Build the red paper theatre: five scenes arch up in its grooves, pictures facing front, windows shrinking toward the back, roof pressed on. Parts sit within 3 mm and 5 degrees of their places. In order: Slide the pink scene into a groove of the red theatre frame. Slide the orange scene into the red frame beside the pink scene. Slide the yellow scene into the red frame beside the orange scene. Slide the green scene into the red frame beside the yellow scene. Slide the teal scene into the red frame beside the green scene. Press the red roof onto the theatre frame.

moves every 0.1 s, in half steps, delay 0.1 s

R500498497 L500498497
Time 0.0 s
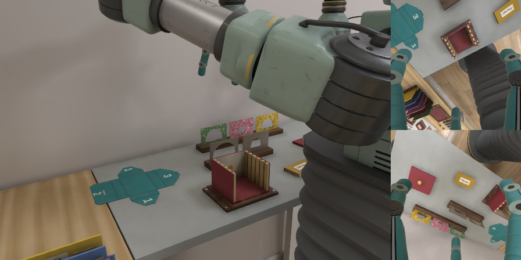C520 R596545477500600500412500452142t500418647i571541647m429541647e664503473 L524538437500600500588500548142t500582647i571459647m429459647e478494386

B500499503
B500495512
B500490525
B500485537
B500481548
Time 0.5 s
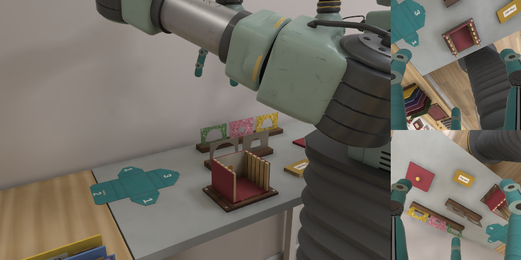C520 R591545477500600500415500447142t500418647i571541647m429541647e661503477 L522538434500600500585500553142t500582647i571459647m429459647e478494383

B500477557
B500474565
B500472571
B500471575
L500498497 B500470576
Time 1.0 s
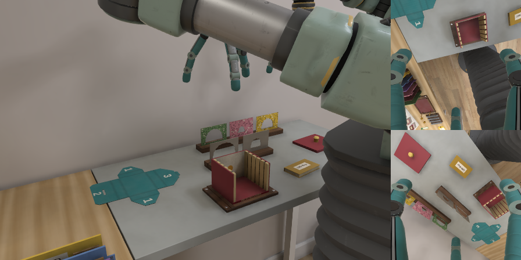C520 R574545480500600500430500429142t500418647i571541647m429541647e643503494 L517538422500600500570500571142t500582647i571459647m429459647e485494362

B501470576
B501470574
B500472570
B500475563
B500478555
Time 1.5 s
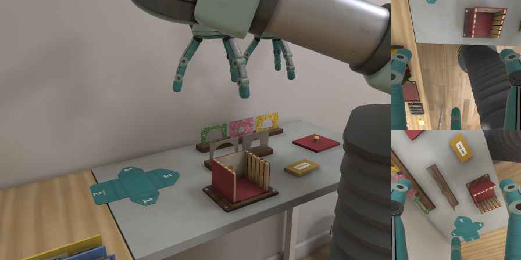C520 R553545477500600500452500412142t500418647i571541647m429541647e615503510 L514538406500600500548500588142t500582647i571459647m429459647e501494339

B500482546
R501496494 B500487535
B500491523
B500496510
hold
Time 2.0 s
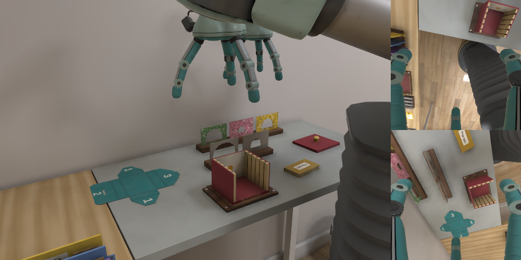C520 R543545473500600500464500407142t500418647i571541647m429541647e598503515 L514538397500600500536500593142t500582647i571459647m429459647e512494328

hold
hold
hold
hold
R503506510500478500500t500507500i494497500m506497500 L497496484500496500500
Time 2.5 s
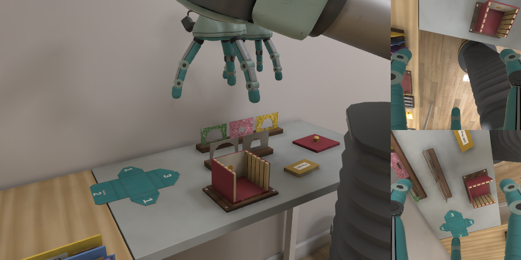C520 R543545473500600500464500407142t500418647i571541647m429541647e597503515 L514538397500600500536500593142t500582647i571459647m429459647e512494328

R502514522500454500500t500512500i490494500m510494500 L490494465500490500500
R501526540500422500500t500511500i490494500m510494500 L474494436501482502500
R501534553500398500500t500509499i491495499m509495499 L459494417501474502500
R502540563500380500500t500506500i491495500m509495500 L449496402500470500500
R503544567501370502500t500505500i490495500m510495500 L450498399500470500500
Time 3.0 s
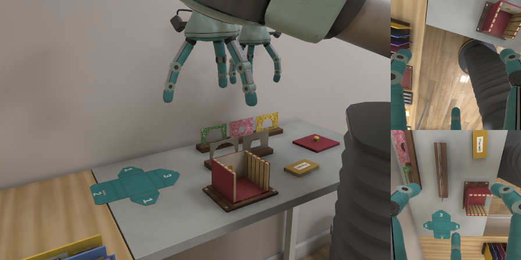C520 R543549480500600500505500400117t500433647i557533647m443533647e601504517 L509538388500600500526500597142t500582647i571459647m429459647e513494321

R502546570501366502500t500505500i490494500m510494500 L458498410500474500500
R504546572501364502500t500507500i490494500m510494500 L469498430500478500500
R504546572500362500500t500508500i490494500m510494500 L482498455
R504546572500362500500t500508500i490494500m510494500
R502548573500362500500t500508500i490494500m510494500
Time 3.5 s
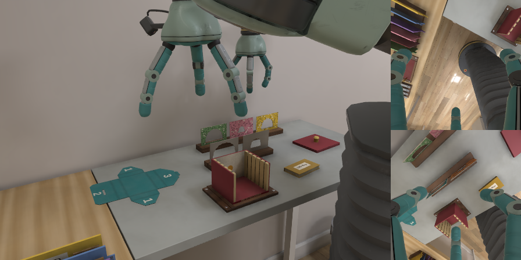C520 R544559494500600500582500443088t500443647i543525647m457525647e608506520 L502538373500600501511499599142t500582647i571459647m429459647e516495306

R502548573501362502500t500508500i490494500m510494500
R502546573501362502500t500509500i489494500m511494500
R504546572501362502500t500511500i489494500m511494500
R504546572500362500500t500512500i489494500m511494500
R504546572500362500500t500512500i489494500m511494500
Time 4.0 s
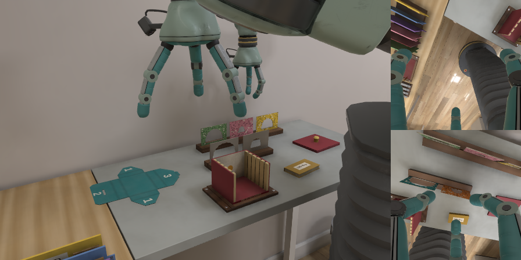C520 R544569509500600500595500532055t500457647i527516647m473516647e613509522 L502538373500600500510500599142t500582647i571459647m429459647e516495306

R502546573500362500500t500512500i495497500m505497500
R502546573501362502500t500513500i495497500m504497500
R504546572501362502500t500512500
R502546570500362500500t500508497i488493495m513493495
R503544567500368500500t500503500i499499500m501499500
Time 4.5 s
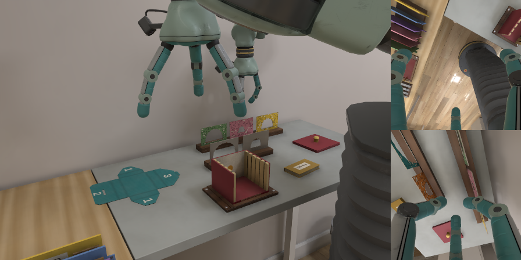C520 R544578523500600500530500595028t500476647i518511647m481511647e614511523 L502538373500600500510500599142t500582647i571459647m429459647e516495306

R502540563500376500500t500501500i502501500m499501500
R502532550501400502500
R502522537501424502500
R502512522501454502500
R503504510500476500500
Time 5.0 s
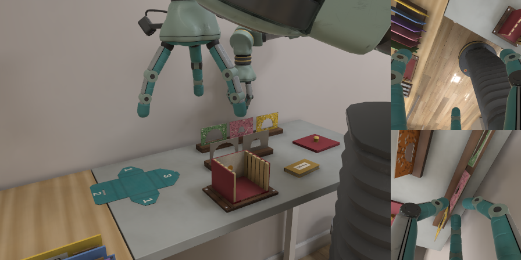C520 R544586534500600500460500592026t500478646i518511646m482510646e613514523 L502538373500600500510500599142t500582647i571459647m429459647e516495306

hold
hold
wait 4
R502496496 L503496495
R502494493
hold
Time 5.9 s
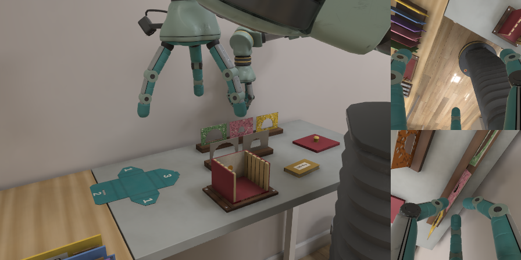C520 R544586535500600500454500589026t500478646i518511646m482511646e613514523 L502538373500600500510500599142t500582647i571459647m429459647e516495306

R503494495
hold
hold
R500518503
R497540505
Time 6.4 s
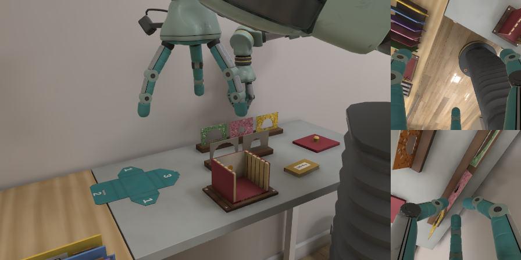C520 R544586535500600500454500589026t500478646i518511646m482511646e613514523 L502538373500600500510500599142t500582647i571459647m429459647e516495305

R495558507
R495560507
R497556503
R500546500t500503500i497498500m503498500
R503530497t500504500i496498500m504498500
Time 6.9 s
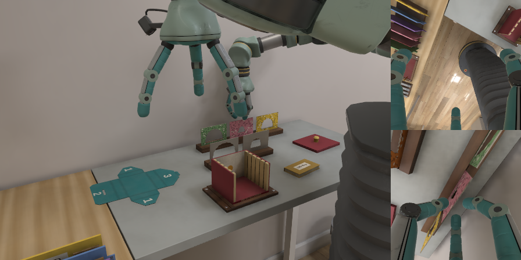C520 R543597536501600500454501589026t500479646i518511646m482511646e611519523 L502538373500600500510500599142t500582647i571459647m429459647e516495305

R503514497t500504500i496498500m504498500
Rt500504500i496498500m504497500
Rt500504500i496498500m504497500
Rt500504500i496498500m504497500
Rt500504500i496497500m504498500
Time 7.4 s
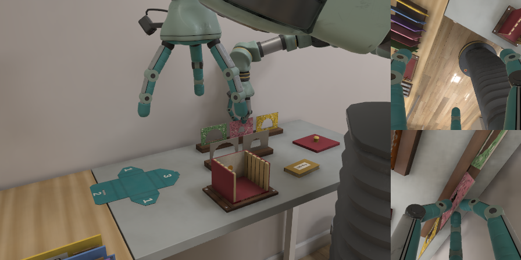C520 R543600536500600500454500589013t500485646i512508647m488507647e610521523 L502538373500600500510500599142t500582647i571459647m429459647e516495305

Rt500504500i496497500m504498500
Rt500504500i496497500m504498500
Rt500504500i496497500m505497500
Rt500499500i499500500m505497500
Rt500503498i496498497m504497497
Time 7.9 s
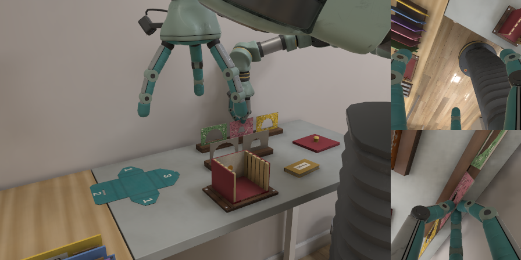C520 R543600536500600500454500589003t500489647i508505647m493505648e610521523 L502538373500600500510500599142t500582647i571459647m429459647e516495305

Rt500508496i491495494m508495494
Rt500512494i486492491m512492490
hold
Rm512492492
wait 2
R500476497
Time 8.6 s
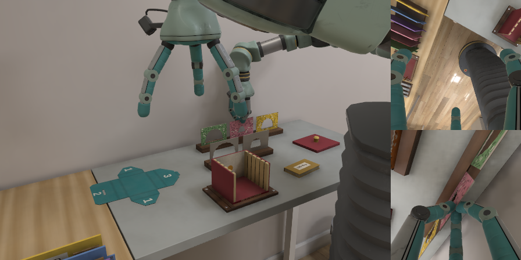C520 R543600536500600500454500589000t500490646i506504646m494504646e610521523 L502538373500600500510500599142t500582647i571459647m429459647e516495305

R500452497
R500420497501498502500
R502398493
R499380480
R495378458500500500500e496432488
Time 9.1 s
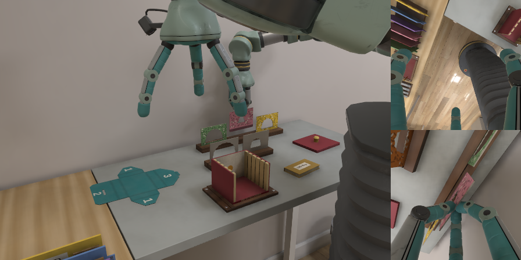C520 R543589536500600500453500589000t500490646i506504646m494504646e612517523 L502538373500600500510500599142t500582647i571459647m429459647e516495305

R487402423e487446487
R480436390e476462486 L502498496
R476468365e467476485
R474484356
R473492352
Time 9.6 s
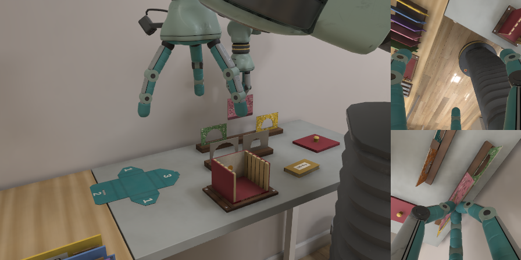C520 R539574519500600500454500589000t500490646i506504646m494504646e611507521 L502538373500600500510500599142t500582647i571459647m429459647e516495305

R475496351
R473498349
R473498349
R473498349
R473498349
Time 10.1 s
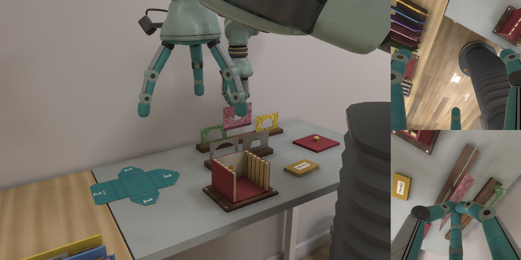C520 R533573490500600501454499589000t500490646i506504646m494504646e600505517 L502538372500600500510500599142t500582647i571459647m429459647e516495305

R473496349
R475498351499500498500
R474500356499500493500
R476504368500500490500
R479506391500500487500
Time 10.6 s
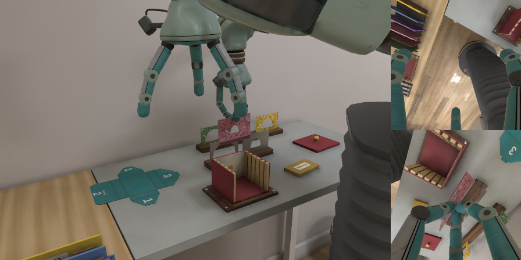C520 R527574461502600501454500589000t500490646i506504646m494504646e583504506 L502538372500600500510500599142t500582647i571459647m429459647e516495305

R486506419500500487500
R494504451
R498500476
hold
hold
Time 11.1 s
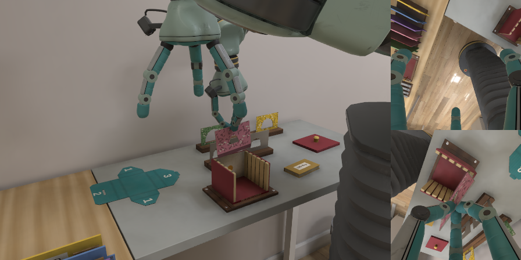C520 R525575448508600501454503589000t500490646i506504646m494504646e571504495 L502538372500600500510500599142t500582647i571459647m429459647e516495305

hold
R503498500
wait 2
R504498502
R504500505
hold
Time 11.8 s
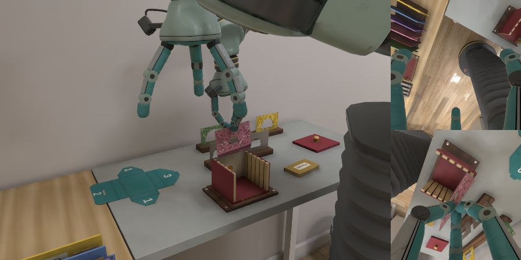C520 R525575448508600501454503589000t500490646i506504646m494504646e571504495 L502538372500600500510500599142t500582647i571459647m429459647e516495305

hold
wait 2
R501498502503498503500
R501498504504498505500
R503500503504498505500
R503506503503498503500
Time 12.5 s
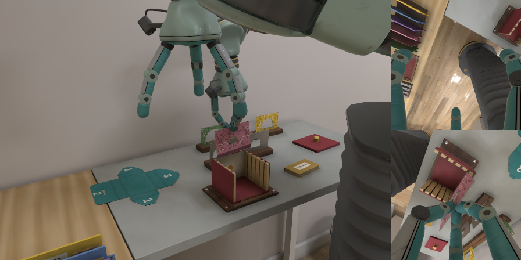C520 R525575448507600502453502588000t500490646i506504646m494504646e571504496 L502538372500600500510500599142t500582647i571459647m429459647e516495305

R503510500
R503514500
R502516499
R499516498
R499516498
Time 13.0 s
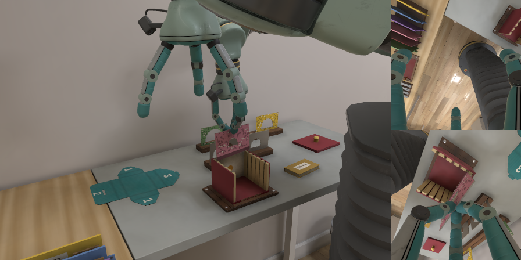C520 R525578449506600503452500588000t500490646i506504646m494504646e571505496 L502538372500600500510500599142t500582647i571459647m429459647e516495305

R500518500
R506524501498500504500
R511532504496500508500
R514542504494500512500
R512550506494500512500
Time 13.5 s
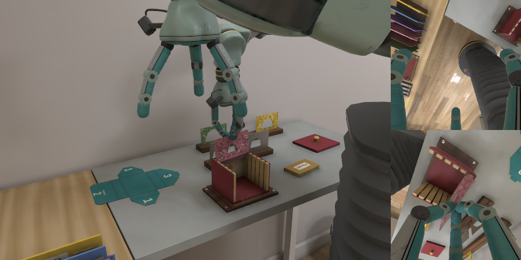C520 R524582449505600502452500588000t500490646i506504646m494504646e570508497 L502538372500600500510500599142t500582647i571459647m429459647e516495305

R510554502495500509500
R507552502
R503548500
R503540500
R503526500
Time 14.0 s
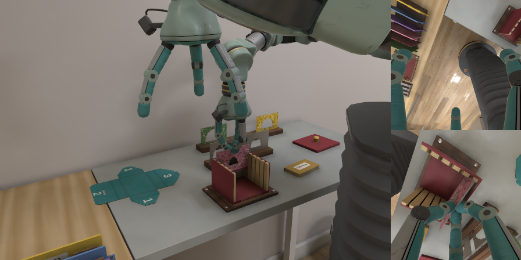C520 R526593449499600499452500588000t500490646i506504646m494504646e572516500 L502538372500600500510500599142t500582647i571459647m429459647e516495305

hold
hold
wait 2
Rt500505497i494496496m506496496
Rt500499500i499500500m501500500
Rt500499500i501501500m499501500
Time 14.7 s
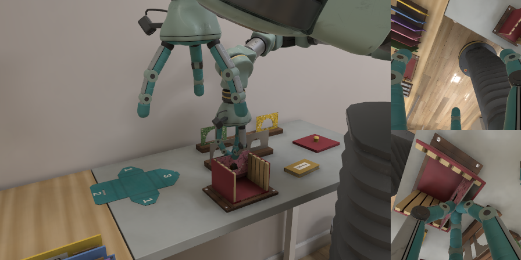C520 R526596449499600499452500588000t500490646i506504646m494504646e572518500 L502538372500600500510500599142t500582647i571459647m429459647e516495305

Rt500498500i502501500m498501500
hold
hold
R503488500m499501500
R502468499t500502500i501501500
R504444505502510499500t500493500i510506500m489507500
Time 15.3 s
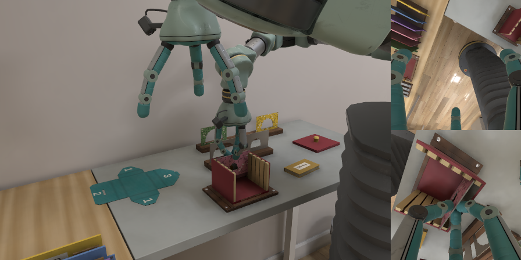C520 R526596449499600499452500588005t500487646i508505646m492505646e572518500 L502538372500600500510500599142t500582647i571459647m429459647e516495305

R510426515502528499500t500492500m488507500
R518428532502556499500i508504501m491505501
R527452550500588497500
R534476565500612497500
R536492574500626500500t500499500
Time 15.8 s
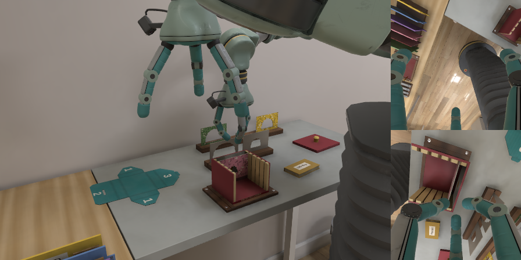C520 R528584454500600500483500599025t500480646i518510646m482511647e576512503 L502538372500600500510500599142t500582647i571459647m429459647e516495305

R537498575500630500500
R539502577500632500500
R540502575500634500500
R540502575500634500500
R539500574500634500500
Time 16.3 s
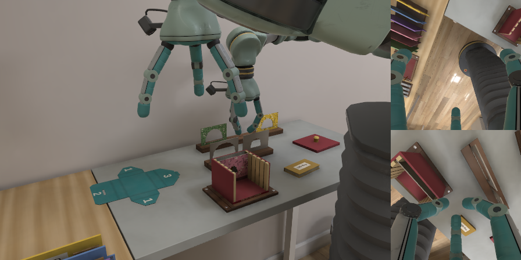C520 R535584469500600500566500575026t500479646i518510646m482511647e588515513 L502538372500600500510500599142t500582647i571459647m429459647e516495305

R537502575502634499500
R537502575502634499500
R537502575502634499500
R539502574500632500500
R539500574500632500500
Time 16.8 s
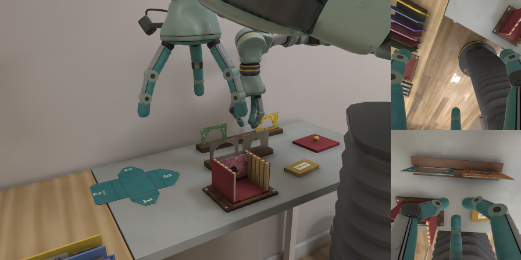C520 R542585484500600500600500494026t500479646i518510646m482511647e602520520 L502538372500600500510500599142t500582647i571459647m429459647e516495305

R538500572500630500500
R535500569500624500500
R531500560500608500500
R525500547502584499500
R517500530502558499500
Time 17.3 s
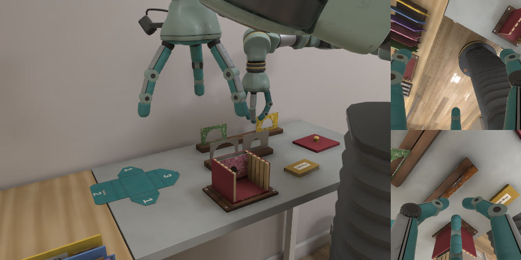C520 R549586498500600499563500422026t500479646i518510646m482511647e614524524 L502538373500600500510500599142t500582647i571459647m429459647e516495305

R510498515
hold
hold
hold
hold
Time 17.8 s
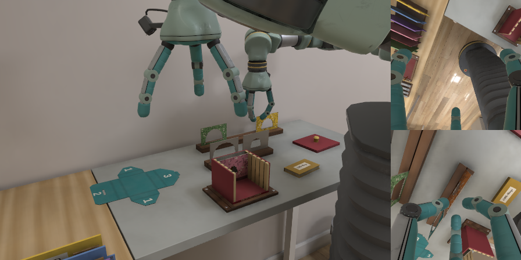C520 R550586501500600500547500412026t500479646i518510646m482511647e617525525 L502538373500600500510500599142t500582647i571459647m429459647e516495305

hold
hold
hold
R501496494
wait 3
R502498499
hold
hold
R505520493
R507542489
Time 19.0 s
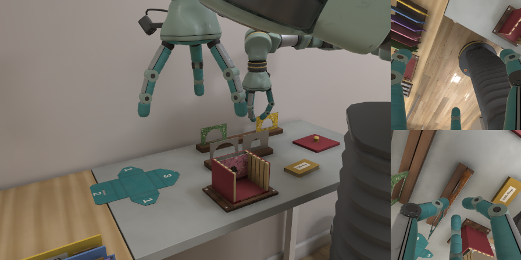C520 R550586501500600500547500412026t500479646i518510646m482511647e617525525 L502538373500600500510500599142t500582647i571459647m429459647e516495305

R508558488
R508562491
R505556493
R503548495t500504500i497498500m504497500
R502532496i496498500
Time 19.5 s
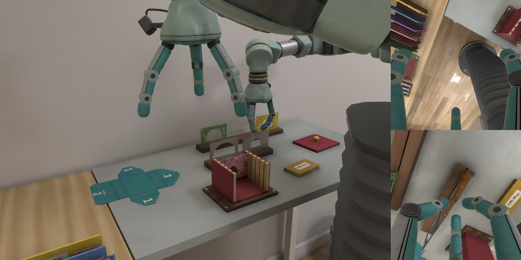C520 R551596500500600500547500412026t500479646i518510646m482511647e617530525 L502538373500600500510500599142t500582647i571459647m429459647e516495305

Rt500504500i496498500m505497500
R502504499t500504500i496498500m505497500
Rt500504500i496498500m505497500
Rt500504500i496497500m505497500
Rt500504500i496497500m505497500
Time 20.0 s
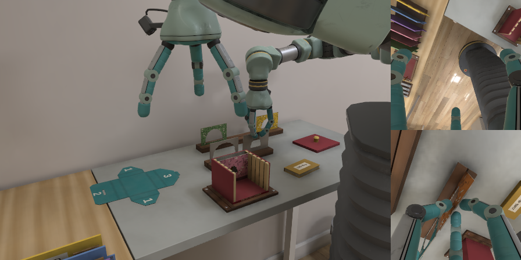C520 R551600499500600500547500412013t500485646i513507647m488507647e617532524 L502538373500600500510500599142t500582647i571459647m429459647e516495305

Rt500504500i495497500m505497499
Rt500504500i495498500m505497499
Rt500499500i495497500m501499500
Rt500502499i497498498m503498498
Rt500507496i493495494m509495494
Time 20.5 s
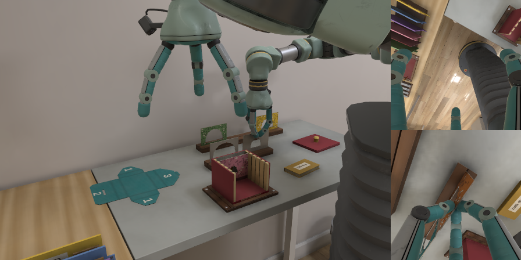C520 R551600499500600500547500412003t500489647i507505648m493505647e617532524 L502538372500600500510500599142t500582647i571459647m429459647e516495305

Rt500511494i488493491m514492491
Rt500511494i487492491m514492491
Rt500510495
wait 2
R502476499
R502452499
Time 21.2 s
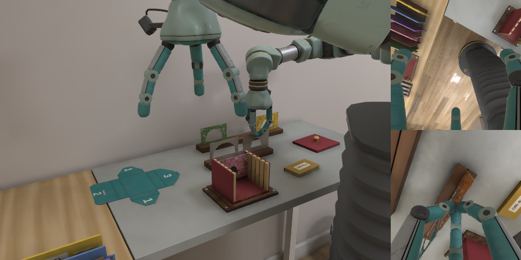C520 R551600499500600500547500412000t500490646i506504646m495503646e617532524 L502538373500600500510500599142t500582647i571459647m429459647e516495305

R500420497
R501398494500496500500
R496384485500476500500
R490382472500450500500
R484404454500416500500
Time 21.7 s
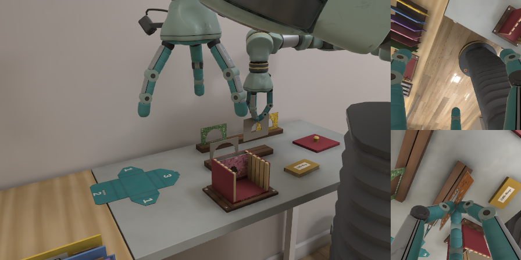C520 R551584499500600500553500415000t500490646i506503646m495503646e617526525 L502538373500600500510500599142t500582647i571459647m429459647e516495305

R477434439500388500500
R473464432500372500500e442458480
R471484429500364500500
R471492429500362500500
R471496429500360500500
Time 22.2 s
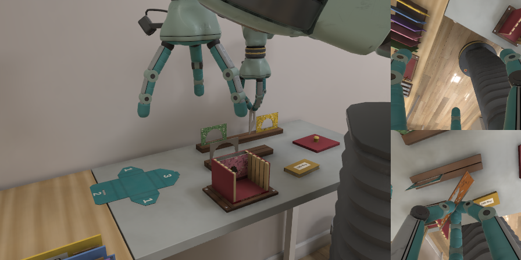C520 R546574487500600500597500476000t500490646i506503646m495503646e609516522 L502538372500600500510500599142t500582647i571459647m429459647e516495305

R472496427498360501500
R471496429498360501500
R472498427498362501500
R469498427500362500500
R471498429500362500500
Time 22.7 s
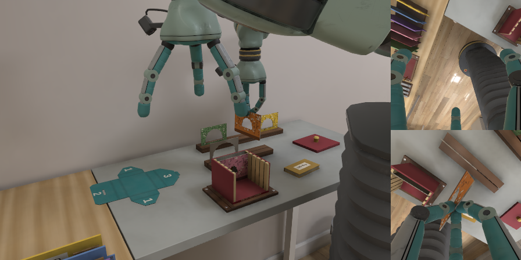C520 R540574473500600500576500565000t500490646i506503646m495503646e597512517 L502538372500600500510500599142t500582647i571459647m429459647e516495305

R471498429500360500500
R471498426498360501500
R468498423497362500500
R464500414497374497500
R460502406498394491500
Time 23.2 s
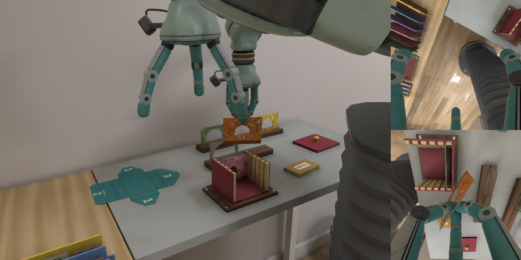C520 R533574459501600500492500600000t500490646i506503646m495503646e585507509 L502538372500600500510500599142t500582647i571459647m429459647e516495305

R464506414498428488500
R472506430500460487500
R483504457500482490500
hold
R499498493
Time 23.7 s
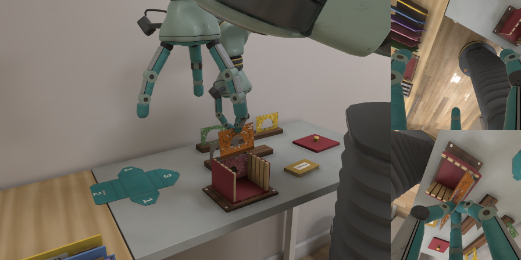C520 R527575444508600501454503589000t500490646i506503646m495503646e570505496 L502538372500600500510500599142t500582647i571459647m429459647e516495305

hold
hold
hold
hold
hold
hold
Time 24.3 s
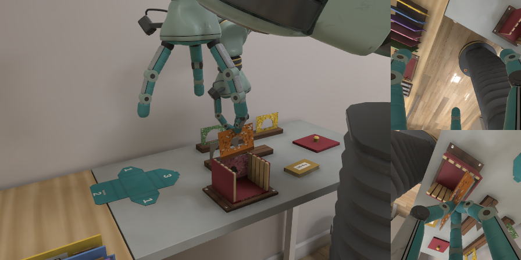C520 R526575444509600500453504588000t500490646i506503646m495503646e569505494 L502538372500600500510500599142t500582647i571459647m429459647e516495305

R504498502
hold
hold
hold
R503498503507500502500
R504498505511500504500
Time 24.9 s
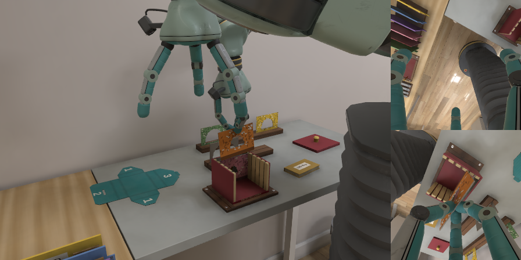C520 R527575444509600501453504588000t500490646i506503646m495503646e570505495 L502538372500600500510500599142t500582647i571459647m429459647e516495305

R504502505511500504500
R504506502
R504512502
R503514500
R502516499
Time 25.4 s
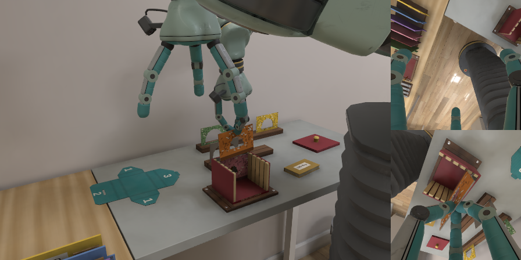C520 R527576445507600506454498589000t500490646i506503646m495503646e569504493 L502538372500600500510500599142t500582647i571459647m429459647e516495305

R499516498
R499516498
R502518499
R506524501498500504500
R511532504496500508500
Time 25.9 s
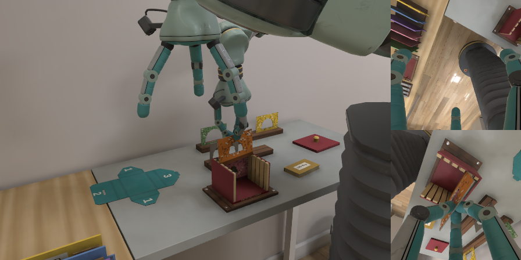C520 R526580445507600506453498589000t500490646i506503646m495503646e568507493 L502538372500600500510500599142t500582647i571459647m429459647e516495305

R513542507493500511500
R512552506493500511500
R511560504495500509500
R507562502
R504556499
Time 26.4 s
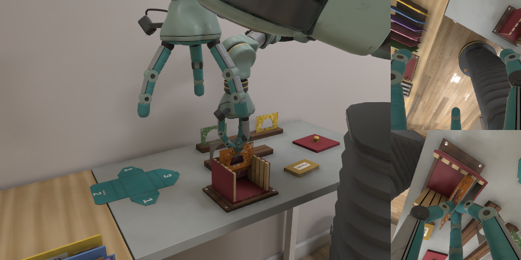C520 R528590446501600502454498589000t500490646i506503646m495503646e570514497 L502538372500600500510500599142t500582647i571459647m429459647e516495305

R503544500
R503528500
hold
hold
hold
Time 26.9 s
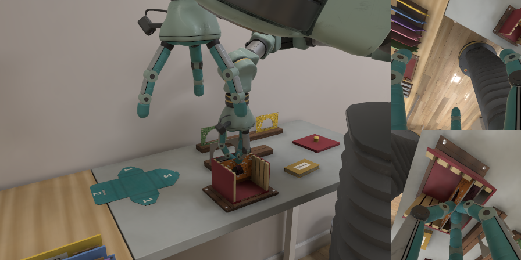C520 R528597446500600502454498589000t500490646i506503646m495503646e570519498 L502538372500600500510500599142t500582647i571459647m429459647e516495305

hold
Rt500507496i490495494m510494494
Rt500503499i497498498m503498498
Rt500499500i501500500m499500500
Rt500498500i502501500m498501500
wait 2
R503494500
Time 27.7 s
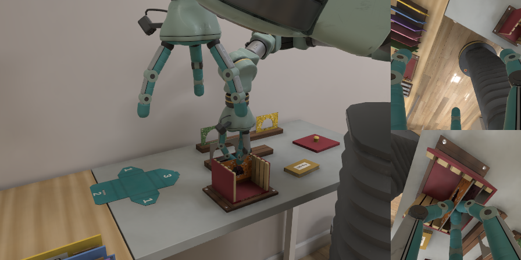C520 R528598445500600502454498589004t500487646i508504646m493504646e570519498 L502538372500600500510500599142t500582647i571459647m429459647e516495305

R502476499
R504454502t500496500i505503500m496503500
R508428514497500500500t500491500i510506500m490506500
R516414533496500501500
R531430567t500496501i506504501
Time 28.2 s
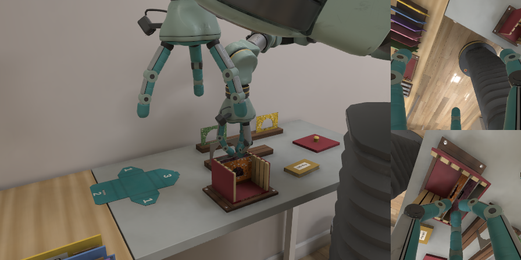C520 R528590446500600502454499589017t500481646i514508646m487508646e571516498 L502538372500600500510500599142t500582647i571459647m429459647e516495305

R545458600497500500500
R554484624
R558496633
R561500636
R561500636
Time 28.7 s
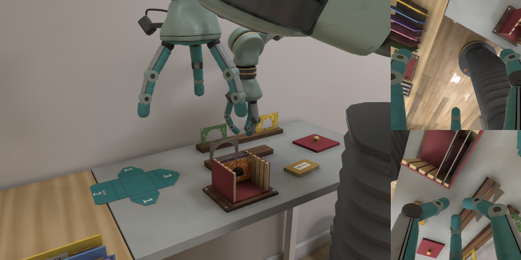C520 R537584467500600500454500589025t500479647i518511647m483511646e587511511 L502538372500600500510500599142t500582647i571459647m429459647e516495305

R561502636
R561502636
R561502636
R561502636
R558500636
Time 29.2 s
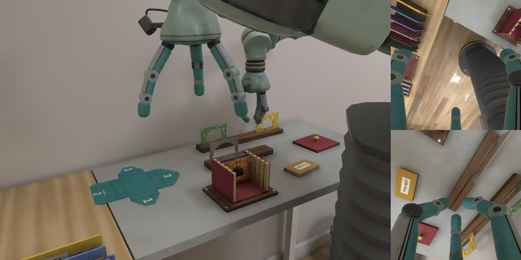C520 R548585494500600500454500589025t500479647i518511647m483511646e610512522 L502538372500600500510500599142t500582647i571459647m429459647e516495305

R558502636
R558500636
R561502636
R560500634
R560500634
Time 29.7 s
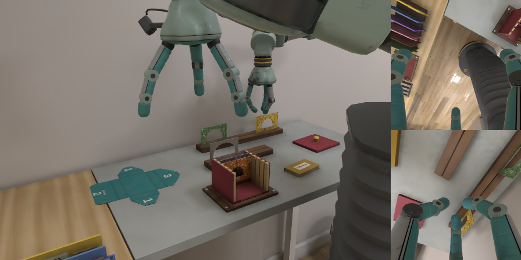C520 R559585521500600499454500589025t500479647i518511647m483511646e628515526 L502538373500600500510500599142t500582647i571459647m429459647e516495305

R557500628
R554500618
R544500596
R534498570
R521498542
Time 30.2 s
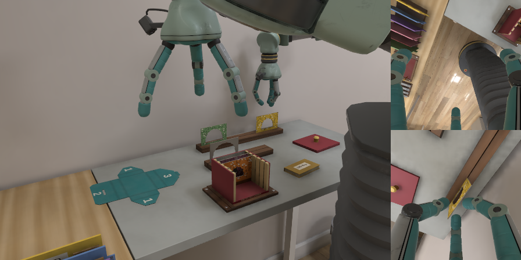C520 R570586545500600499454501589025t500479647i518511647m483511646e637518526 L502538373500600500510500599142t500582647i571459647m429459647e516495305

hold
R505496506
hold
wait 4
R501494494
R499494493
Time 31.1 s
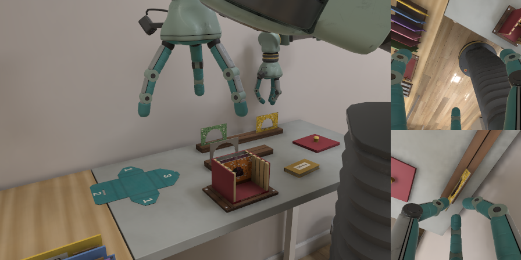C520 R572586549500600500454500589025t500479647i518511647m483511646e638518526 L502538373500600500510500599142t500582647i571459647m429459647e516495305

hold
hold
hold
hold
R500520500500498500500
R497542503500496500500
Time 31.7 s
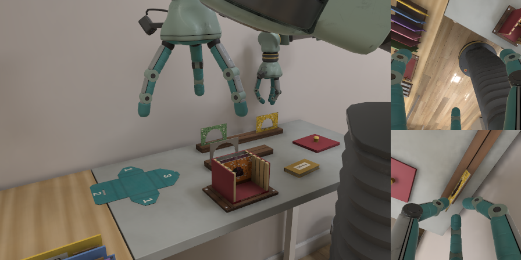C520 R571586549500600500454500589025t500479647i518511647m483511646e638518526 L502538373500600500510500599142t500582647i571459647m429459647e516495305

R495558504
R495562504
R498556501501498502500e480512501
R502546499t500505500i496498500m502498501
R503530497t500506500i496497500m503498501
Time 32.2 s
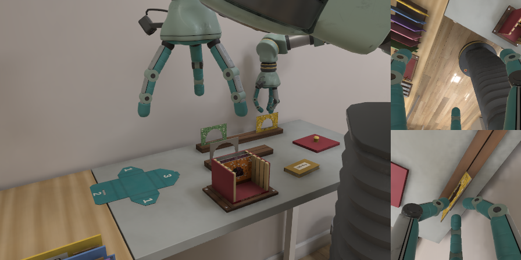C520 R570596550500600500452500588025t500479647i518511647m483511646e635521526 L502538373500600500510500599142t500582647i571459647m429459647e516495305

Rt500506499i496497500m504498500
Rt500506500i495497500m505497500
Rt500506500i495497500m505497500
Rt500505500i495497500m505497500
Rt500506500i495497500m505497500
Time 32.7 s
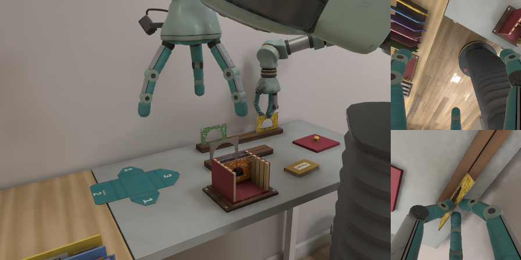C520 R570600550500600500452500588010t500488647i512507647m488507647e635522527 L502538373500600500510500599142t500582647i571459647m429459647e516495305

Rt500501499i495497499m505497499
Ri494496499m501499499
Rt500505497i496496497m504497497
Rt500511495i493495495m508495495
Rt500514494i487492491m513492492
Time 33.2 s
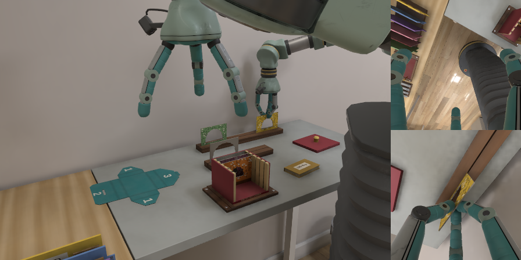C520 R570600550500600500452500588003t500490647i507505647m492505646e635522527 L502538373500600500510500599142t500582647i571459647m429459647e516495305

Rt500513494i487491491m513491492
Ri487490491
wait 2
R500476497
R500454497
R500426497
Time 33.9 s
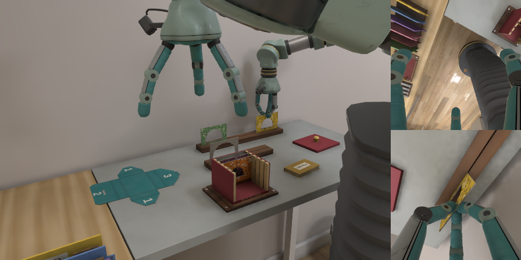C520 R570600550500600500452500588000t500492647i506505646m494505646e635521527 L502538373500600500510500599142t500582647i571459647m429459647e516495305

R502404496
R499386486
R492380471
R479398439
R467428408
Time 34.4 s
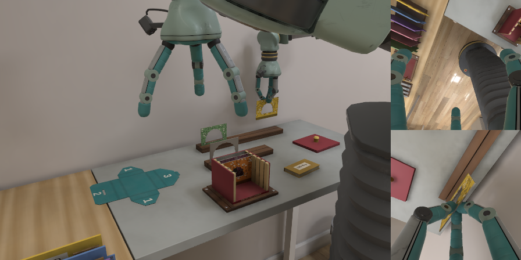C520 R570582549499600500452499588000t500492647i506505646m494505646e637516526 L502538373500600500510500599142t500582647i571459647m429459647e516495305

R460458383
R454478370
R453490366
R454496363499502498500e441482494
R454496363e430476490
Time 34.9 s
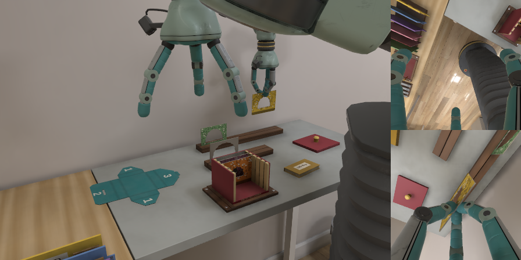C520 R562573528500600501452499588000t500492647i506505646m494505646e633512525 L502538373500600500510500599142t500582647i571459647m429459647e516495305

R454498363e423480488
R454498363e418480484
R452498364t500513493i489490491m512492492e410486480
R452496364
R452496364
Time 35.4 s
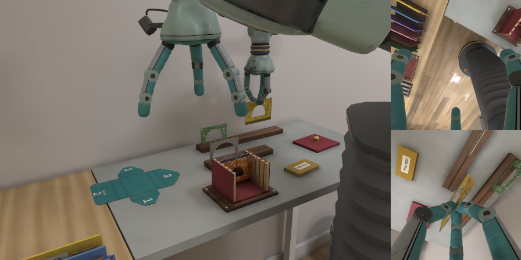C520 R552573502500600501452500588000t500492647i506505646m494505646e619508523 L502538373500600500510500599142t500582647i571459647m429459647e516495305

R452498364498502501500i489491492
R454498363
R454498363
R454496363
R452498364
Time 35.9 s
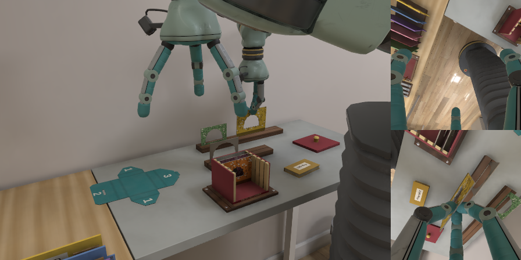C520 R542573475500600500453500588000t500492647i506505646m494505646e598506516 L502538372500600500510500599142t500582647i571459647m429459647e516495305

R453498366499500498500
R454502373501500494500
R459504382500500490500
R466506404500502487500t501513493i490491493
R476506429500502487500
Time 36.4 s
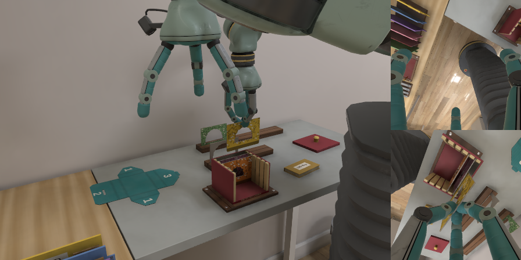C520 R532574450503600501453501588000t500492647i506505646m494505646e577505502 L502538372500600500510500599142t500582647i571459647m429459647e516495305

R486502457
hold
hold
hold
hold
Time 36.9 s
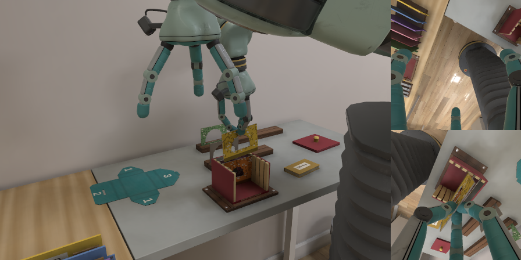C520 R528575440508600501454503589000t500492647i506505646m494505646e568506493 L502538372500600500510500599142t500582647i571459647m429459647e516495305

hold
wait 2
R504500502
R504500505
hold
hold
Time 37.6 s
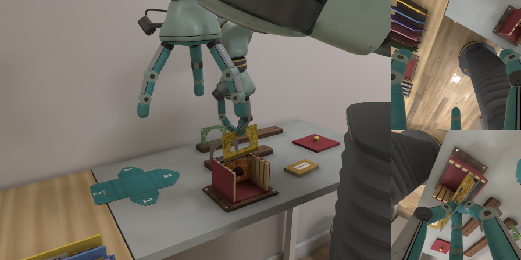C520 R529575440508600501454503589000t500492647i506505646m494505646e568506494 L502538372500600500510500599142t500582647i571459647m429459647e516495305

R504498502
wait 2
R504502499
R503508497501498502500t501513492
R503512497t501513492
R503516497t501513493
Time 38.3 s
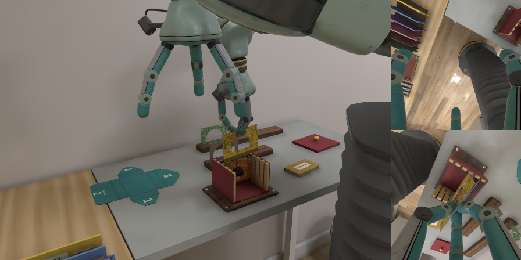C520 R529576441508600501454503589000t500492647i506505646m494505646e569506494 L502538372500600500510500599142t500582647i571459647m429459647e516495305

R502516499t500512494i488491491
R499516498
R499516498
R500518500
R507524502497500505500
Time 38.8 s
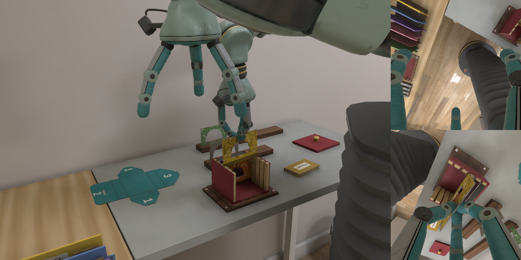C520 R528579440508600501453503588000t500492647i506505646m494505646e568508494 L502538372500600500510500599142t500582647i571459647m429459647e516495305

R511532504495500509500
R512542506494500512500
R512552506494500512500
R511560504
R507562502
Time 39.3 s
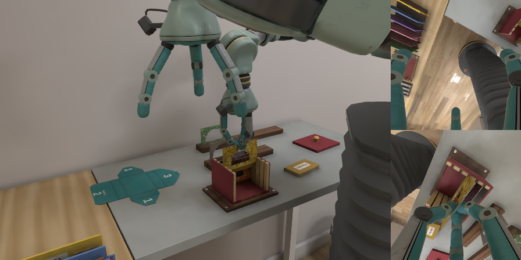C520 R529586441503600499453502588000t500492647i506505646m494505646e569514497 L502538372500600500510500599142t500582647i571459647m429459647e516495305

R504554499
R503544500
R503528500
hold
hold
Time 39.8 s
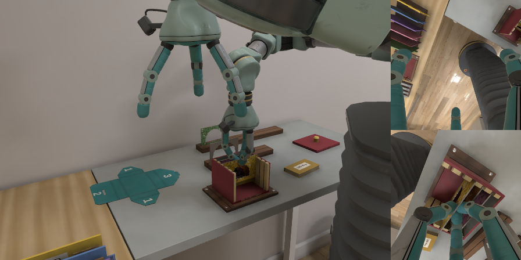C520 R530597441501600498453503588000t500492647i506505646m494505646e569521498 L502538372500600500510500599142t500582647i571459647m429459647e516495305

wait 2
Rt500509495i491493494m509493494
Rt500503498i497498498m503498498
Rt500499500i501500500m499500500
Rt500498500i502501500m498501500
Rt500497500i503501500m497501500
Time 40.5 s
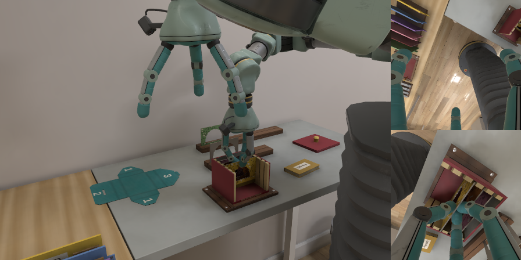C520 R530598441501600498453502588002t500491647i507506646m493506646e569521498 L502538372500600500510500599142t500582647i571459647m429459647e516495305

Ri502501500
Rm498501500
Ri501501500m498501500
R503494500
R503478500m498502501
R501458502t500496500i505503501m495503501
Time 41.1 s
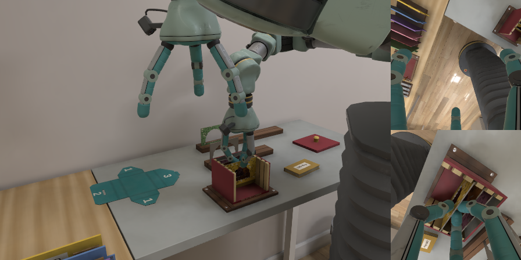C520 R530597441501600498453502588007t500488647i509507646m491507645e569521498 L502538372500600500510500599142t500582647i571459647m429459647e516495305

R501432507501500502500t500491500i509504501m492504501
R499416521504500502500
R494430556m495501500
R487456593
R481482620i501500500
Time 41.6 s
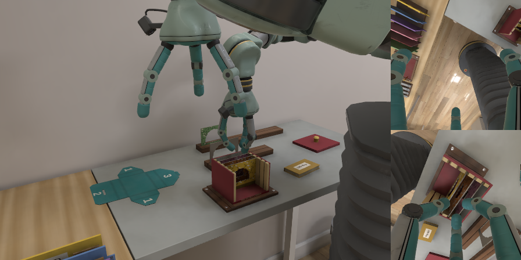C520 R529586444500600499453501588024t500480647i517511647m483511646e572513499 L502538372500600500510500599142t500582647i571459647m429459647e516495305

R481494633
R480500637
R480500637501502502500
R480502637
R480502637
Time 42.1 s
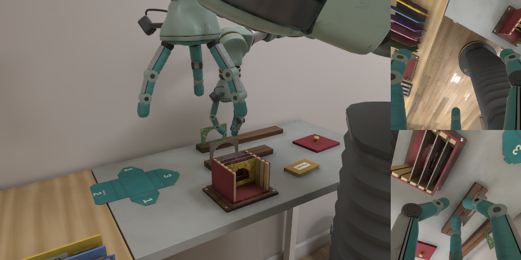C520 R525584469500600499453501588026t500479647i518511647m482510646e583512508 L502538372500600500510500599142t500582647i571459647m429459647e516495305

R480502637
R480502637
R480502637
R480502634
R482500628
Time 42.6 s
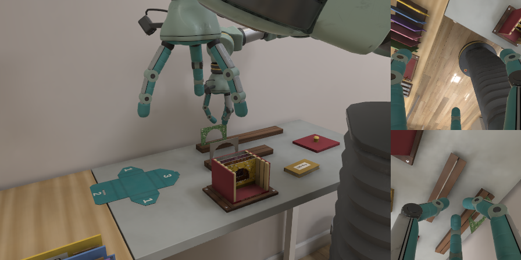C520 R520585496500600499454501589026t500479647i518511647m482510646e589513512 L502538372500600500510500599142t500582647i571459647m429459647e516495305

R483500616
R489500594
R491498569
R496498539
R498498520
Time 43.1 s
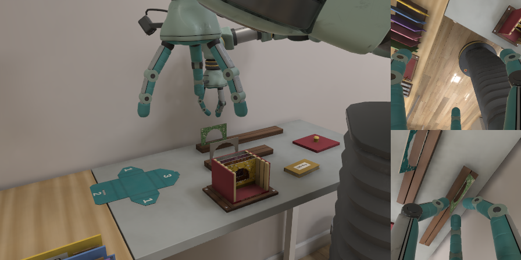C520 R517586518500600499454501589026t500479647i518511647m482510646e587515512 L502538373500600500510500599142t500582647i571459647m429459647e516495305

hold
hold
hold
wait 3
R503496495
hold
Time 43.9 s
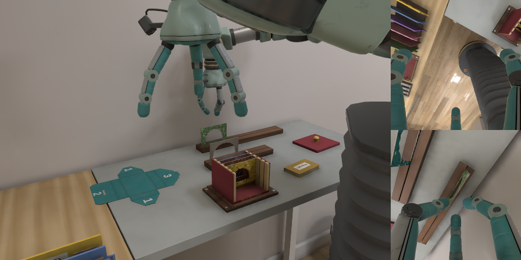C520 R516586521500600500454500589026t500479647i518511647m482510646e587515511 L502538372500600500510500599142t500582647i571459647m429459647e516495305

hold
hold
hold
R500520500
R500542503
R500560503
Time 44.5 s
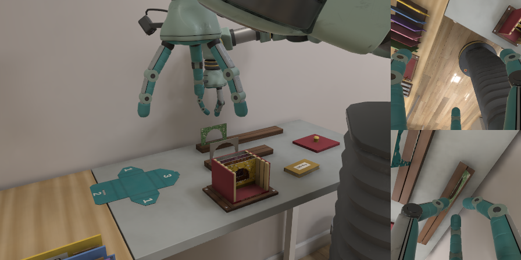C520 R516587521500600500454500589026t500479647i518511647m482510646e587515512 L502538372500600500510500599142t500582647i571459647m429459647e516495305

R500560503
R501556502
R502546499t500505500i496497500m503498501
R502530499t500506500i495497500
R503516497t500506500i495497500m504498500
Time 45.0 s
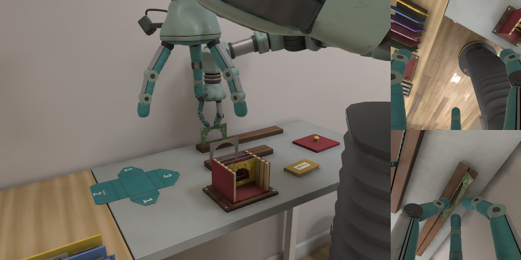C520 R516599521500600500454500589022t500482647i516510647m483510647e585522511 L502538373500600500510500599142t500582647i571459647m429459647e516495305

Rt500506499i495497499m506497499
Rt500506500i495497500
Rt500505500i495497500m505497500
Rt500505500i496497500m504498500
Rt500501499i495497499m504497500
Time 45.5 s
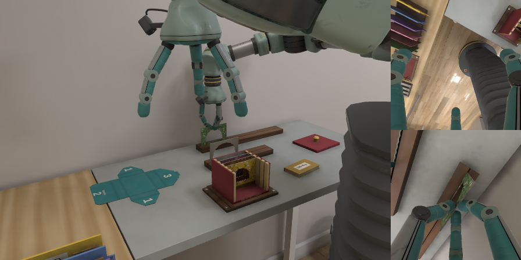C520 R516600521499600500454500589006t500490647i510506647m490506647e585524511 L502538372500600500510500599142t500582647i571459647m429459647e516495305

Rt500500499i494496499m500500499
Rt500505497i494496496m504497497
Rt500511495i492494494m509494494
Rt500514493i489492491m513492492
hold
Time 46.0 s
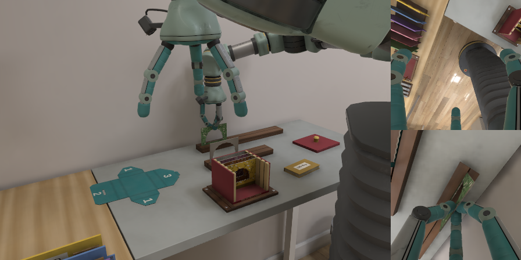C520 R516600521500600500454500589001t500491646i506505646m493505645e585524511 L502538372500600500510500599142t500582647i571459647m429459647e516495305

Rt500512494m511492493
Rt500511495i490491493
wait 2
R502476499
R502452499502500499500
R502422499t500511494i490490492m510491493
R503402495
R506384485
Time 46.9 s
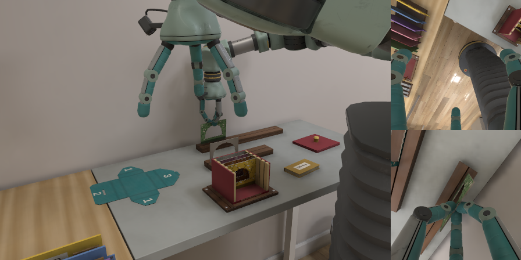C520 R516595522500600500454500589000t500492647i506505646m494505645e585521511 L502538373500600500510500599142t500582647i571459647m429459647e516495305

R509378467
R514400432
R521432398i491490493m509491493
R526464373
R529482361
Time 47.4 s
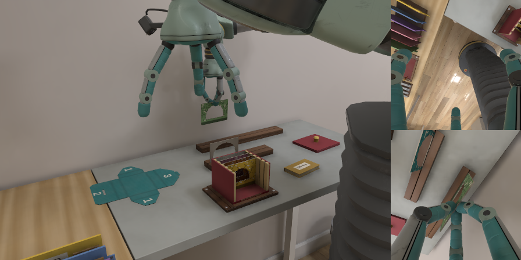C520 R517575513500600500454500589000t500492647i506504646m494505645e588508511 L502538372500600500510500599142t500582647i571459647m429459647e516495305

R530492355
R528496354
R528498354
R528498354
R530498355
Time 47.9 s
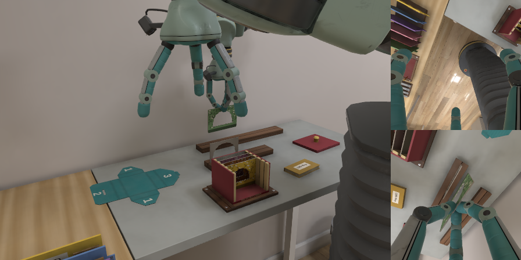C520 R522574485500600501454499589000t500492647i506504646m494504645e588505510 L502538372500600500510500599142t500582647i571459647m429459647e516495305

R530498355i492490493m508490493
R530498355
R528498357499500498500
R528500362498498494500
R525504372498498488500
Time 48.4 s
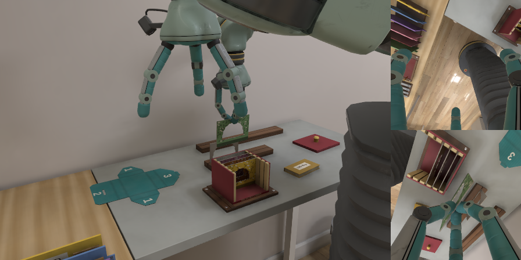C520 R527574457500600501454499589000t500491647i506504646m494504645e579504503 L502538372500600500510500599142t500582647i571459647m429459647e516495305

R521506396500500487500t500512493i493490494
R517506422500500487500
R512502454
R508500478
hold
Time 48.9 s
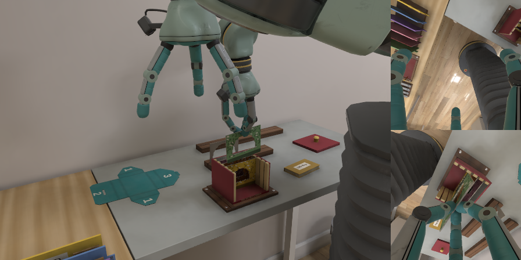C520 R531575437507600501453503588000t500491647i506504646m494504645e568505493 L502538372500600500510500599142t500582647i571459647m429459647e516495305

hold
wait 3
Rt500513493i494490494m507490494
R503498503
hold
hold
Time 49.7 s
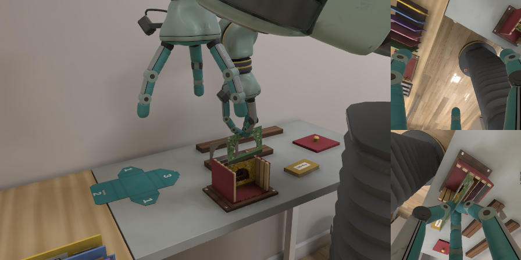C520 R531575436508600500453503588000t500491647i506504646m494504645e567505492 L502538372500600500510500599142t500582647i571459647m429459647e516495305

hold
hold
R501502502499502498500
R501508502496504498500
R501512502i495490495
R501516502
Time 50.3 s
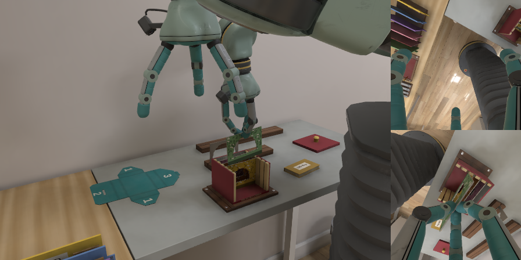C520 R531576437509600499454505589000t500491647i506504646m494504645e567505492 L502538372500600500510500599142t500582647i571459647m429459647e516495305

R500516500
R500516500
R499516498
R502518499498500501500
R506524501497500505500
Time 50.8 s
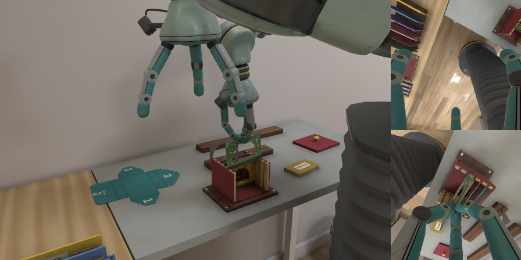C520 R530579436509600499455505589000t500491647i506504646m494504645e567508493 L502538372500600500510500599142t500582647i571459647m429459647e516495305

R511532504495500509500
R513542507494500512500
R512552506494500512500
R511560504
R507562502
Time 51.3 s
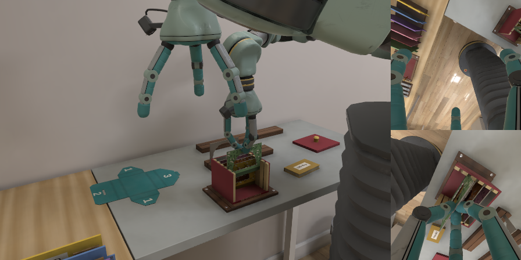C520 R531587437503600495455505589000t500491647i506504646m494504645e569514496 L502538372500600500510500599142t500582647i571459647m429459647e516495305

R504556502
R503544500
R503528500
hold
hold
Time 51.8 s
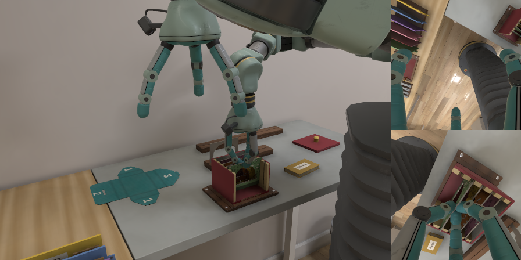C520 R532597437502600495455506589000t500491647i506504646m494504645e569521497 L502538372500600500510500599142t500582647i571459647m429459647e516495305

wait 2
Rt500510495i495494497m505493496
Rt500504499i499498499m502497499
Rt500499500i501500500m499500500
Rt500498500i502501500m498501500
Rt500498499
Ri502501500
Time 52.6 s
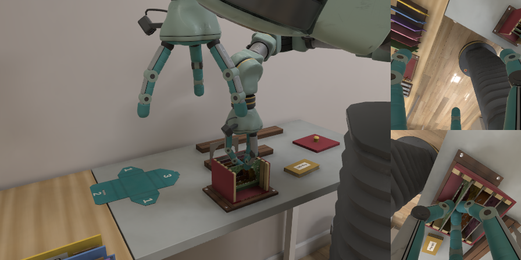C520 R532597437502600495455505589004t500488647i507504646m492505645e569521497 L502538372500600500510500599142t500582647i571459647m429459647e516495305

hold
Rm499500500
R503494500i502501500
R503478500m498501500
R501456502501502502500t500496500i506504500m495503500
R501430507507516502500t500491500i509505501m491505501
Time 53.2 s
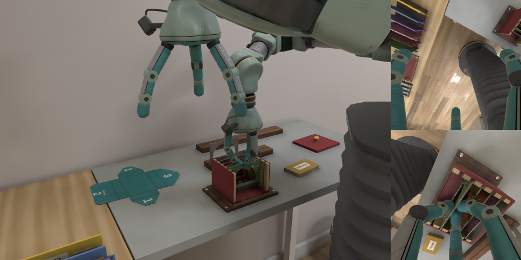C520 R532596437502600495455505589007t500487647i509505646m491505645e569521497 L502538372500600500510500599142t500582647i571459647m429459647e516495305

R499418518510536502500t500492500
R498432535510568502500
R493456552506598501500
R490482564503618500500
R488494571502628499500
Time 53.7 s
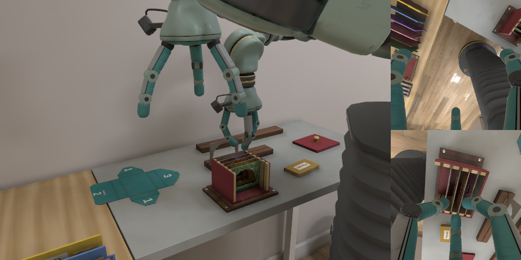C520 R530584443500600500491500600025t500479647i518510647m482510646e571513499 L502538372500600500510500599142t500582647i571459647m429459647e516495305

R489500573502632499500
R489500573500634500500
R489502573500634500500e528536529
R488500571501634502500
R488502571502632499500
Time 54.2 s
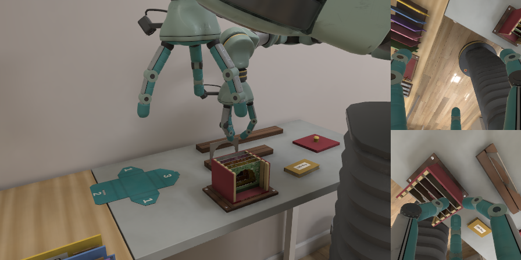C520 R528584457500600500572500569025t500479647i518510647m482510646e578517506 L502538372500600500510500599142t500582647i571459647m429459647e516495305

R489502573500632500500
R489502573500634500500
R489502573501634502500
R490502570502634499500
R488502571502632499500
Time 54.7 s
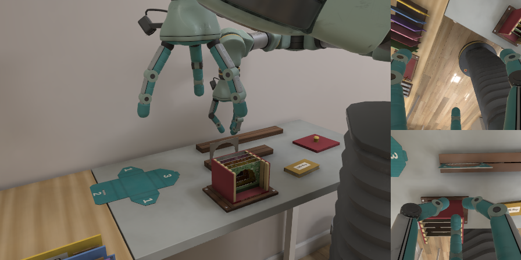C520 R525585472500600500599500485025t500479647i518510647m482510646e584523510 L502538372500600500510500599142t500582647i571459647m429459647e516495305

R490500567500626500500
R491500562501618502500
R492500550501596502500
R495500538502572499500
R498498522500544500500
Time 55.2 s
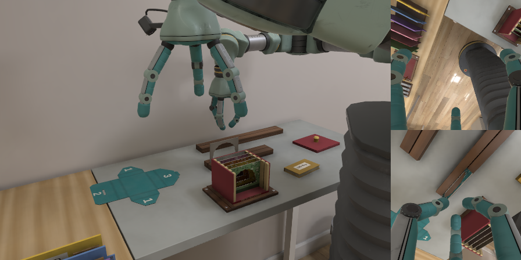C520 R523586484500600500559500419025t500479647i518510647m482510646e588527513 L502538372500600500510500599142t500582647i571459647m429459647e516495305

hold
hold
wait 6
R502498496
hold
hold
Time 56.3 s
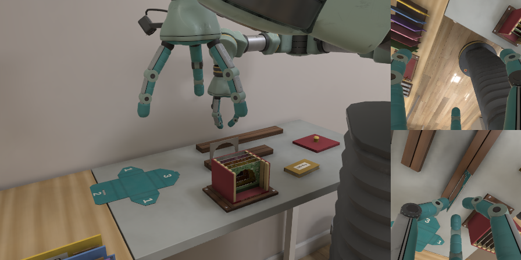C520 R522586486500600500547500412025t500479647i518510647m482510646e588528513 L502538372500600500510500599142t500582647i571459647m429459647e516495305

hold
R505520493
R508542491
R508558488
R507560489
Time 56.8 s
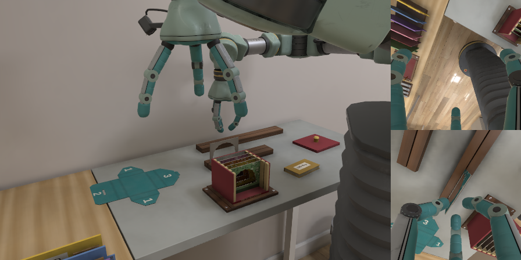C520 R523590485500600500547500412025t500479647i518510647m482510646e588529513 L502538372500600500510500599142t500582647i571459647m429459647e516495305

R505556493
R505548496t500504500i496498500m503498501
R502532499t500505500i495497500
Rt500505500m504498500
R502504499t500505500i495497500m505497500
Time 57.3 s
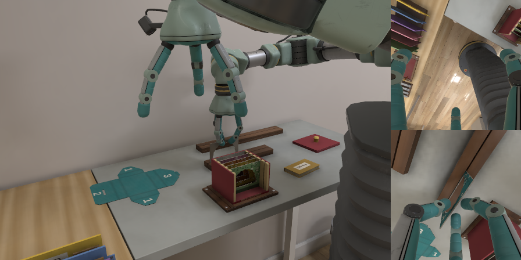C520 R523600484500600500547500412019t500483647i515508647m484509647e588536513 L502538372500600500510500599142t500582647i571459647m429459647e516495305

Rt500505500i495497500m505497500
Rt500505500i495497500m505497500
Rt500505500i495497500m505497500
Rt500505500i495497500m505497500
Rt500500499i494497499m505497499
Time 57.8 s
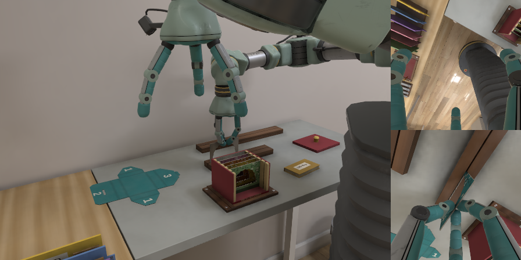C520 R523600484500600500547500412005t500489647i508505648m491505647e588536513 L502538372500600500510500599142t500582647i571459647m429459647e516495305

Rt500503498i496497497m504498497
Rt500508496i492494494m508495494
Rt500512494i487492490m513493491
Rm513492491
Ri487492491
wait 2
R502476499
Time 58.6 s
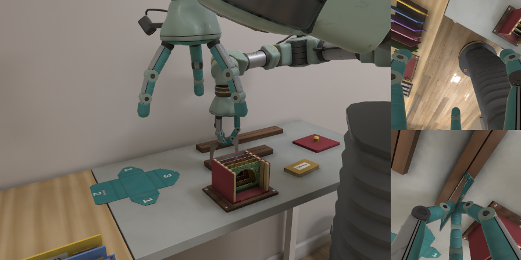C520 R523600484500600500547500412000t500491646i505504646m494504646e588536513 L502538372500600500510500599142t500582647i571459647m429459647e516495305

R502452499
R502420499
R503400497502496499500
R506386488502474499500
R507384474500448500500
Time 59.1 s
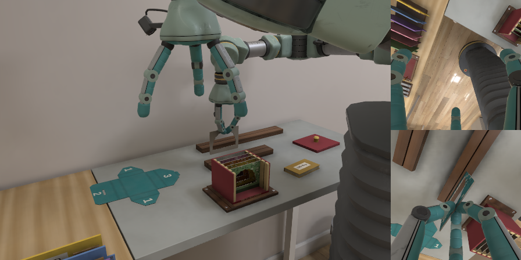C520 R523589484500600500548500412000t500491646i505504646m494504646e588531513 L502538372500600500510500599142t500582647i571459647m429459647e516495305

R510404458500414500500
R513434446500390500500
R515462439500372500500
R515480436500366500500
R514490435499362498500
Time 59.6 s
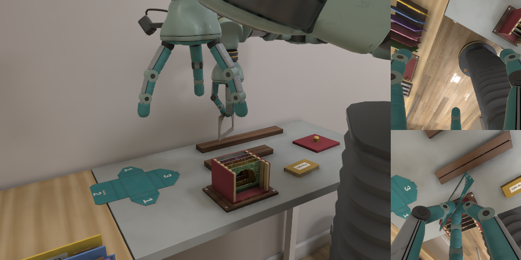C520 R525574475500600500591500458000t500491646i505504646m494504646e586518512 L502538372500600500510500599142t500582647i571459647m429459647e516495305

R514496435499362498500
R514496435500362500500
R515498436500362500500
R515498436498362501500
R515498436498362501500
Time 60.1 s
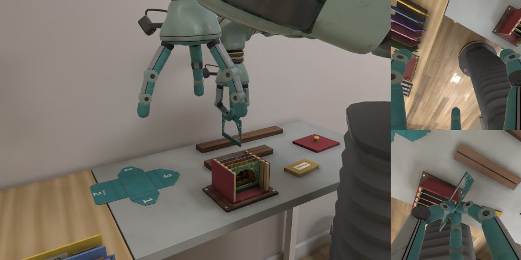C520 R527573463500600500587500549000t500491646i505504646m494504646e582513508 L502538372500600500510500599142t500582647i571459647m429459647e516495305

R515498436500362500500
R514498435500362500500
R516498433499362498500
R516498428499364498500
R517500417498374494500
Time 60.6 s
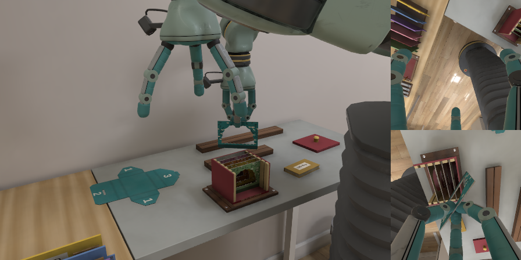C520 R530574450500600500512500599000t500491646i505504646m494504646e577508503 L502538372500600500510500599142t500582647i571459647m429459647e516495305

R518502408497390490500
R518506414497424487500
R515506429497458487500
R510504456500482490500
hold
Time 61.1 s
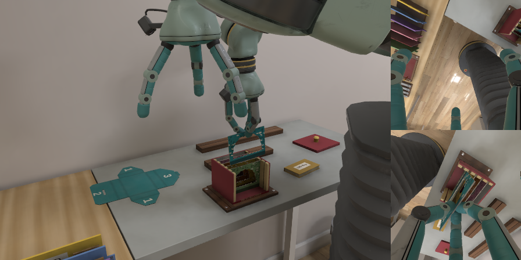C520 R532575434507600501455503589000t500491646i505504646m494504646e568505493 L502538372500600500510500599142t500582647i571459647m429459647e516495305

hold
hold
hold
hold
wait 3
R504498502
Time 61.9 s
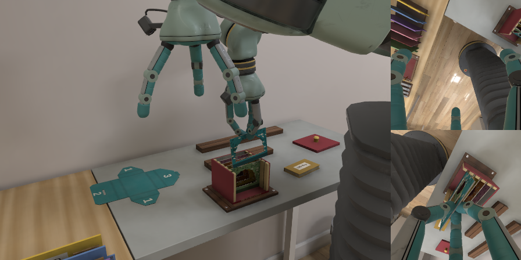C520 R533575432509600501453503588000t500491646i505504646m494504646e566505490 L502538372500600500510500599142t500582647i571459647m429459647e516495305

hold
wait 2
R503498500504500505500
R504500502508498507500
R506504501508498507500
R504506499
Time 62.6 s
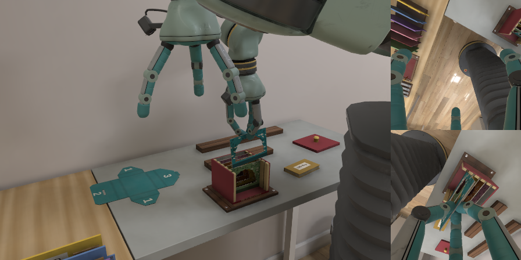C520 R533575433507600502453501588000t500491646i505504646m494504646e566505490 L502538372500600500510500599142t500582647i571459647m429459647e516495305

R503510500
R503514500
R500516500
R499516498e493522498
R499516498
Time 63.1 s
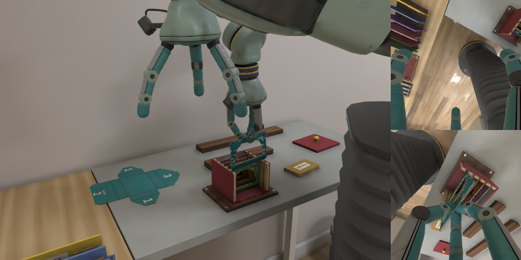C520 R533578432506600505453499588000t500491646i505504646m494504646e565506489 L502538372500600500510500599142t500582647i571459647m429459647e516495305

R502518499
R507524502498500504500
R512532506496500508500
R513544507494500512500
R512552506494500512500
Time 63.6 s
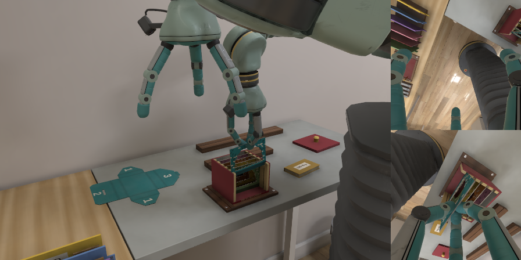C520 R533582432504600504453499588000t500491646i505504646m494504646e565510490 L502538372500600500510500599142t500582647i571459647m429459647e516495305

R511560504
R507560502
R504554502
R503544500
R503528500
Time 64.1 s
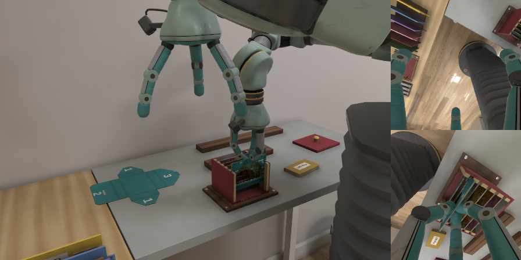C520 R534593433499600502453498588000t500491646i505504646m494504646e566518493 L502538372500600500510500599142t500582647i571459647m429459647e516495305

hold
hold
R503500500
hold
hold
Rt500505497i493496496m506496496
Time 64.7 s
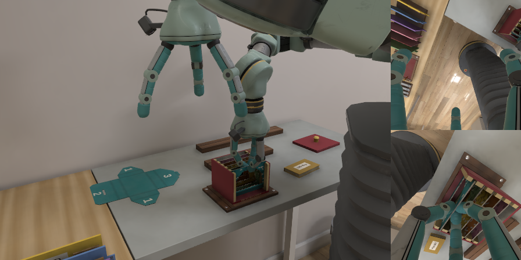C520 R534597433499600502453498588000t500491646i505504646m494504646e565521493 L502538372500600500510500599142t500582647i571459647m429459647e516495305

Rt500501500i499500500m501500500
Rt500499500i501501500m499501500
Rt500498500i502501500m498501500
hold
hold
hold
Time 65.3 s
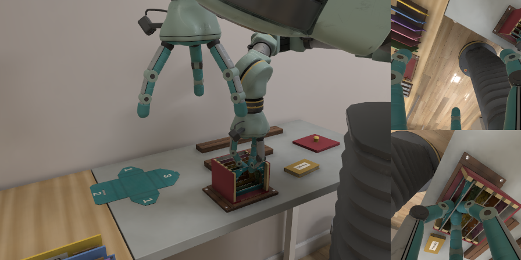C520 R534597433499600502453498588005t500488647i507505647m492505646e565521493 L502538372500600500510500599142t500582647i571459647m429459647e516495305

hold
R503486500
R503466500498500501500
R509444508497508500500t500492500i509505500m493504500
R520428522497524500500t500488500i513507500m489506500
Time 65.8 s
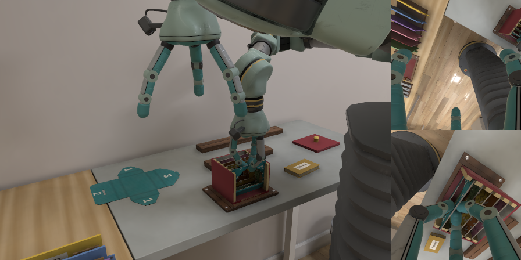C520 R534596433499600502453498588005t500488646i508505646m491505646e565520493 L502538372500600500510500599142t500582647i571459647m429459647e516495305

R541434544497550497500t500490500m489506500
R565458571499580498500i507503500m493504501
R584482594499602498500
R594498607500616500500
R599506610500622500500
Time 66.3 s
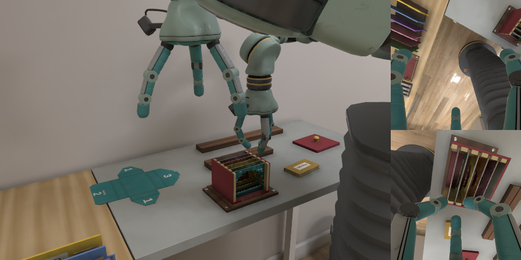C520 R542586442500600500487500599031t500476646i520512646m480512646e576516503 L502538372500600500510500599142t500582647i571459647m429459647e516495305

R599508610500624500500
R601508609500624500500
R598508609502624499500
R598506609502624499500
R598506609502624499500
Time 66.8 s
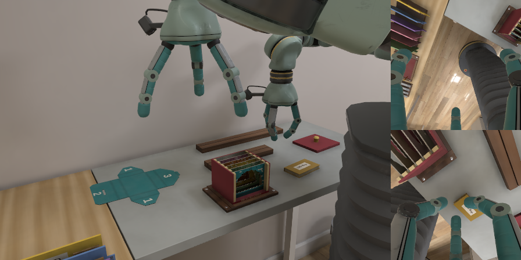C520 R561588464499600500565501576031t500476646i520512646m480512647e603522521 L502538372500600500510500599142t500582647i571459647m429459647e516495305

R598506609500624500500
R599508607500624500500
R599508607500624500500
R599508607502624499500
R598510609502622499500
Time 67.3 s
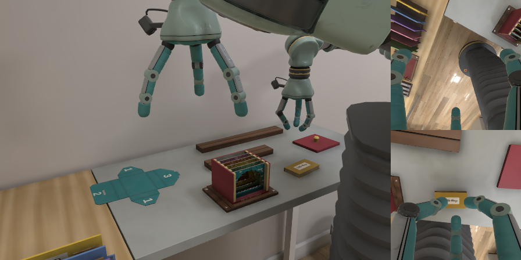C520 R580589486499600499600501501031t500476646i520512646m480512647e638526527 L502538373500600500510500599142t500582647i571459647m429459647e516495305

R597514607502618499500
R594524604502608499500
R592540601502594499500
R584558591500574500500
R575574581500552500500
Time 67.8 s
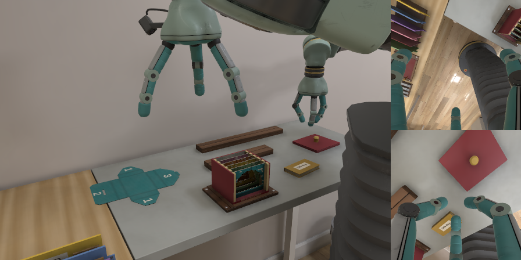C520 R599594508500600500572500430031t500476646i520512646m480512647e668527521 L502538373500600500510500599142t500582647i571459647m429459647e516495305

R560574565500532500500e543506480 Le500498503
R545562546
R527544527
hold
hold
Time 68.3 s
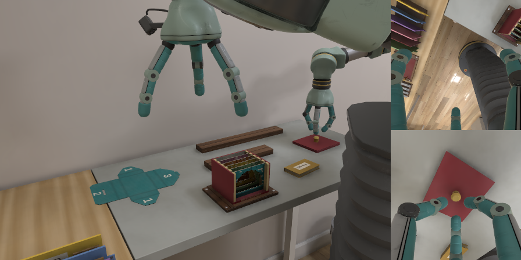C520 R610607520500600499553499415031t500476646i520512646m480512647e678527517 L502538373500600500510500599142t500582647i571459647m429459647e516495305

hold
R502498499
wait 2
R500512497
R499526498
R500536497
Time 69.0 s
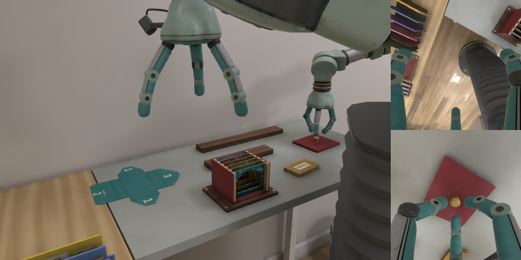C520 R611609521500600500553500415031t500476646i520512646m480512647e678527517 L502538373500600500510500599142t500582647i571459647m429459647e516495305

R500534497t500504500i497498500m504498500
R500524497t500505500i496498500m504497500
Rt500505500i496498500m505497500
Rt500505500i496498500m505497500
Rt500505500i496498500m505497500
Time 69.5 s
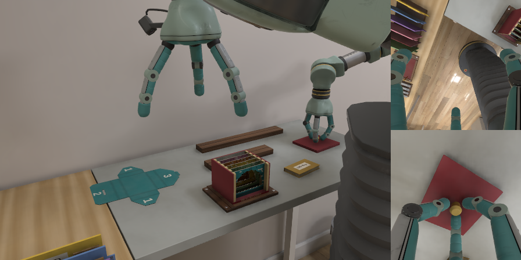C520 R610615521500600500553500415023t500481646i517510646m483510647e675528518 L502538373500600500510500599142t500582647i571459647m429459647e516495305

Rt500505500i496498500m505497500
Rt500505500i496497500m505497499
Rt500501500i499499500m502499499
Rt500508496i490494494m511493493
Rt500515491i480489487m520488486
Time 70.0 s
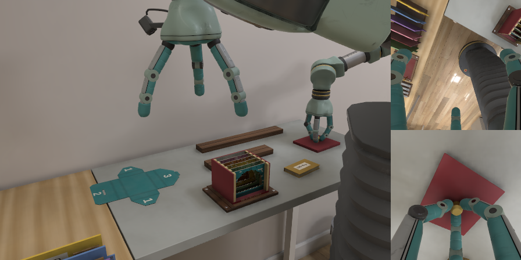C520 R610615521500600500553500415014t500486647i514508647m488507647e675528518 L502538373500600500510500599142t500582647i571459647m429459647e516495305

Rt500521487i474486481m526485481
Rt500519488i476486482m525486482
Rt500518489i476486483
hold
hold
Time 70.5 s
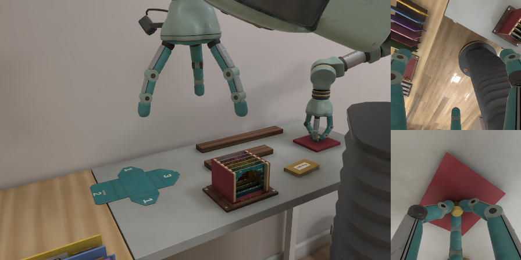C520 R610615521500600500553500415009t500488645i512507645m489506646e675528518 L502538373500600500510500599142t500582647i571459647m429459647e516495305

hold
hold
R499496496
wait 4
R499478496
R495458491
R484430480
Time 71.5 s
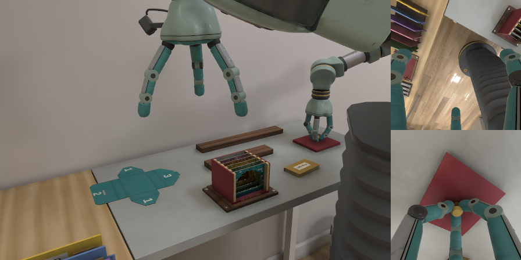C520 R610615521500600500553500415009t500488645i512507645m489506646e675528518 L502538373500600500510500599142t500582647i571459647m429459647e516495305

R472410469502500499500
R459392456502494499500
R448386445500484500500
R435396429500460500500m525487483
R423414418500436500500
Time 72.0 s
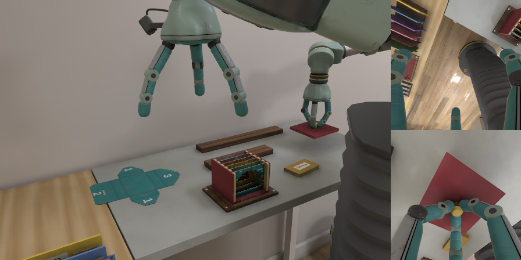C520 R604598515500600500555500417009t500488645i512507645m489506646e673527519 L502538373500600500510500599142t500582647i571459647m429459647e516495305

R413440408500406500500
R407464403500386500500
R404482400500372500500e347494531 Le500498503
R404492397500366500500 Le497504505
R404496400500364500500
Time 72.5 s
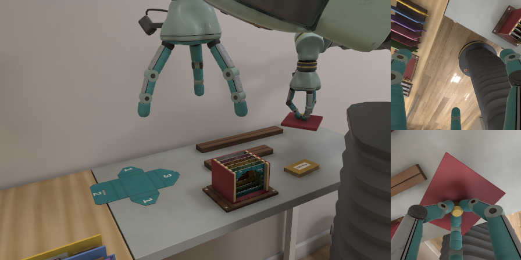C520 R587587498500600500593500463009t500488645i512507645m490506646e652527525 L502538373500600500510500599142t500582647i571459647m429459647e516495305

R406496399500364500500
R406496399500364500500
R406496399500364500500
R404496400498364501500
R405498402498362501500
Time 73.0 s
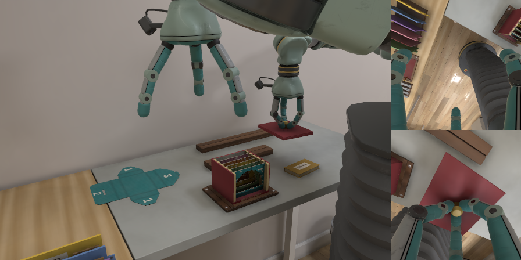C520 R567587479500600501585499553009t500488645i512507645m490506646e620524525 L502538373500600500510500599142t500582647i571459647m429459647e516495305

R405498402498362501500
R405498402500362500500
R404498400500364500500
R404498400500368500500
R405502402498390501500
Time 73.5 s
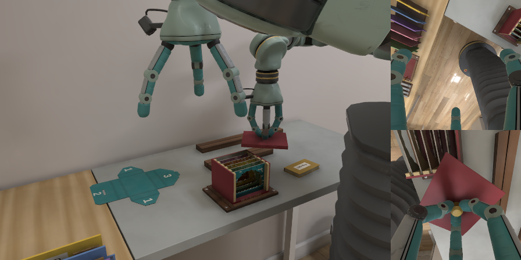C520 R548587460501600500508499600009t500488645i512507645m490506646e591520514 L502538372500600500510500599142t500582647i571459647m429459647e516495305

R413506408498416501500
R428510424498448501500
R449510443
R471506467
hold
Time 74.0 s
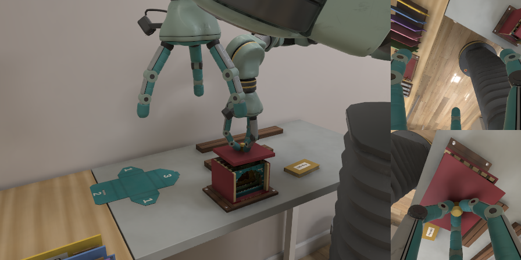C520 R531588443501600500454500589009t500488645i512507645m490506646e571517499 L502538372500600500510500599142t500582647i571459647m429459647e516495305

hold
hold
hold
R502498499
hold
R498502501501496494500i476485482m525488483
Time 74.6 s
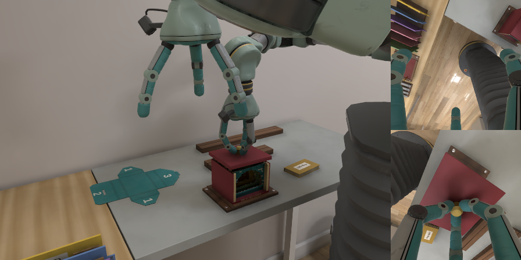C520 R529589441500600500453500588009t500488645i512507645m490506646e569518498 L502538372500600500510500599142t500582647i571459647m429459647e516495305

R497504503501492489500
R500508503500494487500
R501508502501496492500
R506506501
R507504499
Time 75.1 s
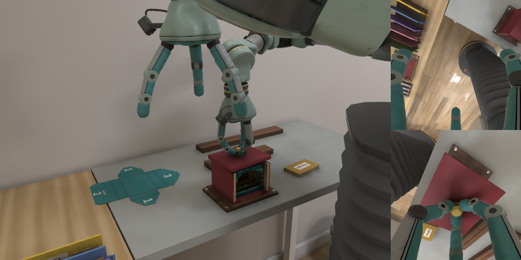C520 R529590441506600500451503587009t500488645i512507645m490506646e568518496 L502538372500600500510500599142t500582647i571459647m429459647e516495305

R509502498
R509502498500500503500
R509502498501500504500
R507504499501500507500
R506506498502500509500
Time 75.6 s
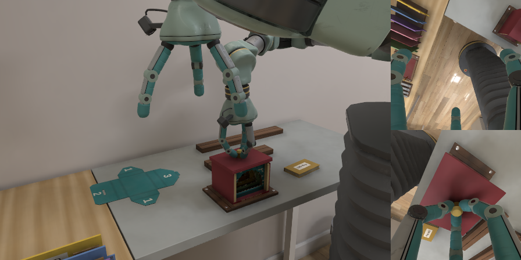C520 R530591441505600501450502587009t500488645i512507645m490506646e568519496 L502538372500600500510500599142t500582647i571459647m429459647e516495305

R504506499502500509500
R503506500
R501506502
hold
hold
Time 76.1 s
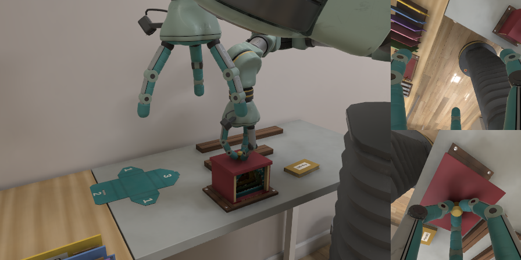C520 R530593441501600502450499587009t500488645i512507645m490506646e568520497 L502538372500600500510500599142t500582647i571459647m429459647e516495305

hold
R501494502
R501488502
R500484500
R502480499
R503480500
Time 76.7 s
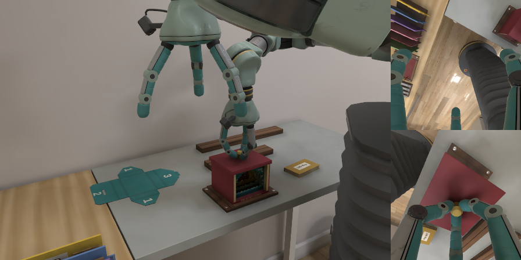C520 R530592441501600502450499587009t500488645i512507645m490506646e568519497 L502538372500600500510500599142t500582647i571459647m429459647e516495305

R503480500
R503484500
Rt501518490i475486482m524488484
hold
hold
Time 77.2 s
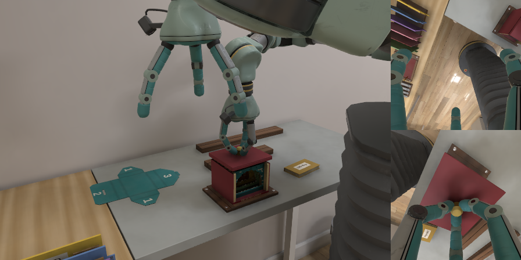C520 R530589441501600502450499587009t500488645i512507645m490506646e569517497 L502538372500600500510500599142t500582647i571459647m429459647e516495305

hold
hold
hold
R504498502
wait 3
R500502503499502493500
R497504505497502487500
R497506503
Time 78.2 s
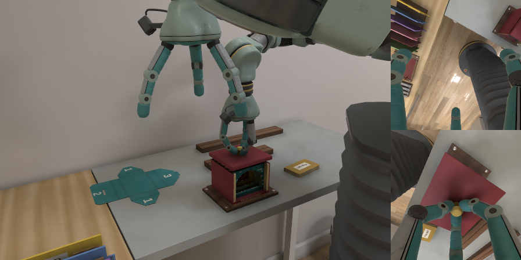C520 R530589441501600502450499587009t500488645i512507645m490506646e569517497 L502538372500600500510500599142t500582647i571459647m429459647e516495305

R500508503
R504506499
R507504499
R509500498
R509500498t501512494i481490488m518491490
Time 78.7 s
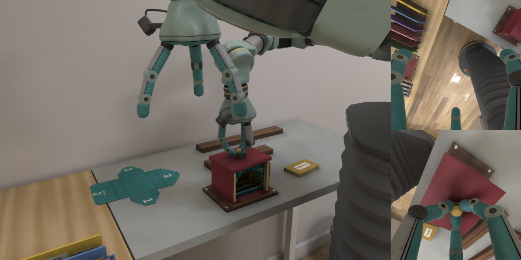C520 R529591442507600501451503587009t500488645i512507645m490507646e568518496 L502538372500600500510500599142t500582647i571459647m429459647e516495305

R509502498501500504500m517492490
R507504499502500506500t501512494
R507506499502500509500t501512493
R506506501502500509500
R503508500
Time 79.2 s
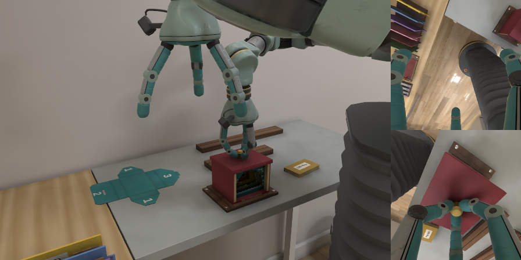C520 R530592441504600501451501587010t500488646i512507645m489507646e568519497 L502538372500600500510500599142t500582647i571459647m429459647e516495305

R501506502
hold
Rt501515492i479489486m519490488
Rt501514493i480490488m518491489
Rt501516491i478489485m521490486
Rt501518490i476487483m523489485
Rt501519489i475487482m524488483
R501502502t501518489
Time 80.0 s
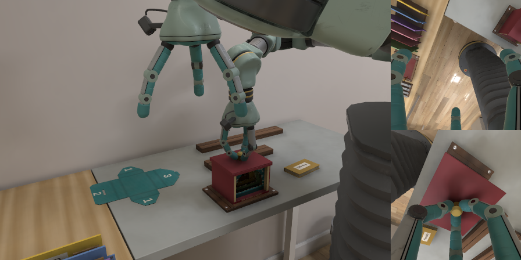C520 R530593441501600502451499587009t500488645i512507645m490506646e569520497 L502538372500600500510500599142t500582647i571459647m429459647e516495305

R503506500t501518489
R503510500
R503514500
R503518500
hold
R503516503
Ri477486484m524486482
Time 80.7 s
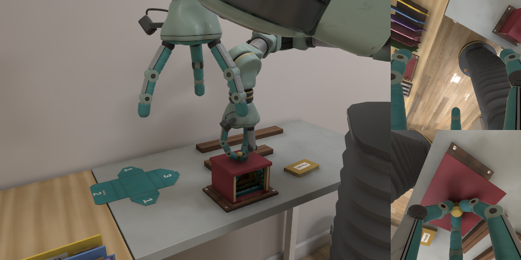C520 R530594441501600502451499587009t500488645i512507645m490506645e568520497 L502538372500600500510500599142t500582647i571459647m429459647e516495305

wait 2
R504510502
R504504502t500514493i482489489m519489488
R504500502t500505498i493496497m507496497
R504498502t500499500i500501500m499500500
R504496502t500498500i501501500m498501500
Rt500497500i502502500m498502500
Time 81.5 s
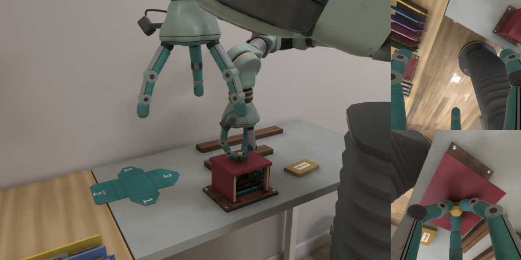C520 R530594441501600502451499587011t500487646i513507646m489506646e569520497 L502538372500600500510500599142t500582647i571459647m429459647e516495305

R503494500t500496500i503502500m497502500
R503490500t500496500i504502500m495503500
R503474500t500487501i511507501m488507501
R503454500t500480501i517510501m482510501
R504426505i514508501
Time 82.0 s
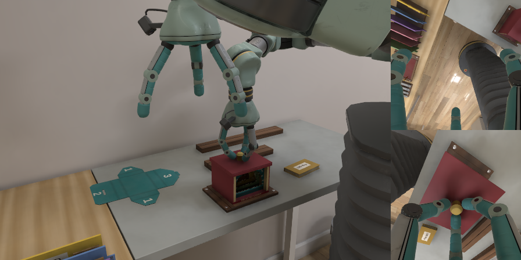C520 R530592441501600502451499587026t500479646i519511646m483510646e569519497 L502538372500600500510500599142t500582647i571459647m429459647e516495305

R503404513m490506500
R504394533
R506396555
R508412573
R510428579
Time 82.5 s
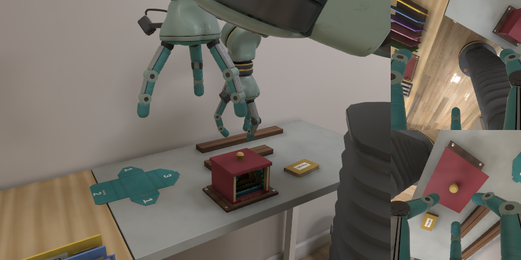C520 R530576446501600502451499587059t500462647i532519647m467519647e573508499 L502538372500600500510500599142t500582647i571459647m429459647e516495305

R508448571
R506464555
R505478532
hold
hold
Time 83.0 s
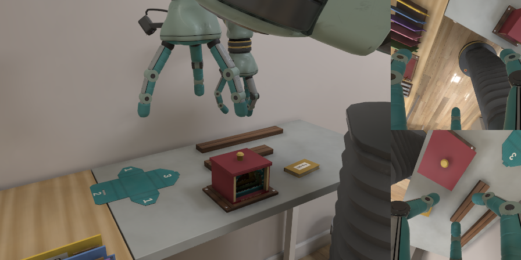C520 R531566458501600502451499587059t500462647i532519647m467519647e582501505 L502538372500600500510500599142t500582647i571459647m429459647e516495305

hold
hold
hold
hold
hold
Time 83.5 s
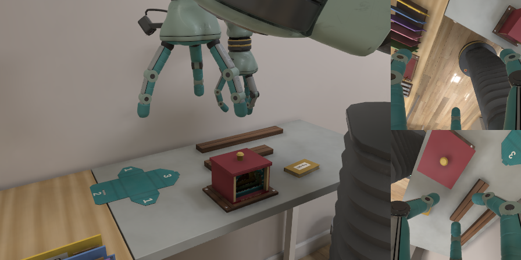C520 R531565459501600502451499587059t500462647i532519647m467519647e583501505 L502538372500600500510500599142t500582647i571459647m429459647e516495305

hold
hold
hold
hold
hold
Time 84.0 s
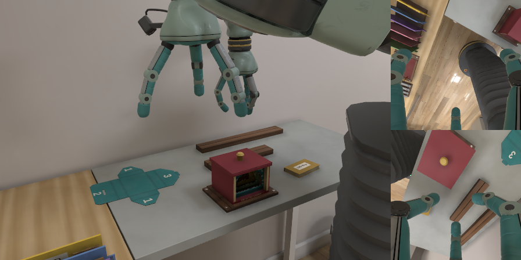C520 R531565459501600502451499587059t500462647i532519647m467519647e583501505 L502538372500600500510500599142t500582647i571459647m429459647e516495305

done
